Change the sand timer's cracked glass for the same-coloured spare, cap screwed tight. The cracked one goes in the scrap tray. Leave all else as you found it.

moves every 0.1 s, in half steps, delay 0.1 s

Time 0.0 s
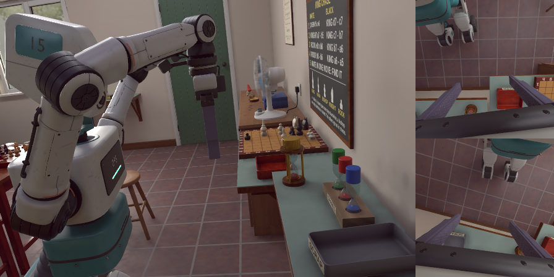C516 R496563437500600500497500600128e442511386 L492563535500600500497500600128e428519568

hold
R500496500 L500496500
R500486500e500486500 L500486500e500486500
R500472500e500470500 L500472500e500470500
R498460500e500460500 L500460500e500460500
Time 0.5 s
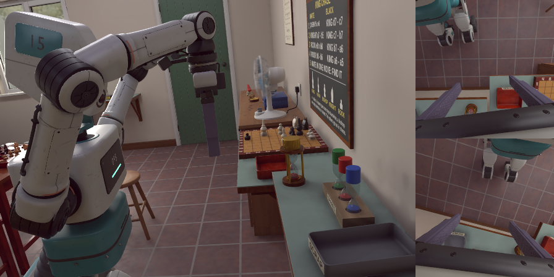C516 R496561437500600500497500600128e442510387 L492561535500600500497500600128e428518567

R500450500e500458502 L500450500e501456496
R500450500e500458502 L500450500e501456496
R500458500e500460502 L500458500e500460500
R500462500e500460500 L500462500e500462502
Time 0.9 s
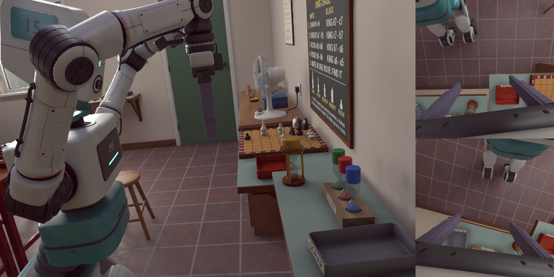C516 R496549437500600500497500600128e442499387 L492549535500600500497500600128e428506567

R500460500e500460500 L500460500e500460500
R500460500e500460500 L500460500e500460500
R500462500e500460500 L500462500e500460500
R500462500e500460500 L500462500e500460500
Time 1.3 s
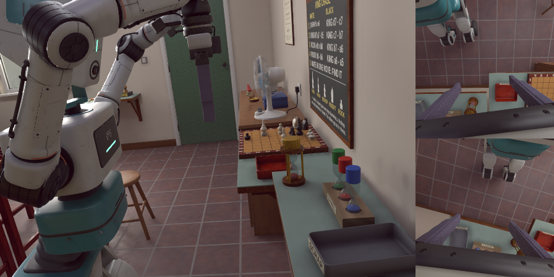C516 R496541437500600500497500600128e442492387 L492541535500600500497500600128e428499567

R500462500e500460500 L500462500e500460500
R500460500e500460500 L500460500e500460500
R500466500e502460498 L500466500e500462502
R500478500e501466496 L500478500e499468506
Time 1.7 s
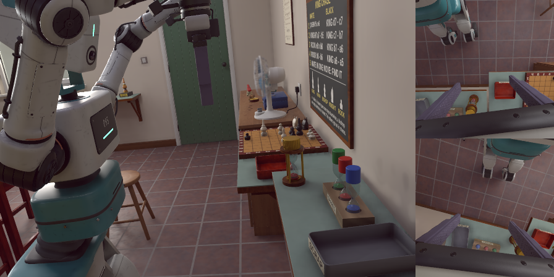C516 R496532437500600500497500600128e442481387 L492532535500600500497500600128e428488567

L500492500
hold
hold
hold
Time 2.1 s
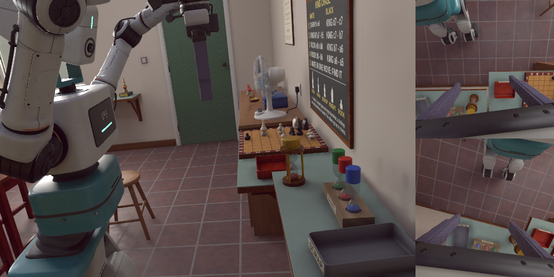C516 R496531437500600500497500600128e442479386 L492531535500600500497500600128e428486568

hold
B504500502
B514500506
B527500512
B539501518
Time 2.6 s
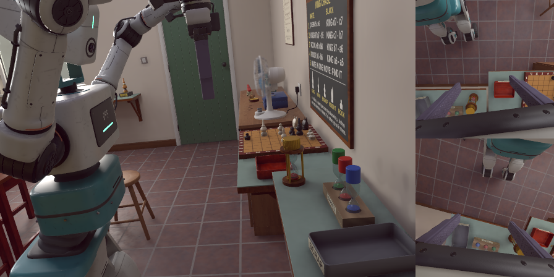C516 R498530437500600500496500600128e445479387 L493530536501600500496500600128e430486568

R506502501 B549501523
R503500504 B556501526
B560501528
B561502528
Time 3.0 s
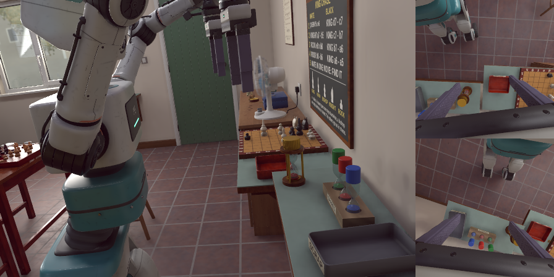C516 R524531448500600500488500599128e479479394 L512531546500600500488500599128e448486573

L500500502 B559502528
L498500502 B553502525
B545501521
B535500517
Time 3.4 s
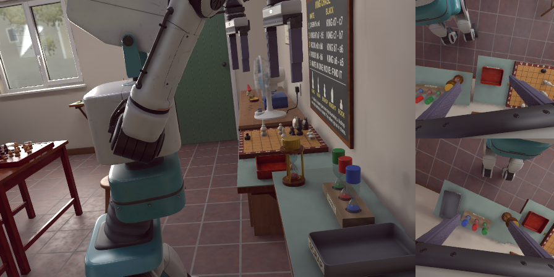C516 R551531461500600500480500598128e508479403 L531531558500600500480500598128e463486579

L498498498 B524500511
R498498498 B510500505
R496498498 L496498498
hold
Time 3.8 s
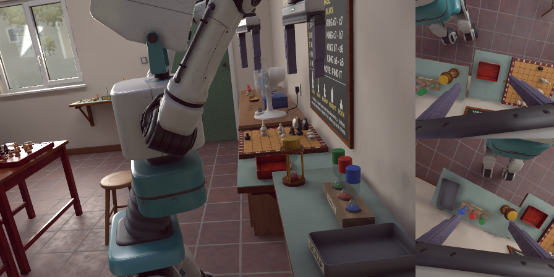C516 R560531466499600500478500597128e516479406 L537531562500600500477500597128e467486581

hold
hold
hold
hold
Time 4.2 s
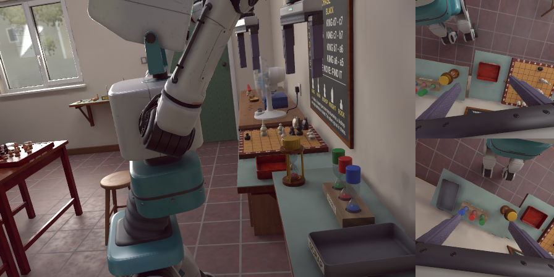C516 R559531466500600500478500597128e516479406 L536531562500600500478500597128e467486581

E500501
E496514
E490542
E482574
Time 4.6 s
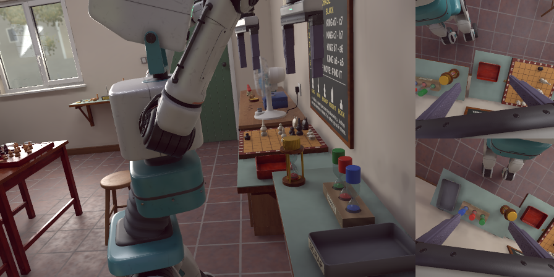C516 R558531466500600500478500597128e516479406 L536531562500600500477500597128e467486581

E476597
E474602
E478587
E486555
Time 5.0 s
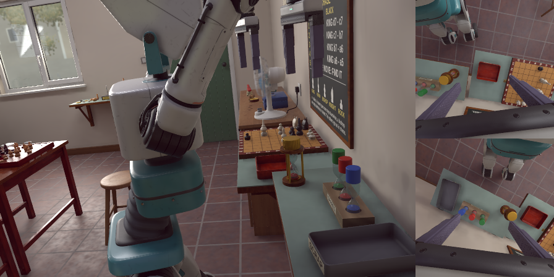C516 R559531466500600500478500597128e516479406 L536531562500600500477500597128e467486581

hold
hold
hold
hold
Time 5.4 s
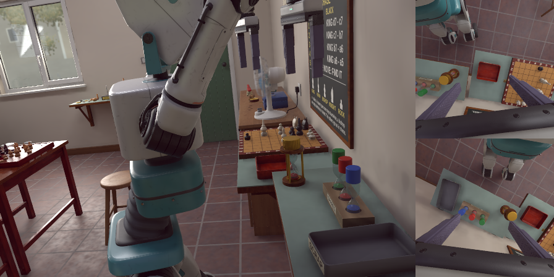C516 R558531466500600500478500597128e516479406 L536531562500600500477500597128e467486581

hold
hold
R500512510500518500500e510506500 L502516490497506494500
R499522520500540500500e513508508 L507534479496512486500
R500526524500566500500e512506512 L511552468492518475500
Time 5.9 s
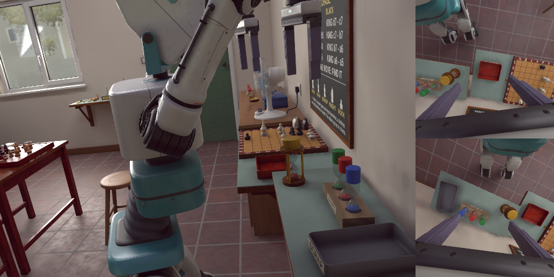C516 R558533468500600500492500600128e517480406 L537535559505600498482502598128e465488583

R500528526500590500500e510506513 L516562457489526465500
R498528529500602500500e508504515 L515566453488530463500
R500528528502606500460e508504515 L517566453488532461500
R500528526502608500460e510506515 L517566451486532462500
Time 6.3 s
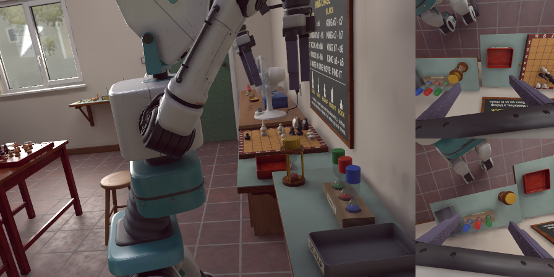C516 R558539474500600500562500578128e519481410 L540549549531594487506512599128e456499595

R500530526500608500460e505504519 L515566449486530462500
R500530526500606500500e505502519 L513566450486530462500
R500528526500606500465e509504517 L513564450486532462500
R500528526502606500500e505502519 L513564450486532462500
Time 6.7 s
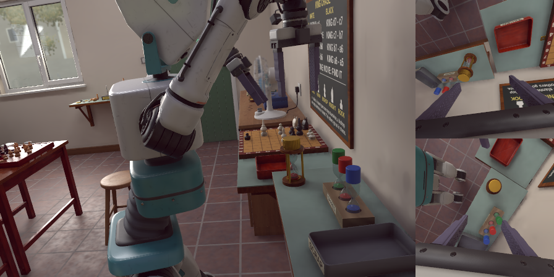C516 R558546480500600500600500508076e521482415 L544564538551580468534516593128e449516605

R500528526502606500500e503504522 L511562450488532463500
R500528526500606498500e507508519 L509562450488530463500
R500528526500608500500e506504523 L509562450486530462500
R500528526500608500500e504504524 L509562450486530462500
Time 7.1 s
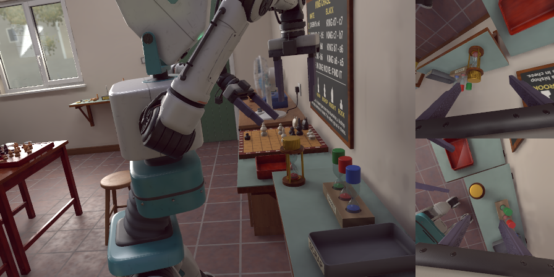C516 R558552486500600500574500432076e522483420 L546577526562559448559510580128e446530609

R500528526502606500500e507508521 L507560454488530463500
R500528526502606500500e504506524 L505552465492522473500
R500528526500608500500e502506526 L505540477495512483500
R498528527500606500500e504508526 L502522488497506492500
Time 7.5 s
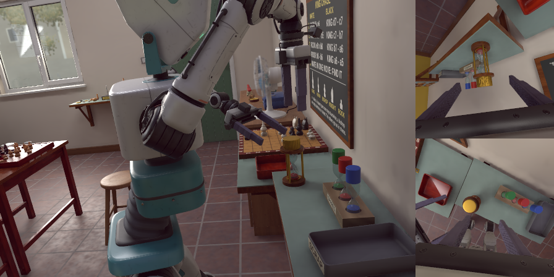C516 R558558491500600500511500401076e523484424 L547587518562542434572501569128e450534609

R500528526500606500500e504508526 L502506498500502498500
R500528526500608500500e506510525
R498528529500606500500e508512523
R500528526500606500500e504510526
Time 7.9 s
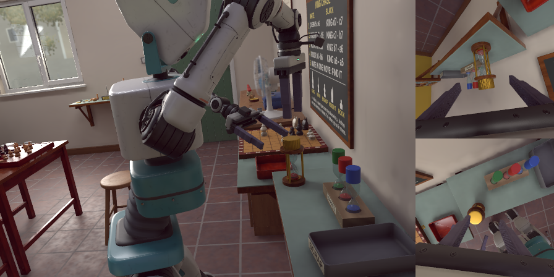C516 R558564497500600500434500425076e524486430 L547589517562541433573500568128e452536609

R500528526500606500500e502510526
R500528526500606498500e493506531
R500528526500600500500e483502537
R498526527502576500500
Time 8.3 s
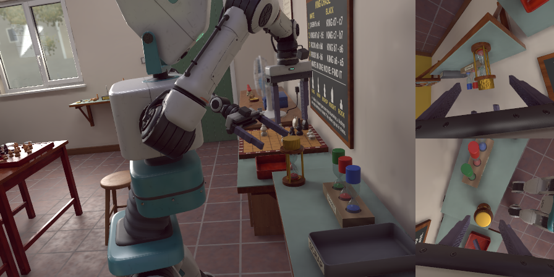C516 R557571503500600500400500504076e523488439 L547589518562541433573500568128e452536609

R499524522502550500500
R500514512500526500500
R501504504
hold
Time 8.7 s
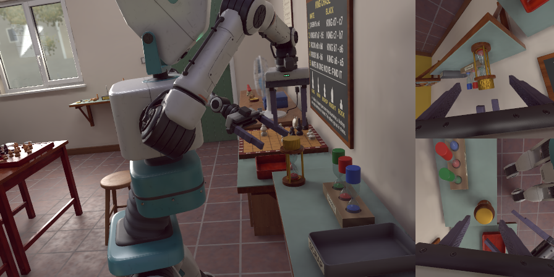C516 R557575507500600500404500528076e521489443 L547589518562541433573500568128e452536609

hold
R500512500 L510508484e547450487
R500526500 L520514475e587408471
R501542496 L537522466e616408450
R502554498 L549532450500500500476e634436435
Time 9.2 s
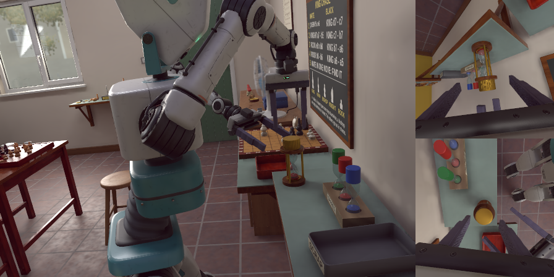C516 R557579506500600500404500528076e523490444 L550591514562541433573500568128e469521603

R500552500 L545532449e616468438
R500538500 L536524458e578490454
R500524498 L522514474e546498471
R500514500 L510508486e524500484
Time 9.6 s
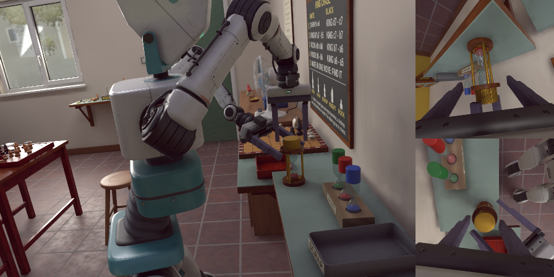C516 R557589506499600500404500528076e524493445 L559597504562541433574500568104e488517593

R500506500500500498500 L505502493e511500492
Le504500497
hold
R500500500502500500466 L500500500500500500460
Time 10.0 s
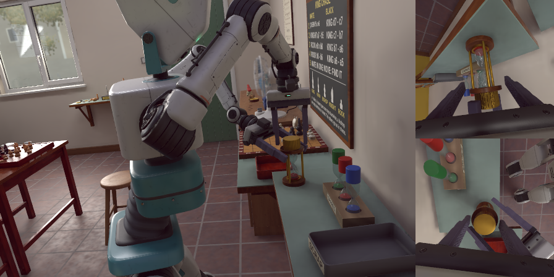C516 R557590506500600500404500528076e524493445 L561598503562540433574500568104e490517592

R500500500
hold
hold
hold
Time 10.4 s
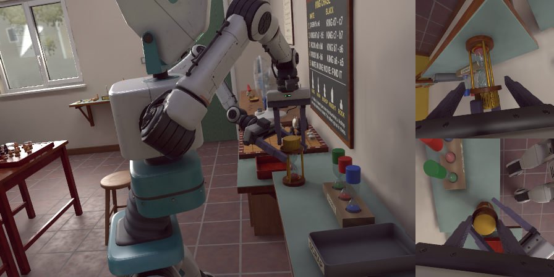C516 R557590506501600501404500528053e524492445 L561598502562540433574500568098e490517592

hold
L498500498
hold
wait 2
R500500502498466500500
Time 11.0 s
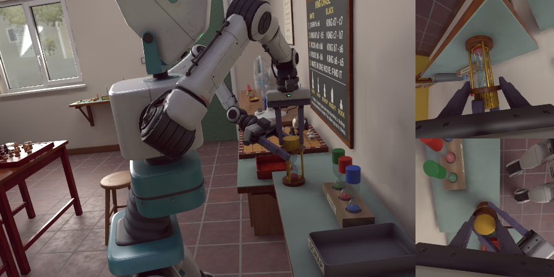C516 R557590506501600501404500528053e524492445 L561598503562540433573500568075e490517592

R500500502498432500500
R500500500500408500500
R500500500500392502500
R500500500500386500500
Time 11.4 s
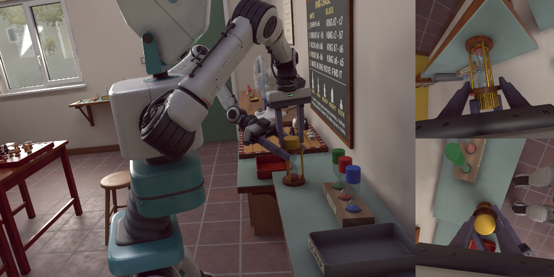C516 R557590506500600500401501484053e528495442 L561598503562540433573500568075e490517592

R500500500500386500500
R500500500500384500500
R500500500500384500500
R500500500500386500500
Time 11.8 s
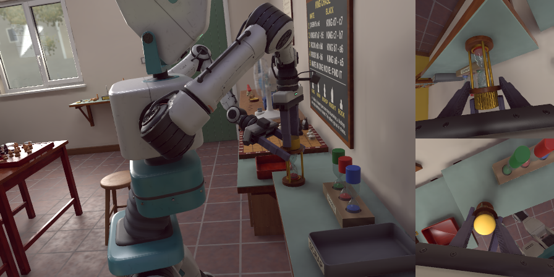C516 R557590506500600501450500413053e535500437 L561598503562540433573500568075e490517592

R500500500500386500500
R500500500500384500500
R500500500500384500500e513520494
R500500500500386500500
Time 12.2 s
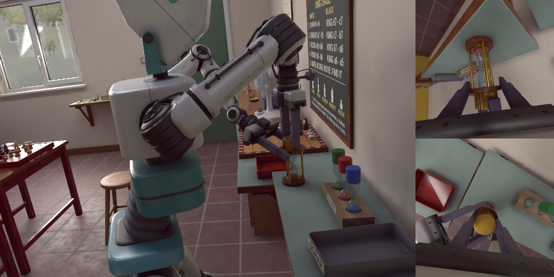C516 R557590506499600500535500406053e540507434 L561598503562540433573500568075e490517592

R500500500500386500500
R502500500500384500500
R502500500500384500500
R502500500500386500500
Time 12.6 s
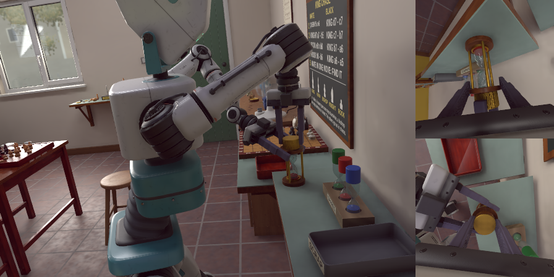C516 R557589506499600500598501479053e543513433 L561598502562541433573500568075e490517592

R502500500500386498500e508516497
R502500500500384498500
R502500500500384500500
R502500500500386500500
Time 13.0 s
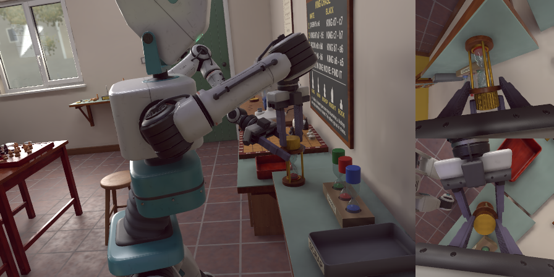C516 R557589506500600499585501553053e545516433 L561598502562541433573500568075e490517592

R502500502502386500500e505512495
R502500502502384500500
R502500502500384500500
R502500502500386500500
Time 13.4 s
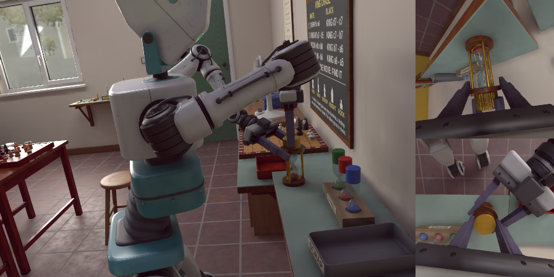C516 R557589506500600499501501600053e547521432 L561598502562541433573500568075e490517592

R502500502502386500500
R500502502502384500500
R500500502500386500500
R500500502500400500500e502508500
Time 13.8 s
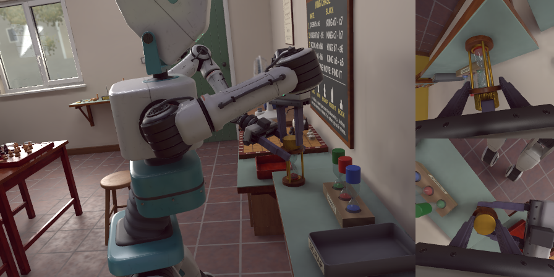C516 R557589506500600500431500573053e548524431 L561598502562541433573500568075e490517592

R500502502500422500514
R500502502500456500500
R500502502500484500500
hold
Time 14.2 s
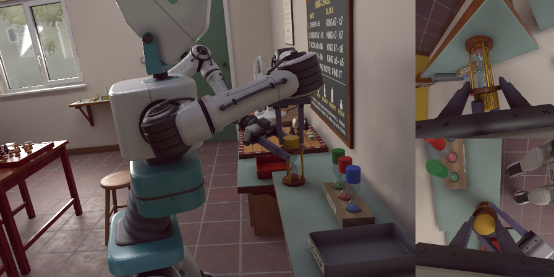C516 R557589506500600500402500522053e548526431 L561598503562540433573500568075e490517592

hold
hold
hold
hold
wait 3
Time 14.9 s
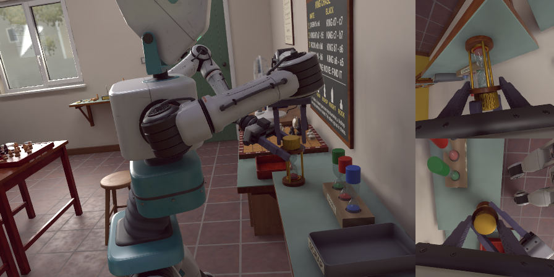C516 R557589506500600500402500522067e548526431 L561598502562540433574500568075e490517592

R498498500
hold
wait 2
R500500500500532500500
R500500500500566500500
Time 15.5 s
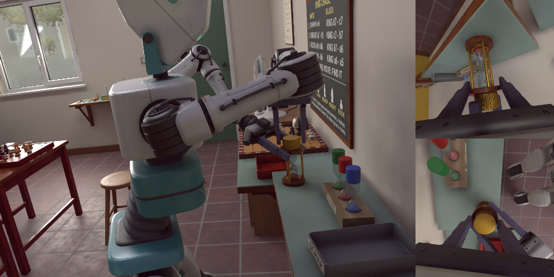C516 R557589506500600500403500525067e548525432 L561598502562540433574500568075e490517592

R500500500500588500500
R500500500502600500500e496482499
R500500500502606500500
R500500498500608500500
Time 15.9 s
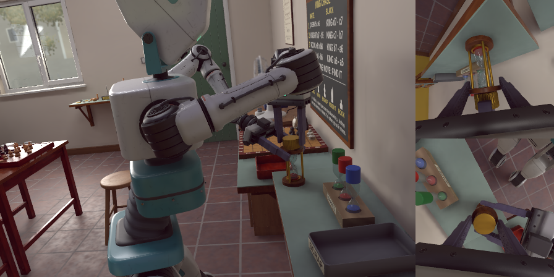C516 R557589506500600500434500575067e547523431 L561598502562540433574500568075e490517592

R500500500500610500500
R500500500500610500500
R500500500500608500500e492480501
R500500500502608500500
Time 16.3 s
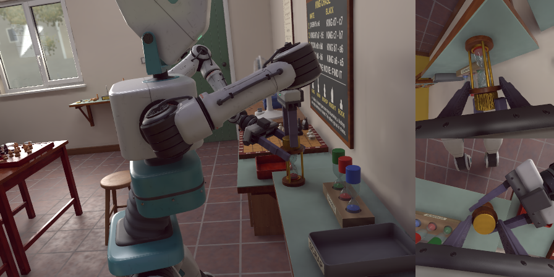C516 R557589506501600499512500599067e546520432 L561598502562540433574500568075e490517592

R500498500502608500500
R500500498500608500500
R500500500500608500500
R498500500502610500500e490478503
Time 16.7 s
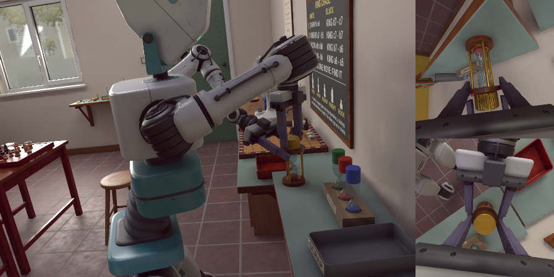C516 R557589506500600499581500558067e545516432 L561598502562540433574500568075e490517592

R500500500502610500500
R500500500500608500500
R500500500500608500500
R500500500500608500500
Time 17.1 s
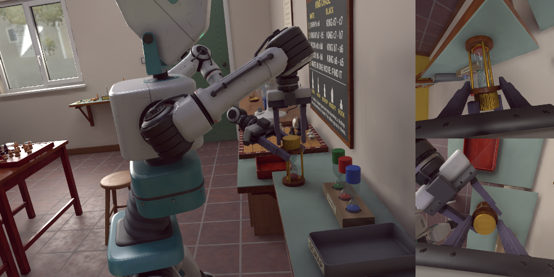C516 R557589506500600499595500468067e542511433 L561598502562540433573500568075e489517592

R500500500500608500500e485474506
R500500502502606500500
R500498502502594500500
R500500500500574500475
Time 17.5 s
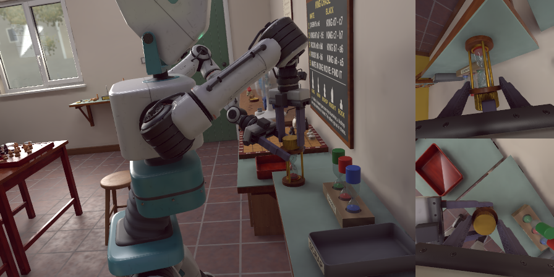C516 R557589506500600500550500413067e540507434 L561598502562540433574500568075e490517592

R500500498498542500500
hold
hold
hold
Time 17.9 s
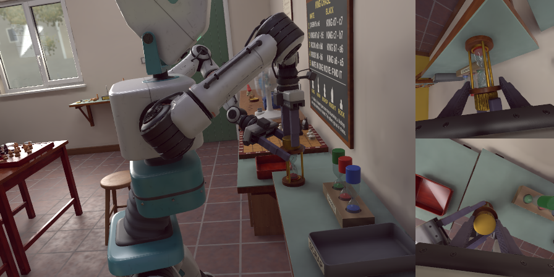C516 R557589506499600500517500401053e538505435 L561598502562540433574500568075e490517592

hold
R500500502500494500500
R500500502500470500500
R500500500500440500500
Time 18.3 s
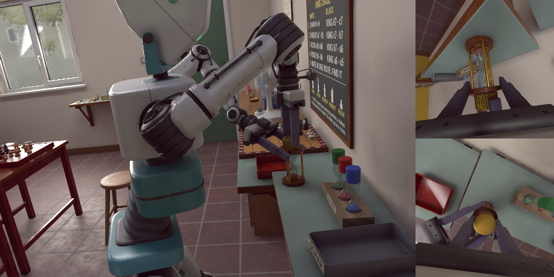C516 R557589506499600500527500404053e539506435 L561598503562540433573500568075e489517592

R500500500502414500500
R500500500502398500500
R500500502500392500500e511518494
R500500502500392500500
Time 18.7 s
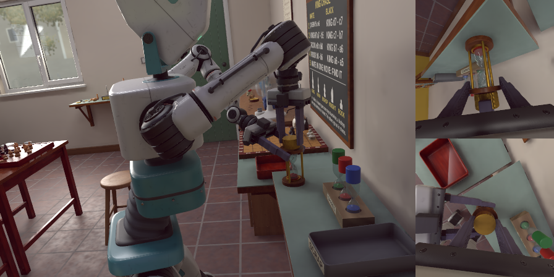C516 R557589506500600500578500438053e541509434 L561598502562540433573500568075e490517592

R500500500500392500500
R500500500500390500500
R500500500500390500500
R500500500500392500500
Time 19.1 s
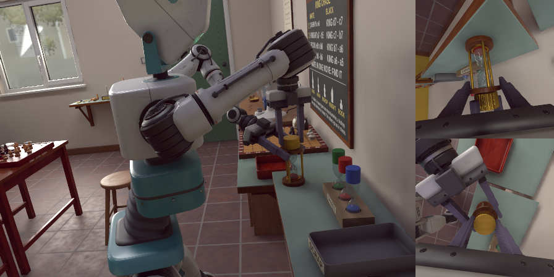C516 R557589506500600499599500517053e544514433 L561598502562540433573500568075e490517592

R500500500500392500500e506514497
R500500500500392500500
R500500500500390500500
R500500502500390500500
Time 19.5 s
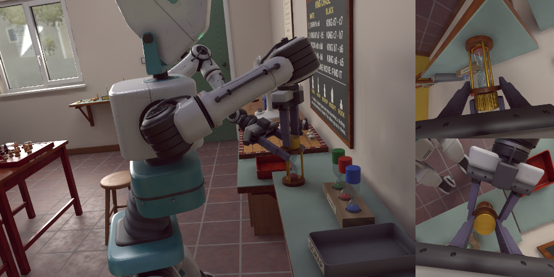C516 R557589506500600500545500589053e546519432 L561598502562541433573500568075e490517592

R500500500500392500500
R500500500500392500500e504510499
R500500500500390500500
R500500502500390500500
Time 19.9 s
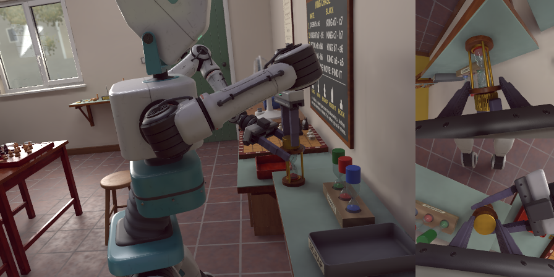C516 R557589506500600500463500593053e547522431 L561598502562541433573500568075e490517592

R500500502500392500500
R500500502500394498500
R500500500500406498500
R500500500500426500514
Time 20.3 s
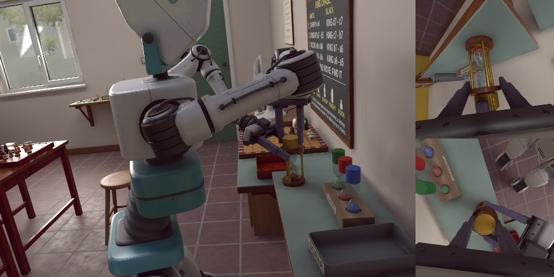C516 R557589506500600500412500547053e548525431 L561598503562540433573500568075e490517592

R500500500500458500500
hold
R500500502500498498500
hold
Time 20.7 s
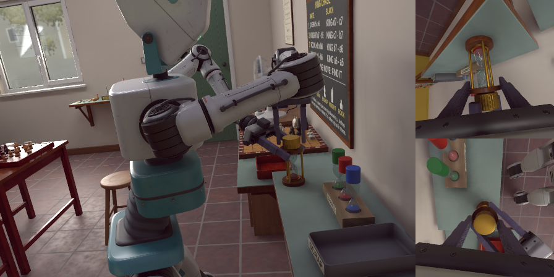C516 R557589506500600500402500522067e548526431 L561598502562541433573500568075e490517592

R500500500
hold
hold
R500500500500532500500
R500500500500564500500e496486501
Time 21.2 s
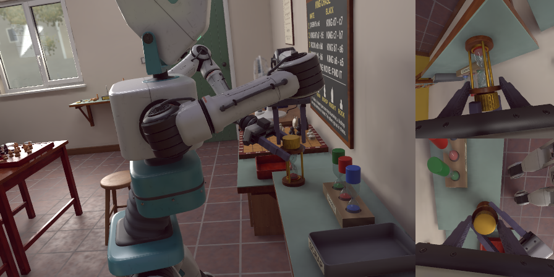C516 R557589506501600500403501525067e548526431 L561598502562540433574500568075e490517592

R500500500500586500500
R500500500500602500500
R500500500502608500500
R500500500502608500500
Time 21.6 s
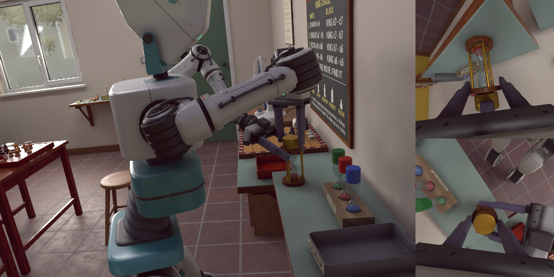C516 R557589506501600500451500587067e547523431 L561598502562540433574500568075e490517592

R500500498500608502500e494482501
R500500500500608502500
R500498500500608500500
R500500500500610500500
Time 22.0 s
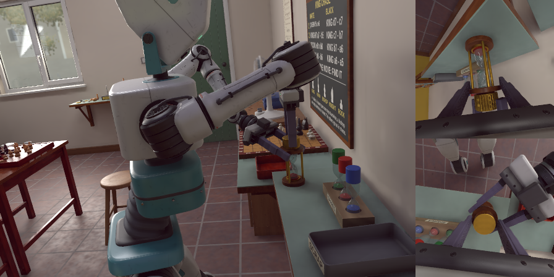C516 R557589506500600499531501595067e546519432 L561598502562540433574500568075e490517592

R500500500502610500500
R500500500500608500500
R500500500500608500500e490478503
R500500500500608500500
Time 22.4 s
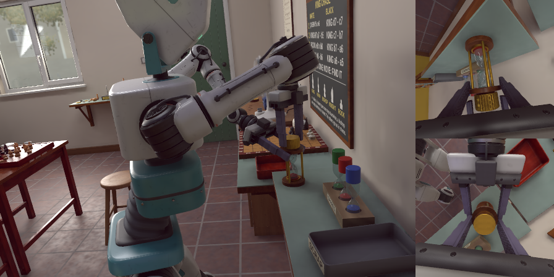C516 R557589506500600499587501549067e545517432 L561598502562540433574500568075e490517592

R500500498500608500500
R500500500500610500500
R498500500500610500500
R500498502500608498500e486476504
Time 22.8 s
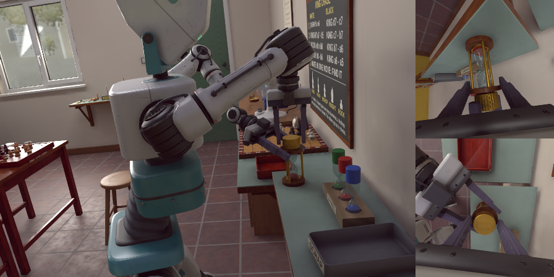C516 R557589506499600499595501468067e543513433 L561598502562540433574500568075e490517592

R500500500500608498500
R500500500502606500500
R500500500502592500500e486476504
R500500500500574500475
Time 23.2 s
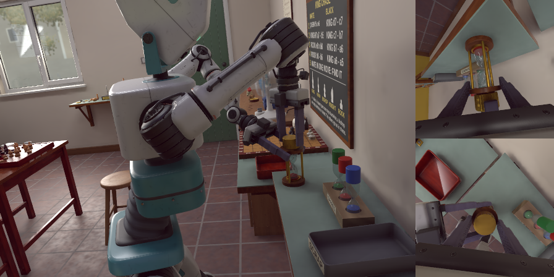C516 R557589506500600500535500406067e540506434 L561598502562540433574500568075e490517592

R498500500500542500500
R500500500
R500498500500502500500
R500498502500494500500
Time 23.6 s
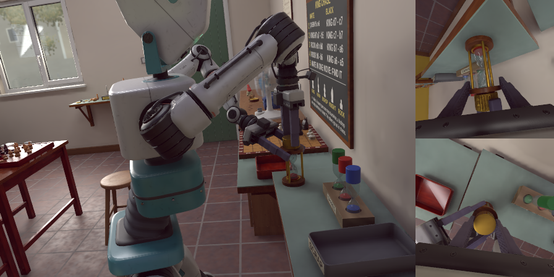C516 R557589506500600500517500401053e539505435 L561598502562540433574500568075e490517592

R500498500500468500500
R500498500500440500500
R500498500500414500500
R500498500500398500500
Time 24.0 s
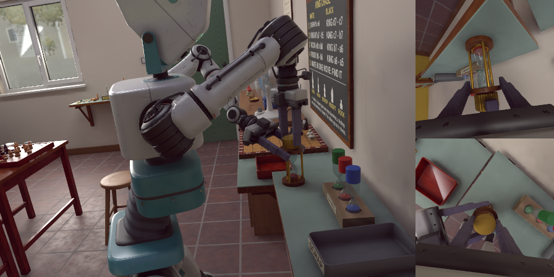C516 R557589506500600500556500417053e541508434 L561598503562540433573500568075e490517592

R500498500500392500500
R500498500500392500500e510518497
R500498500500392500500
R500498500500392500500
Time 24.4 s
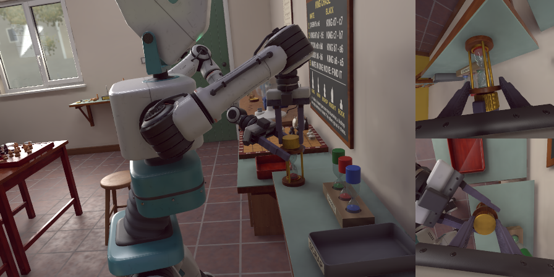C516 R557589506500600500599500485053e543513433 L561598502562540433573500568075e489517592

R500498500500392500500
R500500500500390500500
R500500500500390500500
R500500500500392500500e504510501
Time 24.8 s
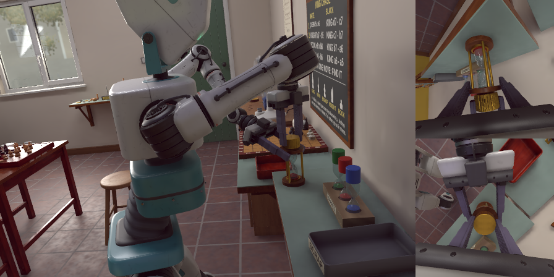C516 R557589506500600500577500564053e546518432 L561598502562540433573500568075e490517592

R500500500500392500500
R500500502500390498500
R500500502500390498500
R500500502500392500500
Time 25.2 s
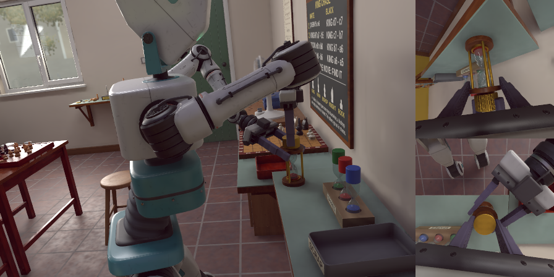C516 R557589506500600500515500599053e546520432 L561598502562540433573500568075e490517592

R500500500500392500500
R500500500500390500500
R500500500500390500500
R500500500500394500500e502506500
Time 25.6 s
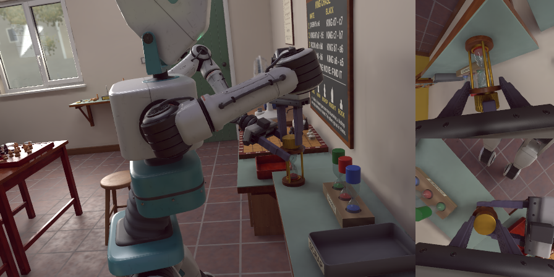C516 R557589506500600500436500577053e548524431 L561598502562541433573500568075e490517592

R500500500500408500500
R500500500500426500514
R500500500500458500500
R500500502500486500500
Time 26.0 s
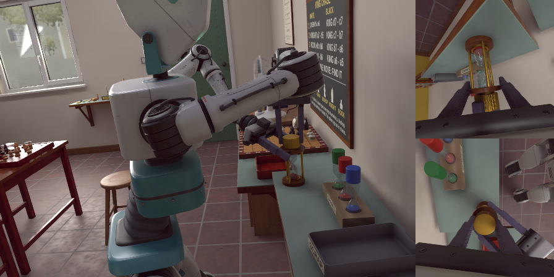C516 R557589506500600500403500525053e548525431 L561598502562541433573500568075e490517592

hold
R500500500
hold
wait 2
R500500500500530498500
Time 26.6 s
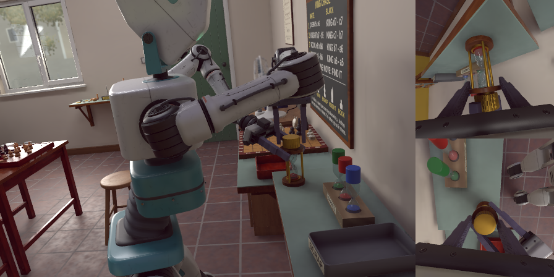C516 R557589506500600500402500522067e548526431 L561598502562541433574500568075e490517592

R500500500500564498500
R500498500500588500500
R500500500500602500500
R498500500500608500500e494482501
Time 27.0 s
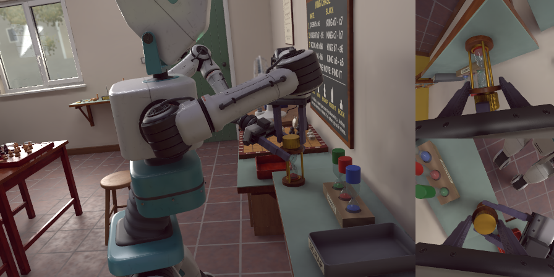C516 R557589506501600500434501575067e548524432 L561598502562541433574500568075e490517592

R498500500502608500500
R500500500502608500500
R502500500500608500500
R500498500500608500500
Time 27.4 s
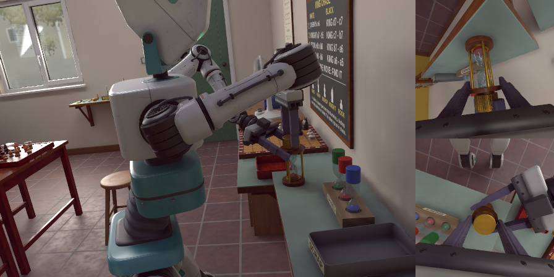C516 R557589506501600499511500599067e546520432 L561598502562540433574500568075e490517592

R498500500502610500500e494482501
R500500500502610500500
R500500500500608500500
R500500500500608502500
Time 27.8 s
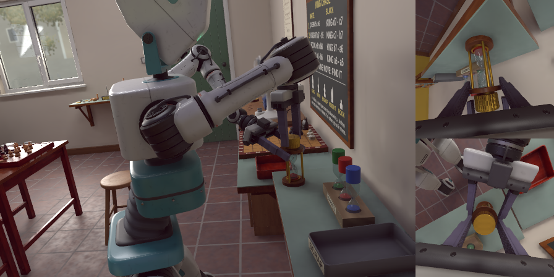C516 R557589506500600499575500566067e545518432 L561598502562540433574500568075e490517592

R500500500502608500500e490476503
R500500500502608500500
R500498500500608500500
R500500500500608500500
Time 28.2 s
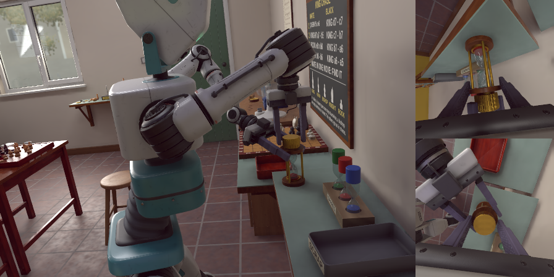C516 R557589506500600500599500489067e543513433 L561598502562540433574500568075e490517592

R500500500500608500500
R500500500500610500500
R500498500500606500500e485474506
R500500500500592500500
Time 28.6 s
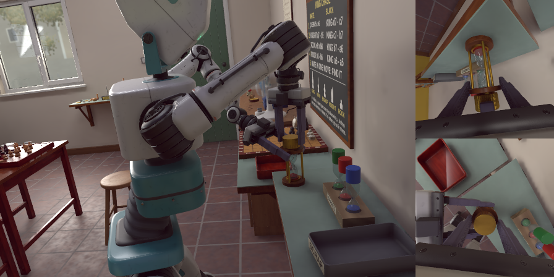C516 R557589506499600500558500419067e541509434 L561598502562540433574500568075e490517592

R500500500500574498475
R500500500500542500500
R500500500500514500500
hold
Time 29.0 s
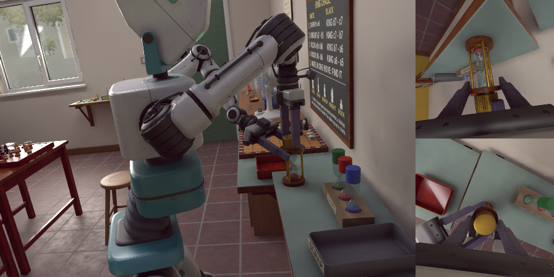C516 R557589506499600500517500401059e539506435 L561598502562540433574500568075e490517592

hold
hold
R500500500500494500500
R500500500500468500500
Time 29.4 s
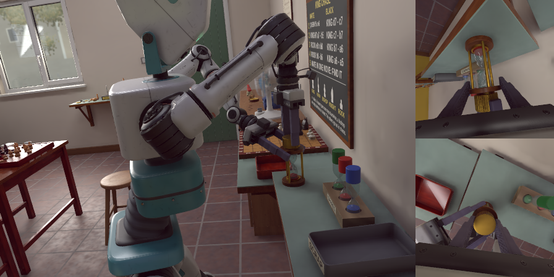C516 R557589506500600500517500401053e539505435 L561598502562540433573500568075e490517592

R500500500500440500500
R500500500500414500500
R500500500500398500500
R500500500500392500500
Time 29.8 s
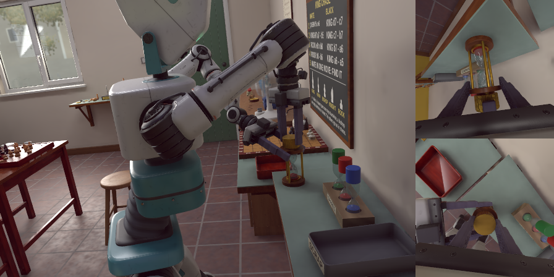C516 R557589506500600500572500430053e542510434 L561598502562540433573500568075e490517592

R500500500500392500500e510518497
R500500500500392500500
R500500500500392500500
R500500500500392500500
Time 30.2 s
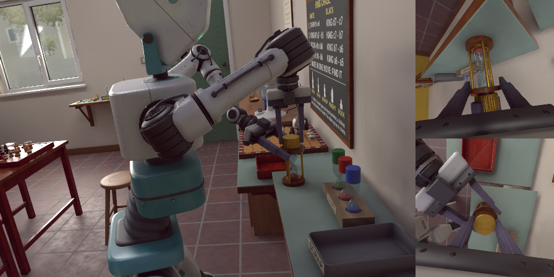C516 R557589506500600500600500496053e543513433 L561598502562540433573500568075e490517592

R500500500500390500500
R500500500500390500500e506514499
R502500500500392500500
R502500500500392500500
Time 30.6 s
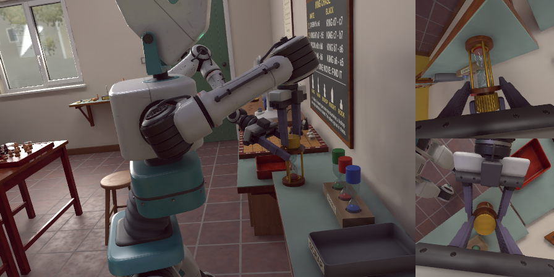C516 R557589506500600500562500578053e546518432 L561598502562540433573500568075e489517592

R502500500500392500500
R502500500500392498500
R500500500500390498500
R502500502500390498500e502508502
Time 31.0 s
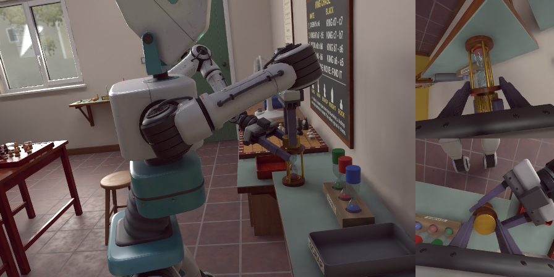C516 R557589506500600500494500600053e547521431 L561598502562540433573500568075e489517592

R502500502500392498500
R500500502500392498500
R500500502500394498500
R500500502500406498500
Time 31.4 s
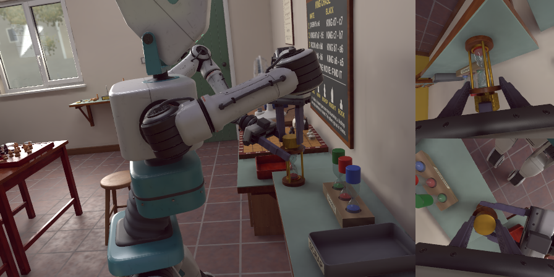C516 R557588506500600500422500563053e548524431 L561598503562540433573500568075e489517592

R500500502500424500500
R500496502500458500500
R500492502500486500500
R500492502
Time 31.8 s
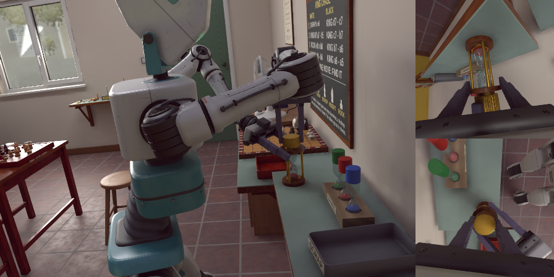C516 R557588506500600500402500522053e548526432 L561598502562540433574500568075e489517592

R500496500
hold
hold
R500484500500502500500
R500468500500506500500
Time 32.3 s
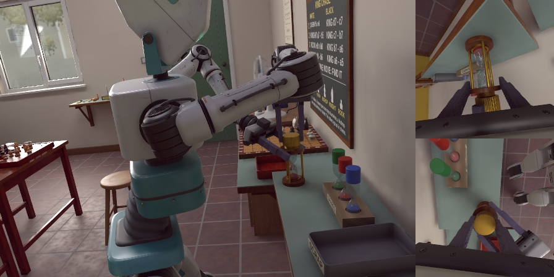C516 R557587506500600500402500522053e548525432 L561598502562540433574500568075e489517592

R500458500500522500500
R506456499500540500500
R536464500500556500500
R571480501500568500500
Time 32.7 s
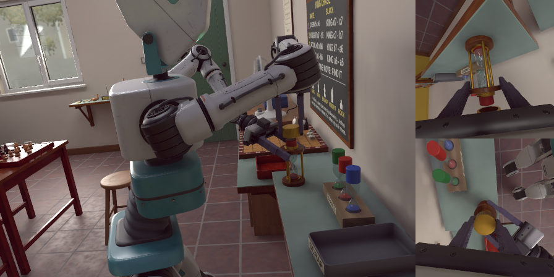C516 R558579506500600500408500538053e547521432 L561598502562540433574500568075e489517592

R591512502500572500500
R593544502500572498500
R563582501500574498500e504536516
R528610500501572496500e514544496
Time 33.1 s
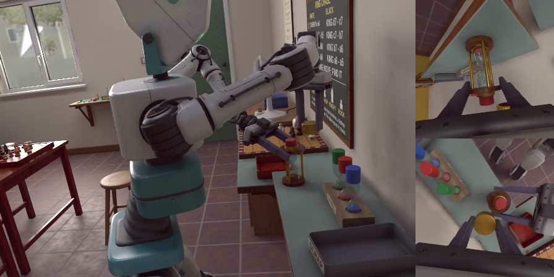C516 R576581507499600500440500580053e545523439 L561598502562540433573500568075e489517592

R508622499501564496500e517554489
R500620500500552500500e509554495
R498606500500532500500
R500586500502512500500
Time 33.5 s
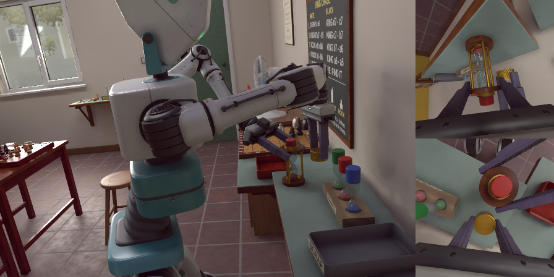C516 R579609506500600499488501599053e548537439 L561598502562540433574500568075e489517592

R500560500
R500536500500500500521
R500516500
hold
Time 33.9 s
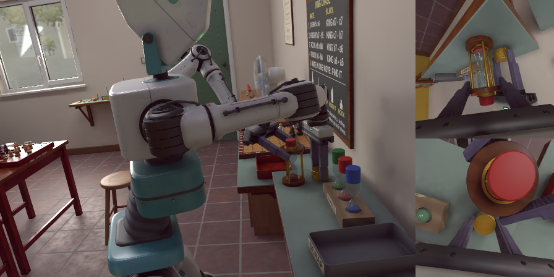C516 R579621507500600500491500600053e548542439 L561598502562540433574500568075e489517592

hold
hold
hold
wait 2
R500480500
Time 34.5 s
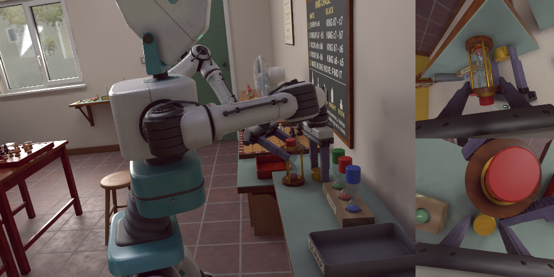C516 R579621506500600500491500600074e548542439 L561598502562540433574500568075e489517592

R500454500
R500424500500502500500
R500402500500504500481
R500390500500508500500
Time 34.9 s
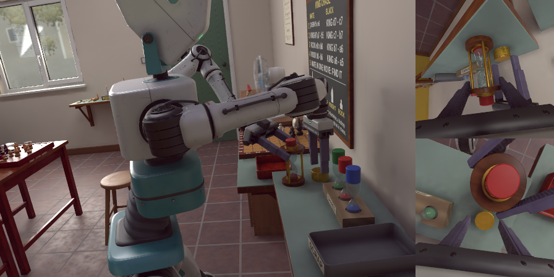C516 R579612507500600500491500600074e548537439 L561598502562540433574500568075e489517592

R498386500500512500500
R480394499500514502500
R458410500500516502500
R429446499500518500500
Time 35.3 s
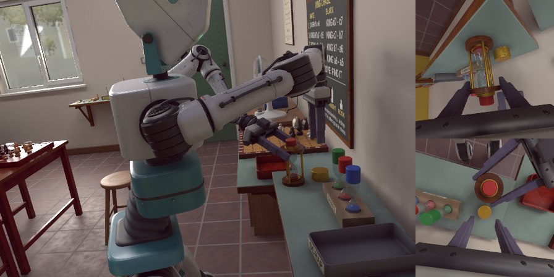C516 R576585507500600500501500600055e545522437 L561598502562540433574500568075e489517592

R409480498500516500500
R421498498500512502500e499478478
R445502500498508502500
R472502500
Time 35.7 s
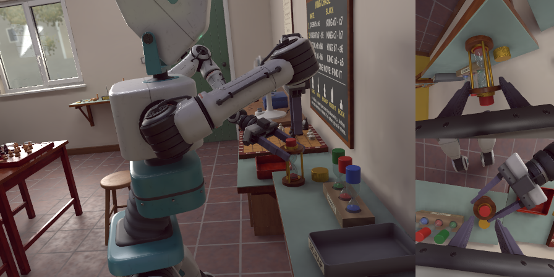C516 R561580506501600500511500599055e545518432 L561598502562540433574500568075e489517592

R490502502500502502500
R500502500
hold
hold
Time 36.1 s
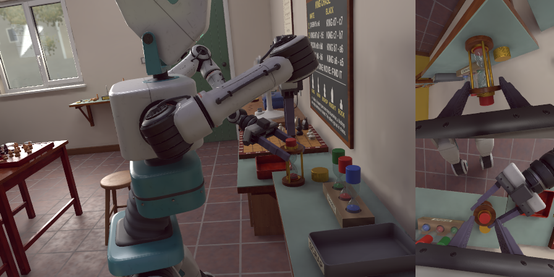C516 R557580506500600500514500599055e545517432 L561598502562540433574500568075e489517592

hold
R500516500
R500532500
R500538500
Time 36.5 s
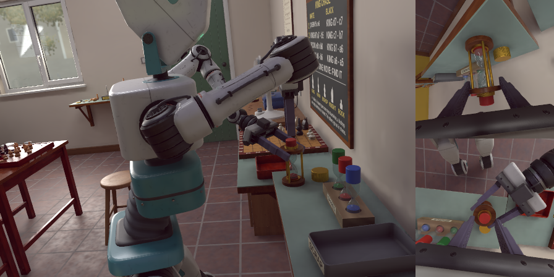C516 R557582506500600500514500599055e546519432 L561598502562540433574500568075e489517592

R500536500
R500526500
R500514500
R500506500
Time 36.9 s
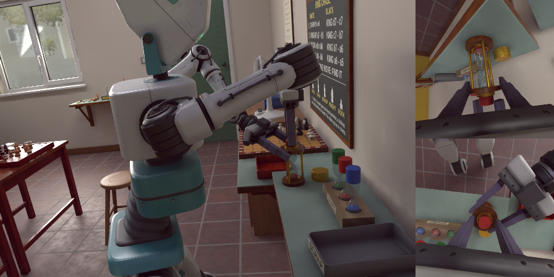C516 R557589506500600500514500599055e547521432 L561598502562540433574500568075e489517592

hold
hold
R500498500500500500476
hold
hold
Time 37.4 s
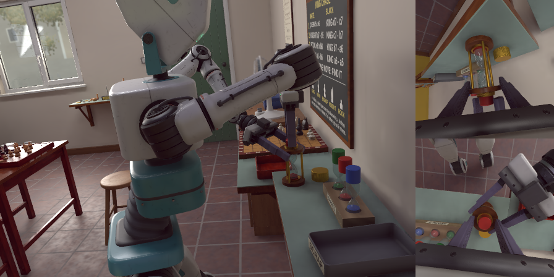C516 R557589506500600500514500599055e547522432 L561598502562540433574500568075e489517592

R500500500
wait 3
R500500500500500500497
R500500500500500500497
R500500500500500500497
hold
R500498500
R500480500
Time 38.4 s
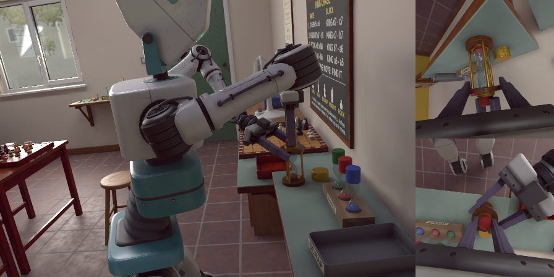C516 R557589506500600500514500599033e547521432 L561598502562540433574500568075e489517592

R500458500
R500430500
R500406500
R500392500
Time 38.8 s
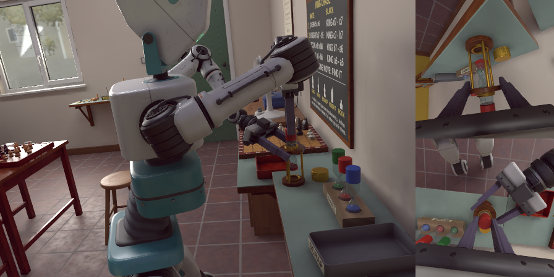C516 R557577506500600500514500599033e545518432 L561598502562540433574500568075e489517592

R500392498
R500396490
R502406475
R507438442e487458451
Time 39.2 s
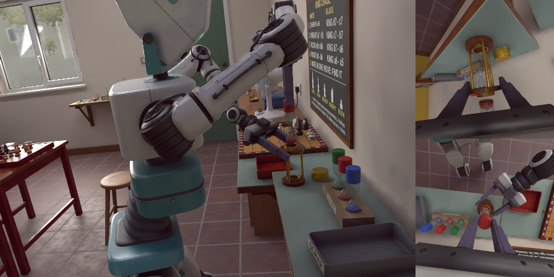C516 R557554504500600500513500599033e540508434 L561598502562540433574500568075e489517592

R512474409500500498497e496466410
R516494390500500500500e504488392
R513500389e504504394
R514500391e501510399
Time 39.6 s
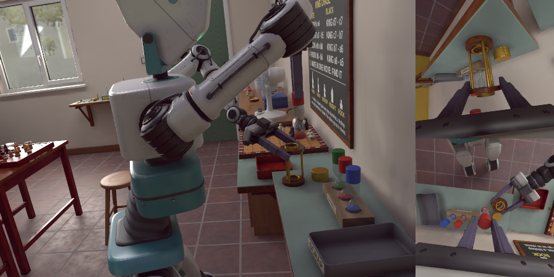C516 R560548484500600501513499599033e539501418 L561598502562540433574500568075e489517592

R514500391e487502403
R513502389e475498405
R513502389e474508409
R514500391e475518415
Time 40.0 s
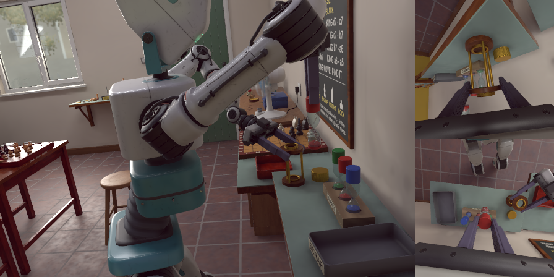C516 R563548459500600501513499599033e537502395 L561598502562540433574500568075e490517592

R514500391e464508421
R514500391e460510425
R514500391e463518431
R514500391e460516437
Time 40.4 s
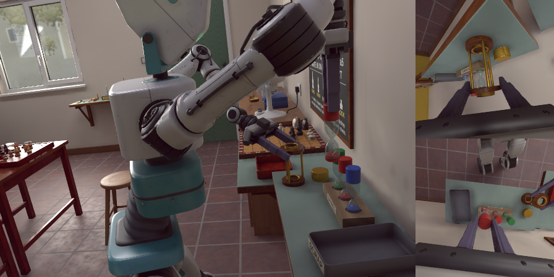C516 R567548435500600501513499599033e530505376 L561598502562541433574500568075e489517592

R514502391e459518442
R514510393e466530447
R513526399e470538450
R510558422e475546453
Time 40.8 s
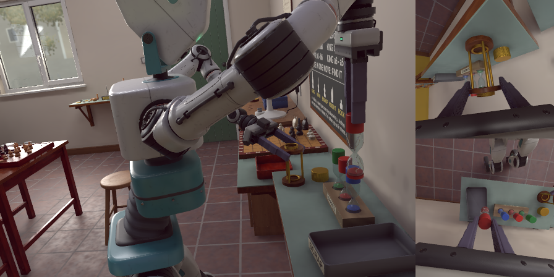C516 R570550411500600501513499599033e522511363 L561598502562541433574500568075e490517592

R507586450e480550461
R502600475e485546470
R501596494e491538479
R500576500e494528487
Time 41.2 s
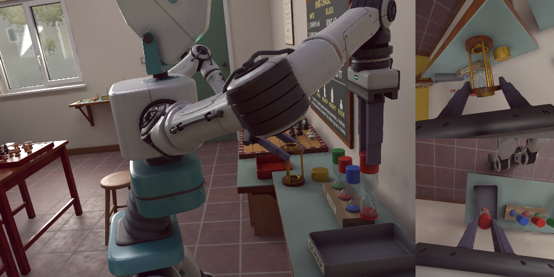C516 R572572401500600500513500599033e517523353 L561598502562541433574500568075e490517592

R500552502e495518491
R500526502
hold
hold
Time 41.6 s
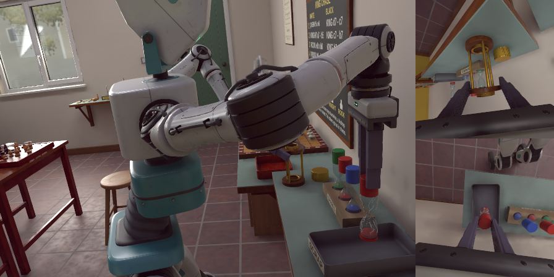C516 R572579401500600500513500599033e516525352 L561598502562541433574500568075e490517592

hold
R500516500
R500534500
R500546498
R500548500
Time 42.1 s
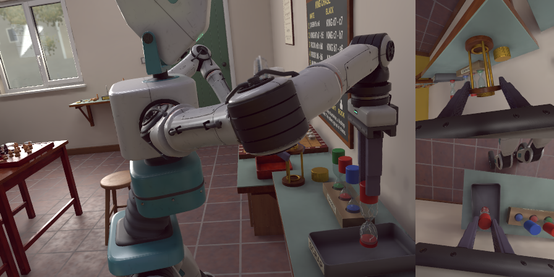C516 R572584401500600500513500599033e516527352 L561598502562541433574500568075e490517592

R500538500
R498522500500500500521
R500510500
hold
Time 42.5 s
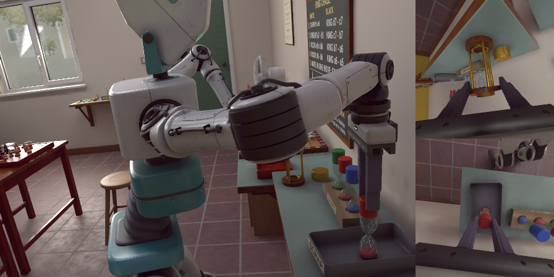C516 R571591401500600500514500599033e516529351 L561598502562540433574500568075e490517592

hold
hold
hold
hold
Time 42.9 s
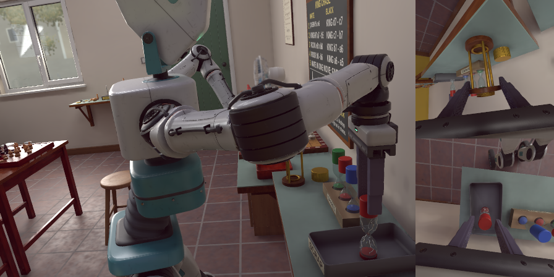C516 R572592401500600500514500599054e516530351 L561598502562540433574500568075e489517592

hold
hold
hold
hold
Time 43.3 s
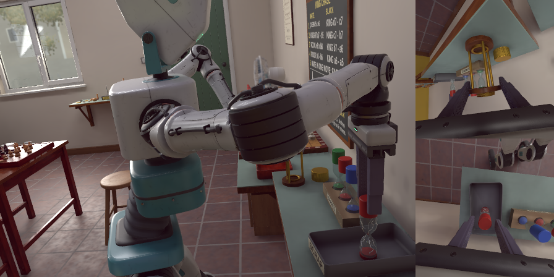C516 R571592401500600500514500599054e516530351 L561598502562540433574500568075e490517592

hold
hold
hold
hold
hold
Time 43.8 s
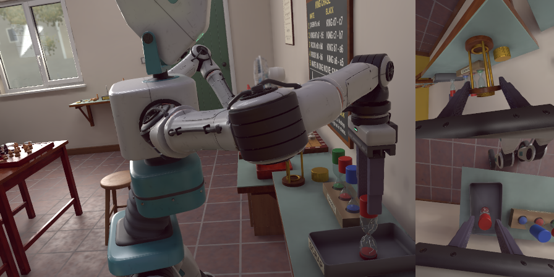C516 R571592401500600500514500599054e516530351 L561598502562540433574500568075e490517592

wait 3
R500478500
R501454506
R507444529500504500500
R511446559500510500500e532456536
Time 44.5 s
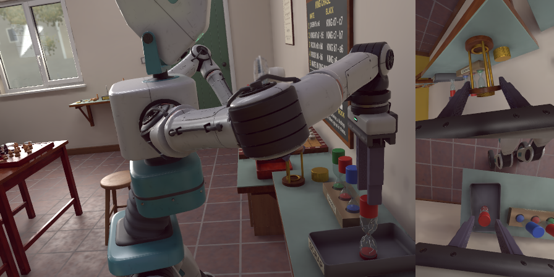C516 R572585402500600500514500599054e516528351 L561598502562540433573500568075e490517592

R516466591500520500500e547450554
R519490612500528500500e559456570
R523502622502534500500e563464579
R523504622502536500500e558470586
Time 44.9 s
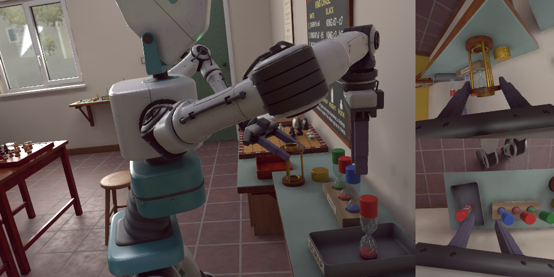C516 R575579424500600500531500595054e526518363 L561598502562540433574500568075e490517592

R522504618502536500500e552474591
R521504612502534500500
R516502589502526498500
R511502559502516498500
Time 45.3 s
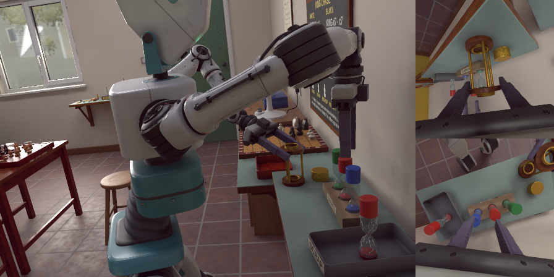C516 R579580449500600500555501584054e538512384 L561598502562540433574500568075e490517592

R506500527502508500500
R501500508
hold
hold
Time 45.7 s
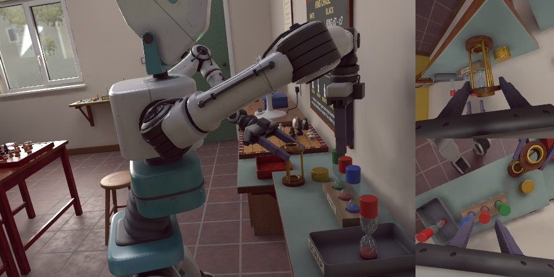C516 R580580455500600500559500581054e541512391 L561598502562540433574500568075e490517592

R502516500
R502534498
R502542498
R500538498
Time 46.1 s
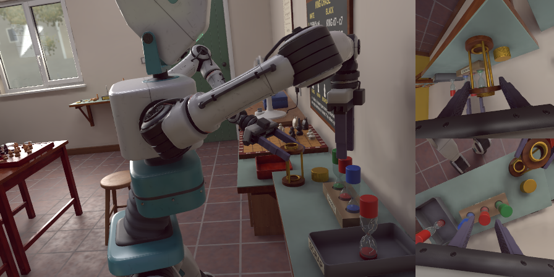C516 R581585454500600500559500581054e541513390 L561598502562540433574500568075e490517592

R500526500500500498500
R500514500
R500506500
hold
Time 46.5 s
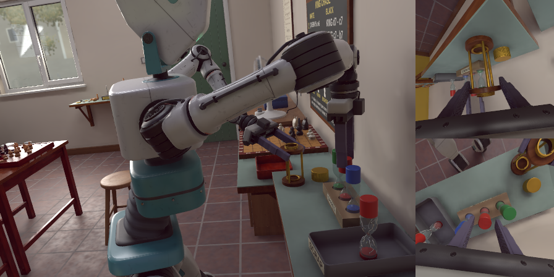C516 R581590454501600500559499581054e542516389 L561598502562540433574500568075e490517592

hold
R500500500500500500477
hold
hold
hold
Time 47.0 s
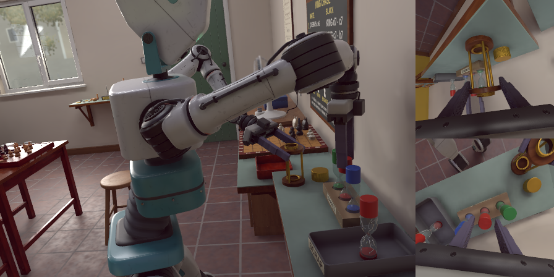C516 R581590454501600500559499581042e542516389 L561598502562540433574500568075e490517592

hold
R500500500500500500497
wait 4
R500480500
R500456500e492478503
R500428500e487466508
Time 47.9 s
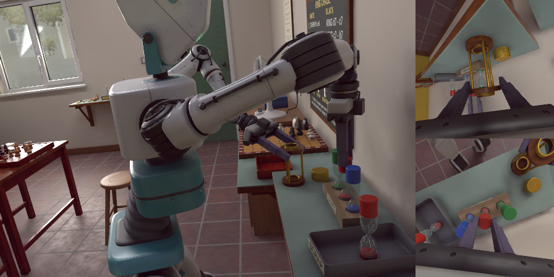C516 R581588454501600500559500581033e542515389 L561598502562540433574500568075e489517592

R500406500
R500390500
R500386502
R494394513
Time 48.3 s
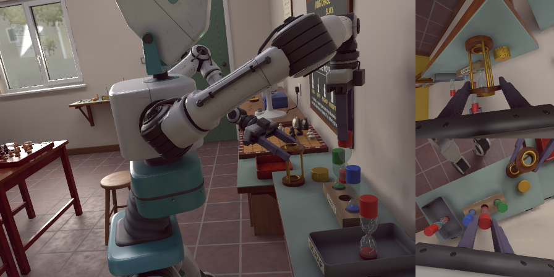C516 R581569454501600500559499581033e539508391 L561598502562540433574500568075e489517592

R486412528e488460542
R473448563e494468554
R461482591e500478567
R455500606e503486574
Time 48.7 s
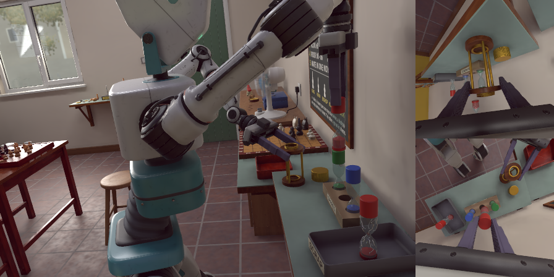C516 R577550462501600500559499581033e537500400 L561598502562540433573500568075e490517592

R454502608e500488579
R452502609500500502500e497492583
R453502606e493496586
R455506604e489500585
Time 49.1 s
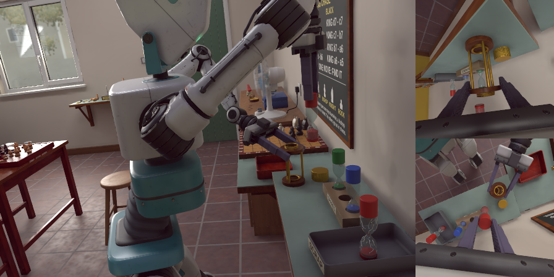C516 R566550485500600499559500581033e536497418 L561598502562540433574500568075e490517592

R460512595e486506579
R473526563
R486536530
R497524509
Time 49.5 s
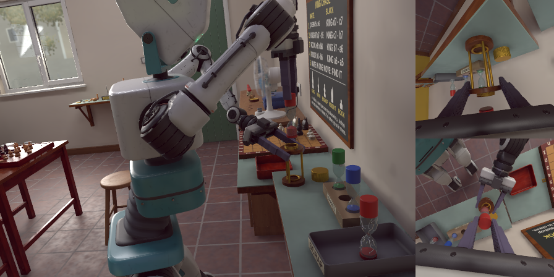C516 R558553505500600499559501581033e534498435 L561598503562540433574500568075e490517592

hold
R500500500
hold
R500502500
R502512498
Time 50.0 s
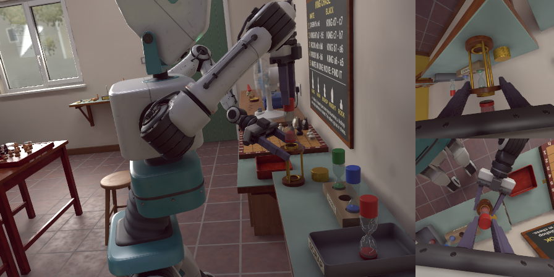C516 R557556506500600500559500581033e535499435 L561598502562540433574500568075e489517592

R502526498
R502538498
R500546500
R500558500
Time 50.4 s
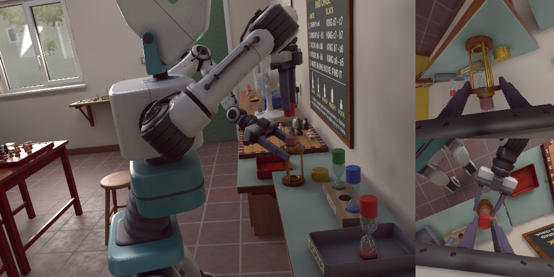C516 R557562506500600500559500581033e536501434 L561598502562540433574500568075e489517592

R500568500
R500572500e513520494
R500570500e512520498
R500562500e512522498
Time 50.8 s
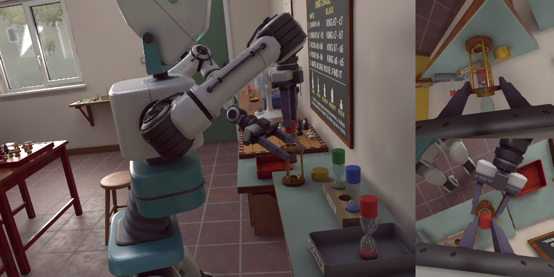C516 R557578506500600500559500581033e540507433 L561598502562541433574500568075e489517592

R500552500e510520498
R500540500e508514499
R500528500
R500514500
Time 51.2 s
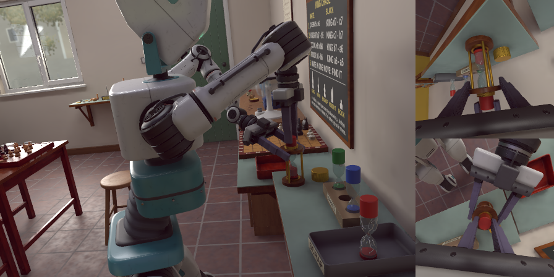C516 R557588506500600500559500581033e542510433 L561598502562540433574500568075e489517592

hold
hold
R500504500500500500525
hold
hold
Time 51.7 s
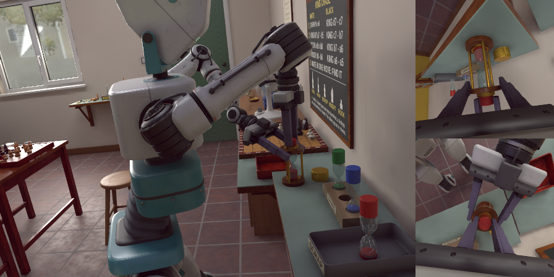C516 R557590506500600500559500581035e542510433 L561598502562540433573500568075e490517592

hold
hold
hold
R500488500
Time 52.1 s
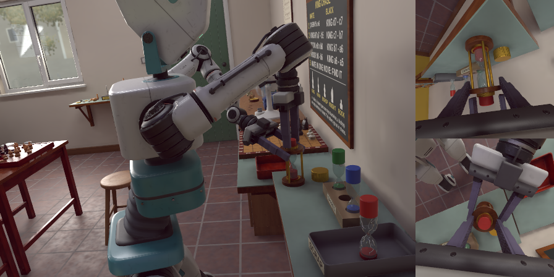C516 R557590506500600500559500581058e542511433 L561598502562540433574500568075e490517592

R500470500
R512458500500494500500
R530454499500484500500
R559468501500472500517
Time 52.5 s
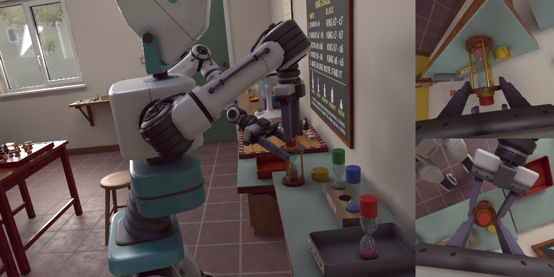C516 R560582506500600500554500584058e541509433 L561598502562540433574500568075e490517592

R587492503500460500500
R589530503500454500500
R567570502500452500500
R538594500500452498500
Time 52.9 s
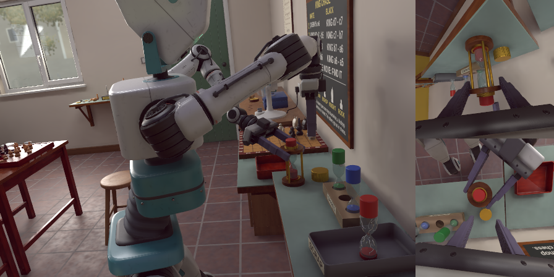C516 R576585506499600500529500596068e543516438 L561598502562540433574500568075e490517592

R516602500500452498500
R504588501500458498500
R500564502500470498500
R500536500502484500500e504512499
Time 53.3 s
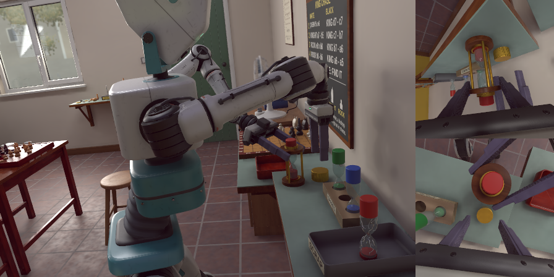C516 R580606507500600499493500600075e546530440 L561598502562541433574500568075e490517592

R500514500502494500500
R500502500
hold
hold
R500520500
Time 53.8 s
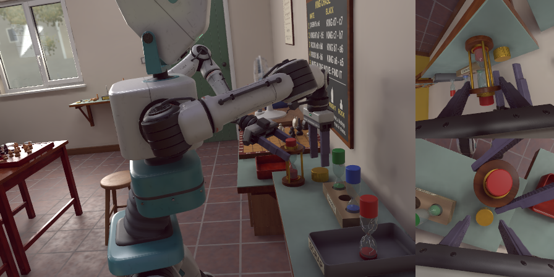C516 R580608507500600500491500600075e547530440 L561598502562541433574500568075e490517592

R500540500498500498500
R500550500
R500548500500500500500
R500534500
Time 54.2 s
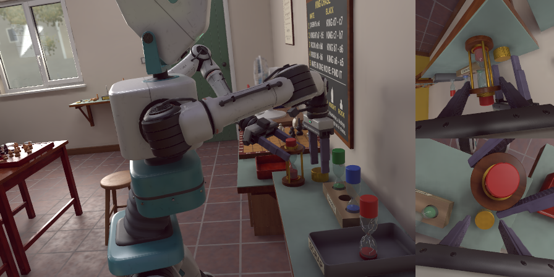C516 R580615507500600499491501600075e547533441 L561598502562540433574500568075e490517592

R500518500
hold
R500502500
R500500500500500500473
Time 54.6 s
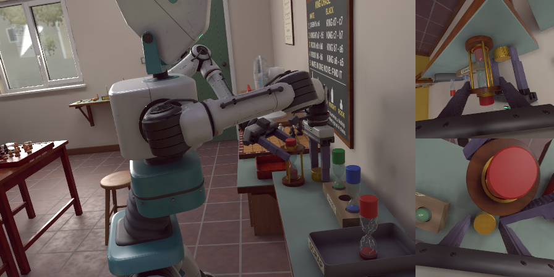C516 R580621507500600500491500600075e547536441 L561598502562540433574500568075e490517592

hold
hold
hold
hold
hold
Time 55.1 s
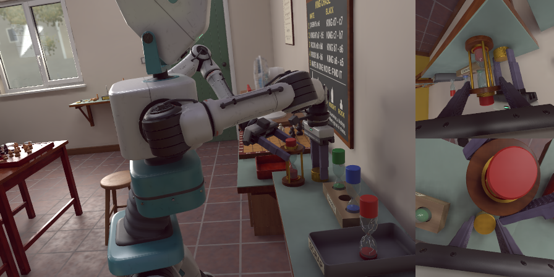C516 R580621507500600499491501600053e547536441 L561598502562540433574500568075e490517592

hold
R500500500500500500493
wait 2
R500480500
R500456500
R500428498
R500408498
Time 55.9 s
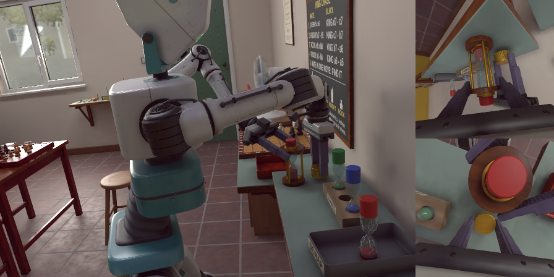C516 R580616507500600500491500600053e547534441 L561598502562540433574500568075e490517592

R500400500500496500500
R500404500500488500500
R498410500500464500500
R490418500500438500500
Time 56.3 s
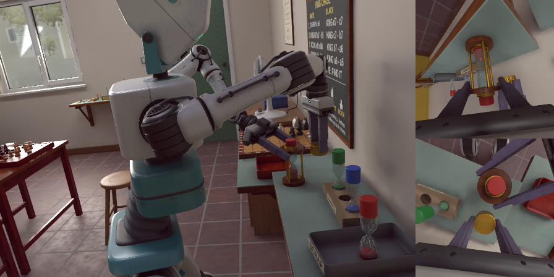C516 R580595506500600500486500599053e545524440 L561598502562540433574500568075e490517592

R467434499498420500500e490464489
R443454499498408500500e495468479
R425478499500404502500e501480469
R421496498500410502500e504490471
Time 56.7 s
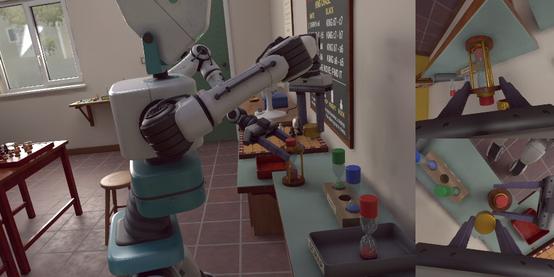C516 R570580506501600500427501568053e544515435 L561598502562540433574500568075e490517592

R433504498500430502500
R451504499500454502500
R474502500500478502500
hold
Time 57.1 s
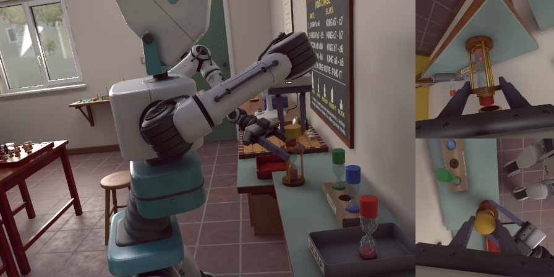C516 R557580506500600501404500528053e545515431 L561598502562540433574500568075e489517592

hold
hold
R500512502
R501524504
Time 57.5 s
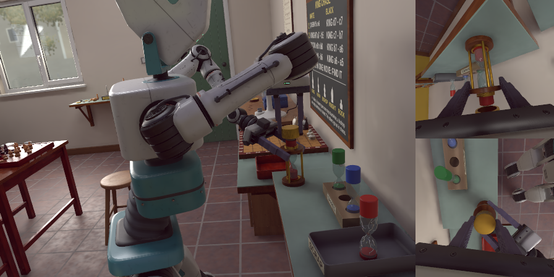C516 R557580506500600501404500527053e545515431 L561598502562540433574500568075e489517592

R500530502498500500500
R502530500
R502524500
R500518500
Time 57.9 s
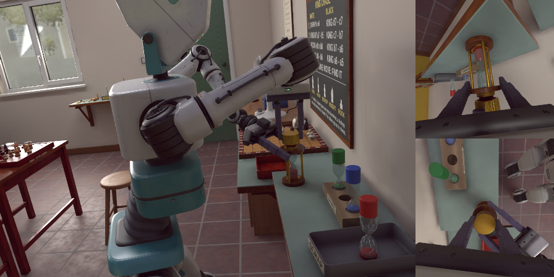C516 R557586506500600500404500527053e545518432 L561598502562540433574500568075e489517592

R500508500500500498500
R500504500
hold
hold
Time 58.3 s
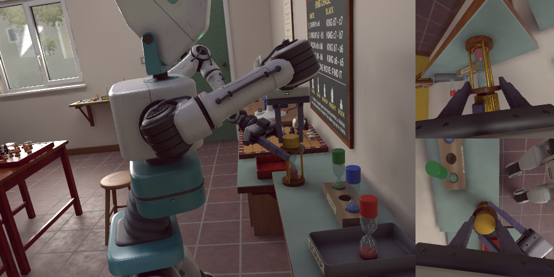C516 R557588506500600500404500527053e546519432 L561598503562540433573500568075e489517592

R500504500500532500500
R500504500500566500500
R500504500500590500500e493480505
R500504500500604500500
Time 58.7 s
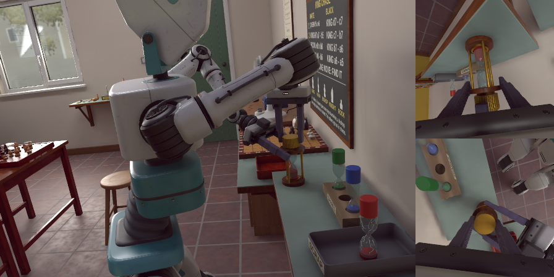C516 R557588506500600500424500565053e545517432 L561598502562541433574500568075e490517592

R500504502500612500500
R500504502500612500500
R500504502500612500500e489478506
R500504502500614500500
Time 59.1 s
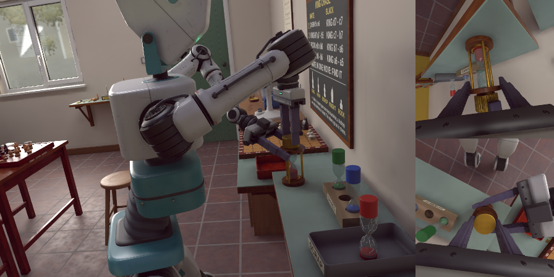C516 R557588506500600500488500599053e544514432 L561598502562540433574500568075e489517592

R500504502500614500500 L500500500
R500504502500612500500
R500504502500612500500e483474509
R500504502502612500500
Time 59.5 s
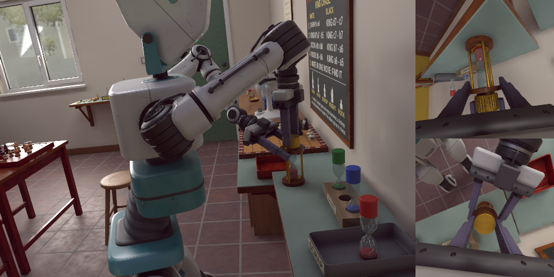C516 R557588506500600500567500574053e541509434 L561598502562540433574500568075e489517592

R500504502502612500500
R500504502500612500500
R501504504500614500500e478474515
R500504502502614500500
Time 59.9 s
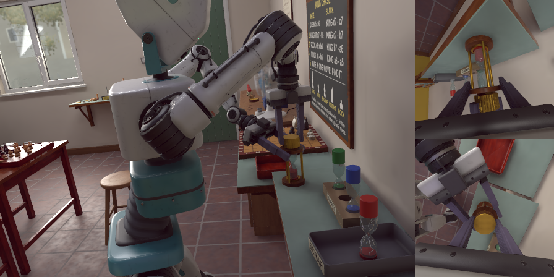C516 R557588506499600500600501498053e538504435 L561598502562540433574500568075e489517592

R500504502502612498500
R500504502500612500500
R502504502500612500500
R502504502500610500500e487490510
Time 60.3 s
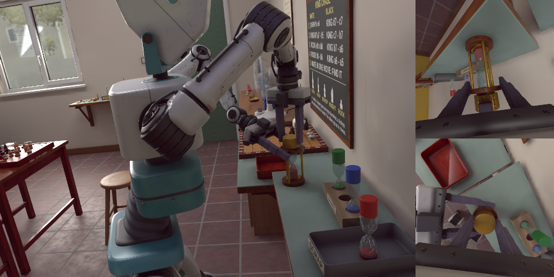C516 R557588506500600500563500423053e533498438 L561598502562540433574500568075e490517592

R502504502500596498500e498500502
R502504502500578498513
R502504502500546500500
hold
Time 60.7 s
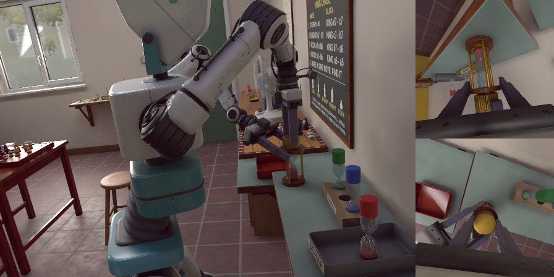C516 R557588506500600500501500400054e531497440 L561598503562540433574500568075e490517592

hold
hold
hold
R500498500500468500500
R500500500500434500500
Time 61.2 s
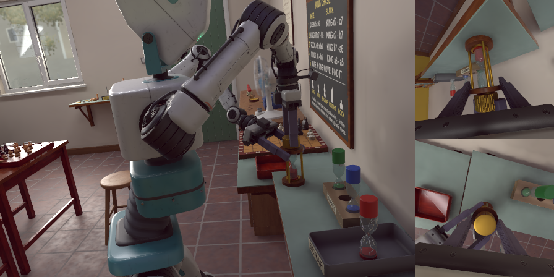C516 R557589506500600500504500400066e531497440 L561598502562540433574500568075e490517592

R500500500500412500500
R500500500500396500500
R500500500500390500500
R498502500500388500500
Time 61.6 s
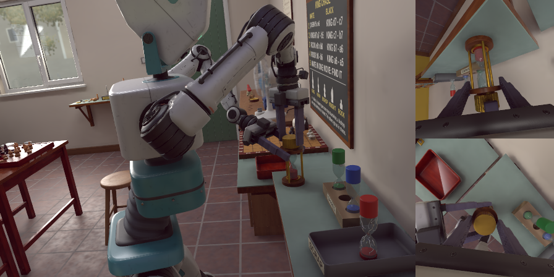C516 R557589506500600500560500420066e535501437 L561598502562540433574500568075e489517592

R500500500500388500500e517520489
R500500500500390500500
R500500500500390500500
R500502500500388500500
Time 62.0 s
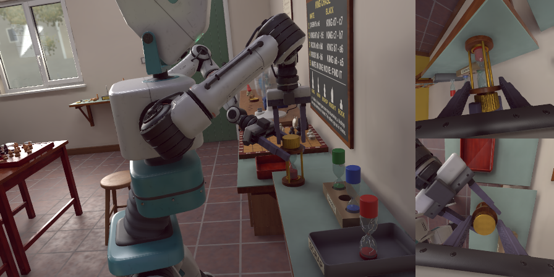C516 R557589506500600500600500504066e541508434 L561598502562540433574500568075e490517592

R500500500500388500500e513522494
R500500500498388500500
R498500500498388500500
R500500500500390500500
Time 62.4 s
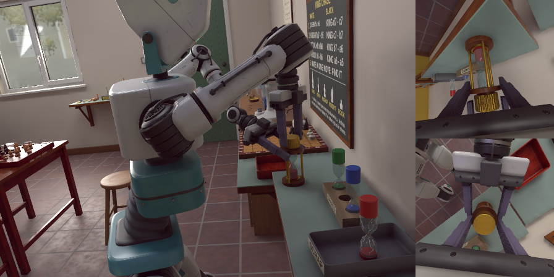C516 R557589506500600500570500571066e543512433 L561598502562540433574500568075e490517592

R500500500500390500500e508516497
R500502500498388500500
R500500500498388500500
R500500498500390500500
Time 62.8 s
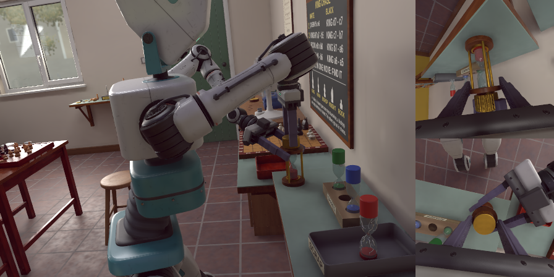C516 R557589506500600500492500600066e545516432 L561598503562540433574500568075e489517592

R500500500500390500500e506514497
R500502500498390500500
R500500502500404500500
R500500500500424500476
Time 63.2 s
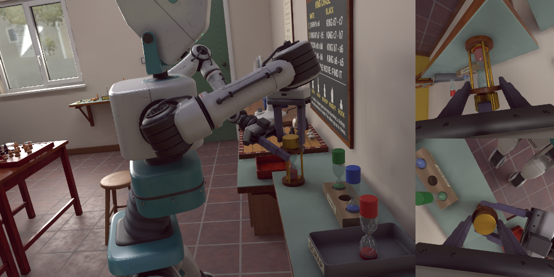C516 R557589506500600500420500560066e546520432 L561598503562540433574500568075e490517592

R500500500500456500500
hold
hold
hold
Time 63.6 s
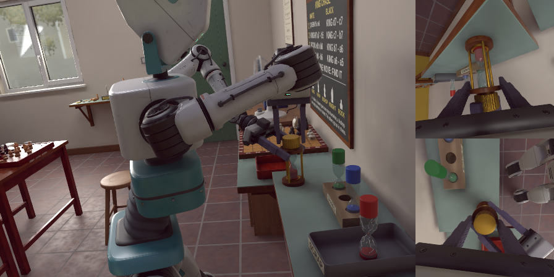C516 R557589506500600500404500527066e547522432 L561598503562540433574500568075e490517592

hold
R500500500500506500500
R500500500500532500500
R500500500500562500500e494484503
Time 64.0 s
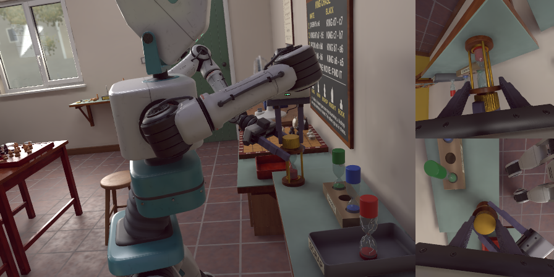C516 R557589506500600500404500529053e547522432 L561598502562540433574500568075e490517592

R500500500500588500500
R500500500500604500500
R500500500500610500500
R498500500500612500500
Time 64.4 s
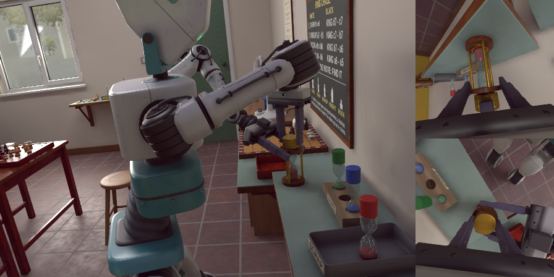C516 R557589506500600500448500586053e546518432 L561598502562540433574500568075e489517592

R498500500500612500500e490478503
R498500500500610500500
R498500502500612500500
R498500502500612500500
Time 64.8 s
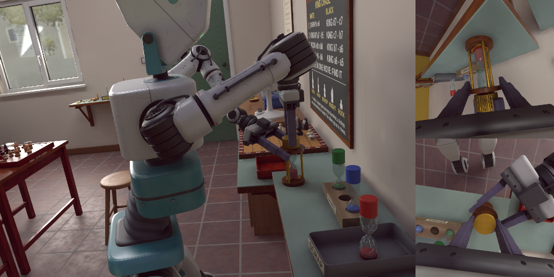C516 R557589506500600500531500595053e544514433 L560598503562540433574500568075e489517592

R498500502502612500500e488476504
R498500502502612500500
R500500502502610500500
R501500504502610500500
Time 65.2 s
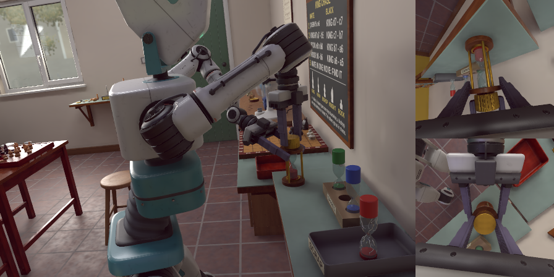C516 R557589506500600500588501548053e542510433 L561598503562540433574500568075e489517592

R501500504502612500500e483472509
R501500504502612498500
R501500504502612498500
R500500502502612500500
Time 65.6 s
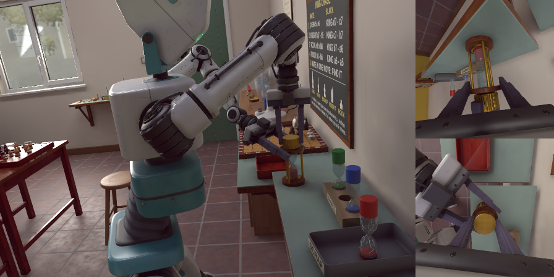C516 R557589506500600500590500456053e537504436 L561598503562540433573500568075e489517592

R502500502502612500500e478474515
R502500502500608498500
R502500502500596498500
R502500502500576498513
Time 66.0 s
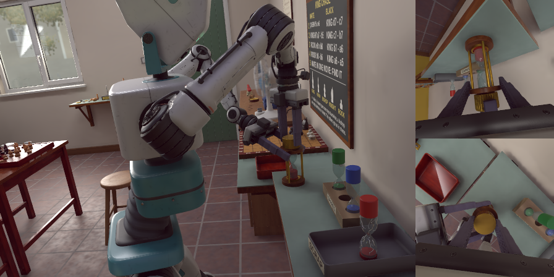C516 R557589506500600500536500407053e534500438 L561598503562540433573500568075e489517592

R502500502500544498500
hold
hold
hold
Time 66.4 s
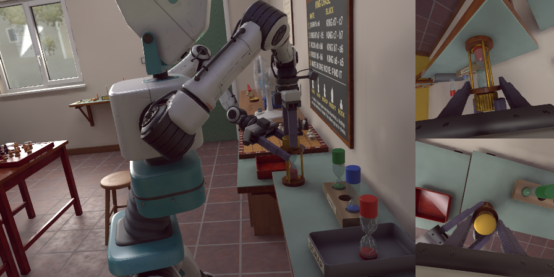C516 R557589506500600500500500400066e531498440 L561598503562540433573500568075e490517592

hold
R500500498500468500500
R500500498500434500500
R500500500500410500500
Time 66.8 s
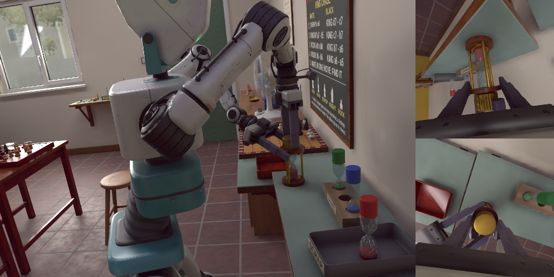C516 R557589506500600500517500401066e532498439 L561598503562540433574500568075e490517592

R500500500500396500500e520520487
R500500500500390500500
R500500500500388500500
R500500500500388500500
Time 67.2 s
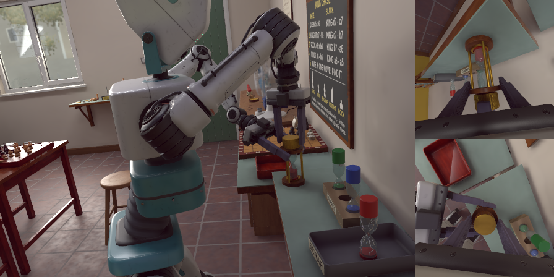C516 R557589506500600500583500444066e537503436 L561598503562540433573500568075e490517592

R500500500498390500500e515522494
R500500500498390500500
R500500500500388500500
R500502500500388502500
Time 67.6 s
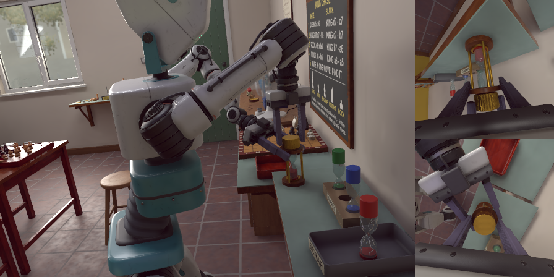C516 R557589506500600500593500536066e542510433 L561598503562540433574500568075e490517592

R500500500500388500500e510520497
R500500500500388500500
R498500500498388500500
R500500500500390500500
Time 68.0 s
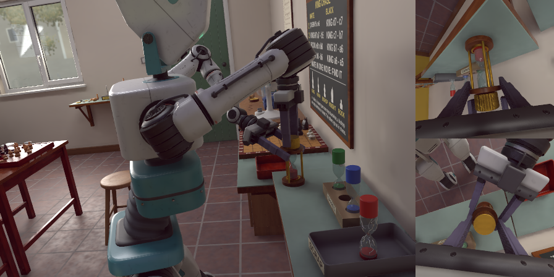C516 R557589506500600500534500594066e544515433 L561598503562541433573500568075e489517592

R500500500500390500500e508516497
R502500498500388500500
R500500500500388500500
R500502500500388500500
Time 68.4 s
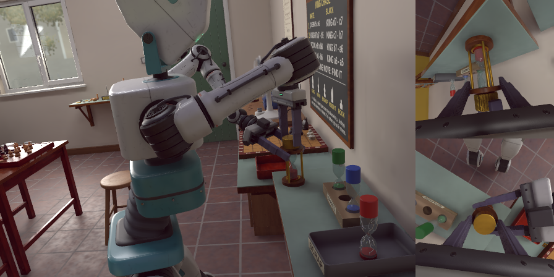C516 R557589506500600500461500592066e546518432 L561598503562540433573500568075e490517592

R500502500498392498500e502510502
R500500500500406498500
R500500500500424500476
R500500500498456500500
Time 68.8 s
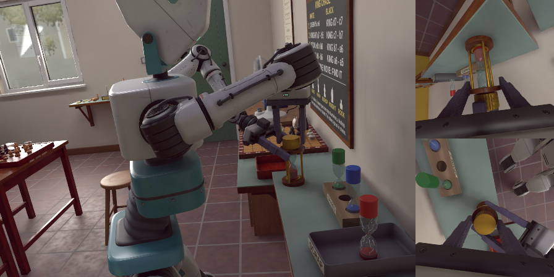C516 R557589506500600500408500539066e547521432 L561598503562540433574500568075e489517592

R500500502500486500500
R500500500500498500500
hold
hold
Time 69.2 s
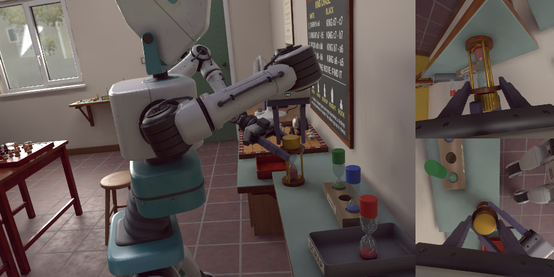C516 R557589506500600500404500527066e547522432 L561598503562540433574500568075e489517592

hold
hold
R500500500500506500500
R500500500500532500500
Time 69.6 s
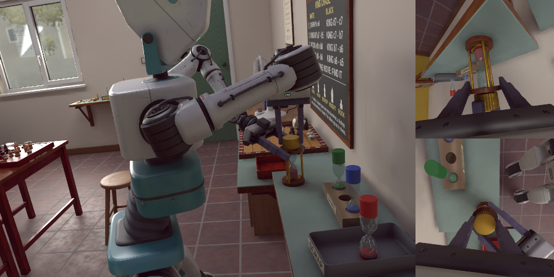C516 R557589506500600500404500527053e547522432 L561598503562540433574500568075e489517592

R500500500500562500500
R500500500500588500500
R500500500500604500500e492478501
R500500500500610500500
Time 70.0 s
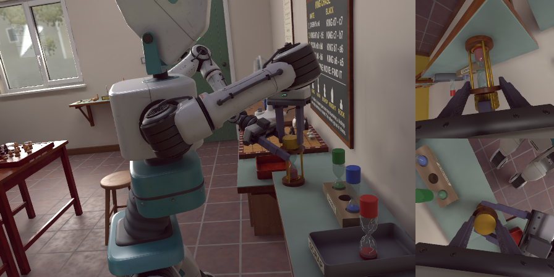C516 R557589506500600500431500572053e547521432 L561598503562540433574500568075e489517592

R500500500500612500500
R500500500500612500500
R500500500500612500500
R500500502500612500500e490478502
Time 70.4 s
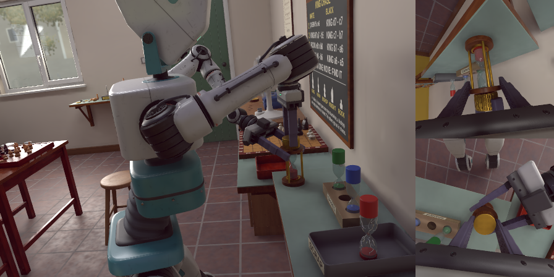C516 R557589506499600500520500598053e545516432 L561598503562540433574500568075e489517592

R500500502500612498500
R500500502500612498500
R500500502502612498500
R500500502502610498500e484472504
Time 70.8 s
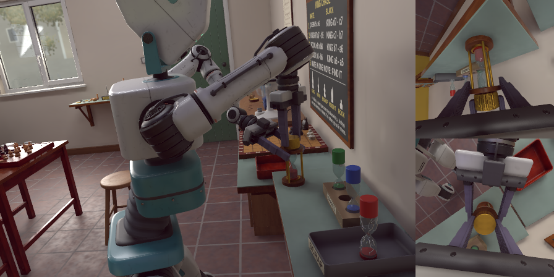C516 R557589506499600500582501558053e543512433 L561598503562540433573500568075e489517592

R500500502500610498500
R500500502500612498500
R500500502500612498500
R500500500502612498500e479470511
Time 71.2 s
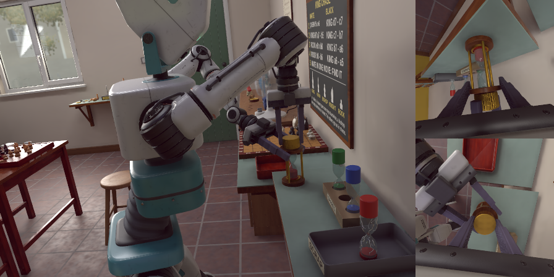C516 R557589506499600500597501476053e540507434 L561598503562540433573500568075e489517592

R500500502500612498500
R502500502500612500500
R502500502500608500500
R500500500500594498500
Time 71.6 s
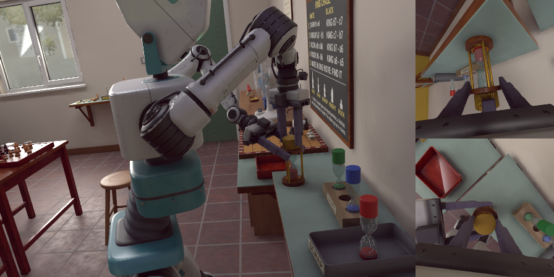C516 R557590506499600500545500411053e536502437 L561598503562541433573500568075e489517592

R500500500500576498513e478478515
R502498500500544498500
hold
R502498502500502500500
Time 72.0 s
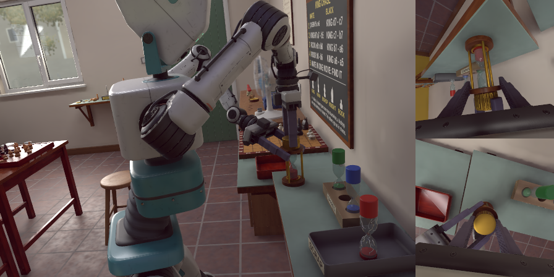C516 R557590506500600500501500400053e532498439 L561598503562540433573500568075e490517592

hold
hold
hold
hold
R500500498500468500500
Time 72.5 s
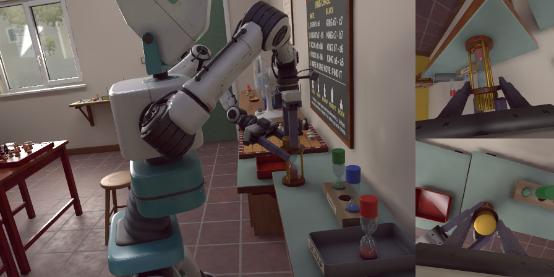C516 R557589506500600500500500400066e532498439 L561598503562540433574500568075e490517592

R498500498500434500500
R500502500500410500500
R500502500500396500500
R500500500500390500500
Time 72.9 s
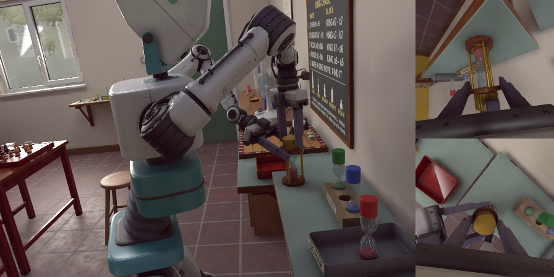C516 R557590506500600500552500415066e535501437 L561598503562540433574500568075e490517592

R500500500500388500500e517520489
R500500500500388500500
R500500500500390500500
R500500500500390500500
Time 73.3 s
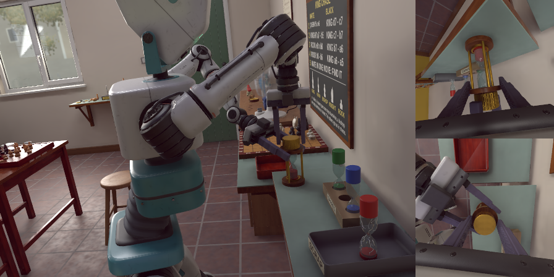C516 R557589506500600500600501494066e540508434 L561598503562540433574500568075e490517592

R500500500500388500500
R500500500500388500500e510520497
R500502500500388500500
R500500500500388500500
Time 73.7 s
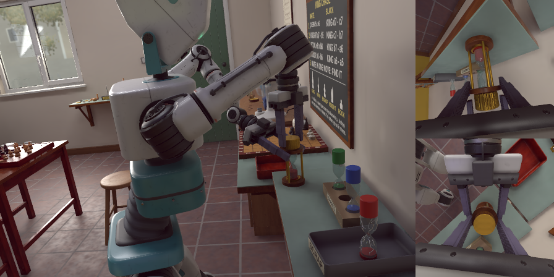C516 R557589506499600500577500564066e543511433 L561598503562540433574500568075e489517592

R500500498500390500500
R500500500500390500500e508516499
R500500500498388500500
R500500500498388498500
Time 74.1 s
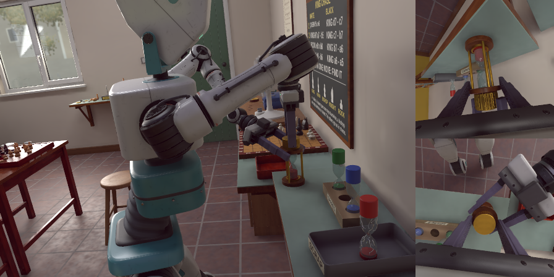C516 R557589506499600500492500600066e545517432 L561598503562540433574500568075e490517592

R500502500500388500500
R500500500500390500500
R500500500500392500500e504510499
R500500500500404500500
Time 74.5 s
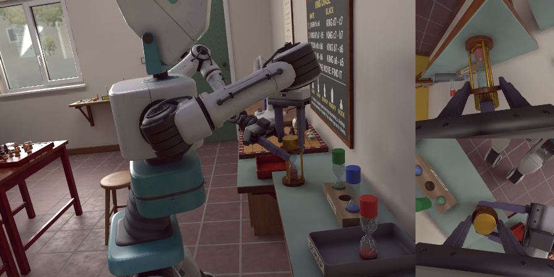C516 R557589506500600500420500560066e547521432 L561598503562540433574500568075e490517592

R500500500500424500476
R500500500500456500500
hold
hold
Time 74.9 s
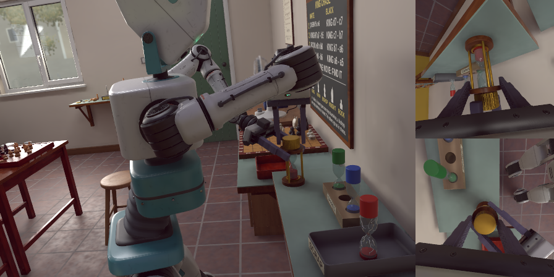C516 R557589506500600500404500527066e547522432 L561598503562540433574500568075e490517592

hold
hold
R500500500500506500500
R500500500500532500500
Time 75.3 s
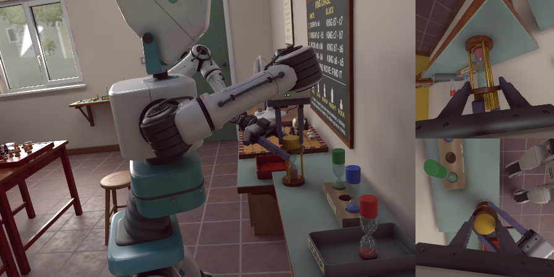C516 R557589506500600500404500527053e547522432 L561598503562540433574500568075e490517592

R500500500500562500500
R500500500500586500500
R500500500500602500500e492480503
R500500500500608500500
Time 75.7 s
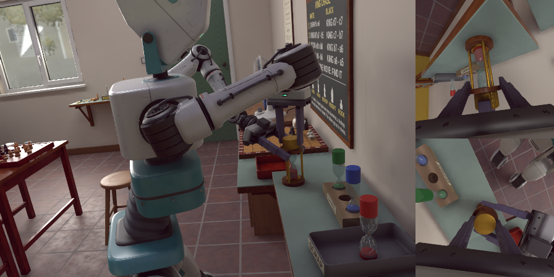C516 R557589506500600500438500579053e546520432 L561598503562540433574500568075e489517592

R500500500500610500500
R498500500500610500500
R498500500500610500500
R498500502500608500500e490478502
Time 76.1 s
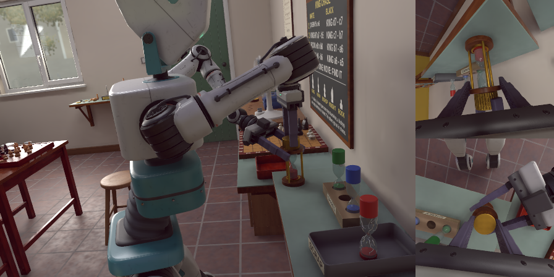C516 R557589506500600500508500600053e545517432 L561598503562540433574500568075e489517592

R498500502500610500500
R500500502500610500500
R500500502502610500500e488476504
R500500502502610500500
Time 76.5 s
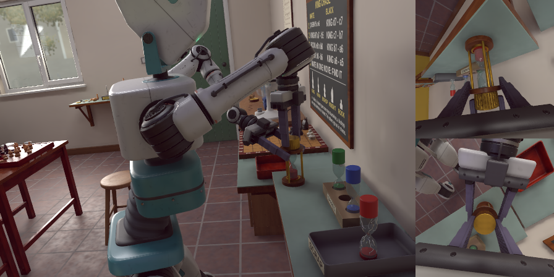C516 R557590506499600500579501561053e543513433 L561598503562540433574500568075e489517592

R500500502500610500500
R500500502500610500500
R500500502502610500500e483472509
R500500502502610498500
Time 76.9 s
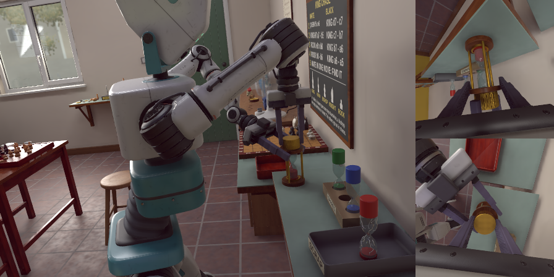C516 R557590506499600500598501481053e541508434 L561598503562540433573500568075e489517592

R500500502500610498500
R502500502500610500500
R502500502502610498500
R500500502500608498500e472472518
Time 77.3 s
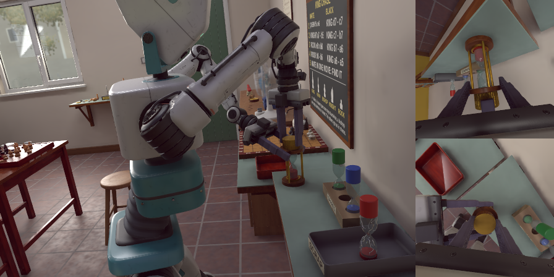C516 R557590506499600500551500414053e537502436 L561598503562541433573500568075e490517592

R502500502500608498500
R502500502500610498500e484486513
R502500500500610498500e493494505
R502500500500610498500e496496503
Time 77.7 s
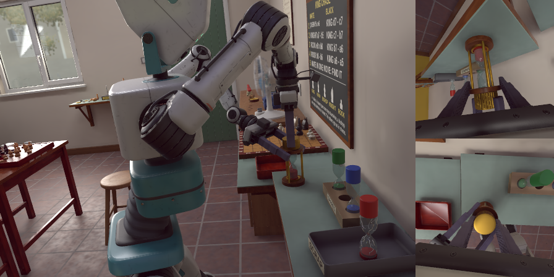C516 R557590506500600500470500405053e532498440 L561598503562540433573500568075e489517592

R502500500500610498500e498500502
R502500500500610498500
R502500500500608500500
R500500500500594500500
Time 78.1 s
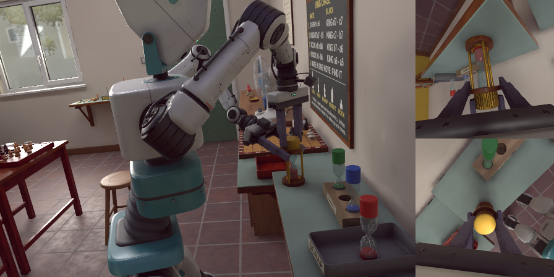C516 R557590506500600500405500468053e529496441 L561598502561541432574500567075e489517592

R500500500500580498500
R502500500500570500500
R502500502500562500500
R502500500500538498500
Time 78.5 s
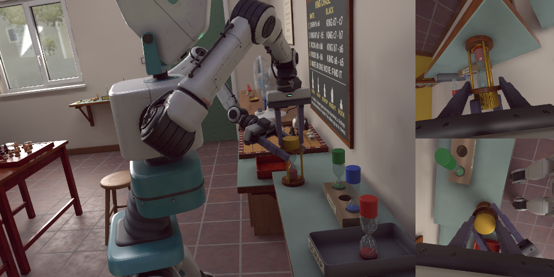C516 R557590506500600500401500517054e526494444 L560598502561540432575500566075e489518593

hold
R502500500500504500500
hold
hold
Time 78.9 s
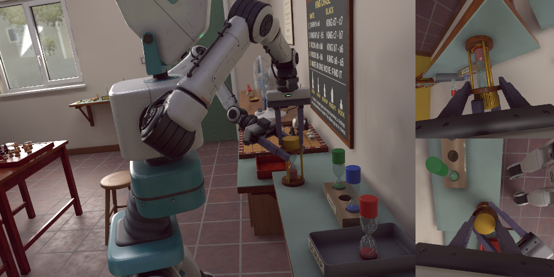C516 R557590506500600500403500522053e525494445 L560598502561541432574500567075e489518592

R502500500500504500521 L500500502500496500525
hold
hold
hold
hold
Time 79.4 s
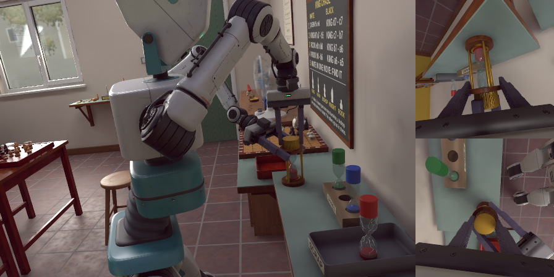C516 R557590506500600500403500523073e525494445 L560598502561541432574500567092e489517592

R498500500500500500500
R498498500 L500500502500500500528
R500484500 L492494511
R500466500 L479486523
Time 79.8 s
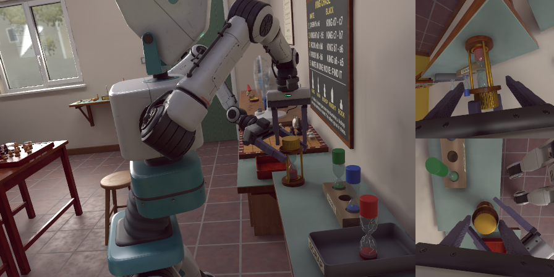C516 R557589506500600500403500524074e525493444 L560598503562541433574500568128e488517593

R498442500 L466476540
R498426500500500500540 L455470551
R500434500500500500540 L460474545
R500452500500500500540 L473480533
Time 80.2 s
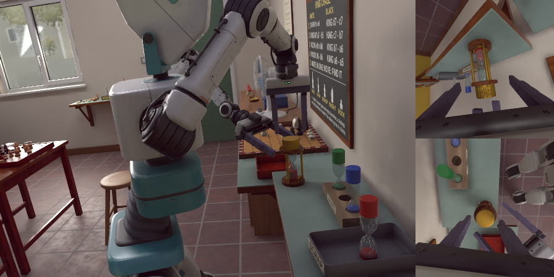C516 R557578506500600500403500524074e523490443 L553593511562540433573500568128e474518601

R502462500500500500540 L478484526e428538529
R500464500500500500540 L478486526e447506512
R498462500500500500531 L478486526e469460493
R500464500 L479484523e479442483
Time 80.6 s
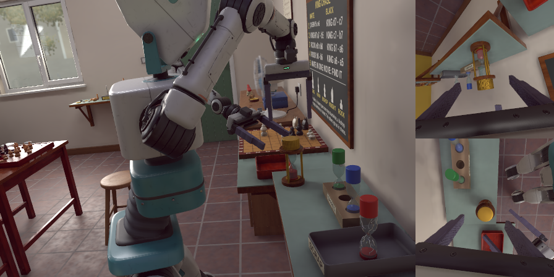C516 R557568506500600500403500524114e521487442 L547589517562540433573500568128e458524607

R500472500 L485488519e484456486
R500488500 L491496509
hold
hold
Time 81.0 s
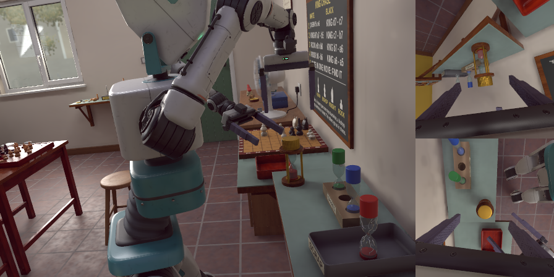C516 R557562506500600500403500524128e520487441 L544586521562540433574500568128e454515604

hold
hold
hold
hold
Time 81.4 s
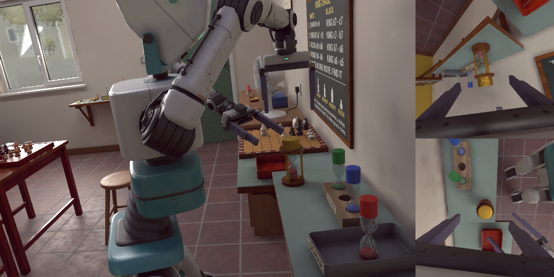C516 R557562506500600500403500524128e520487441 L544587521562541433574500568128e454515604

hold
hold
hold
hold
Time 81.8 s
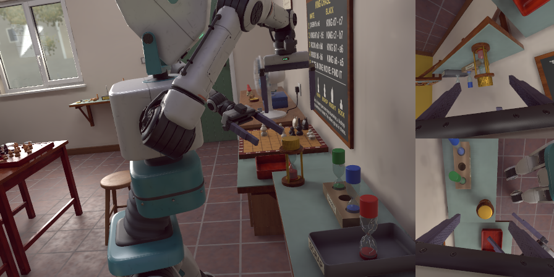C516 R557562506500600500403500524128e520487441 L544587521562541433574500568128e454515604

done
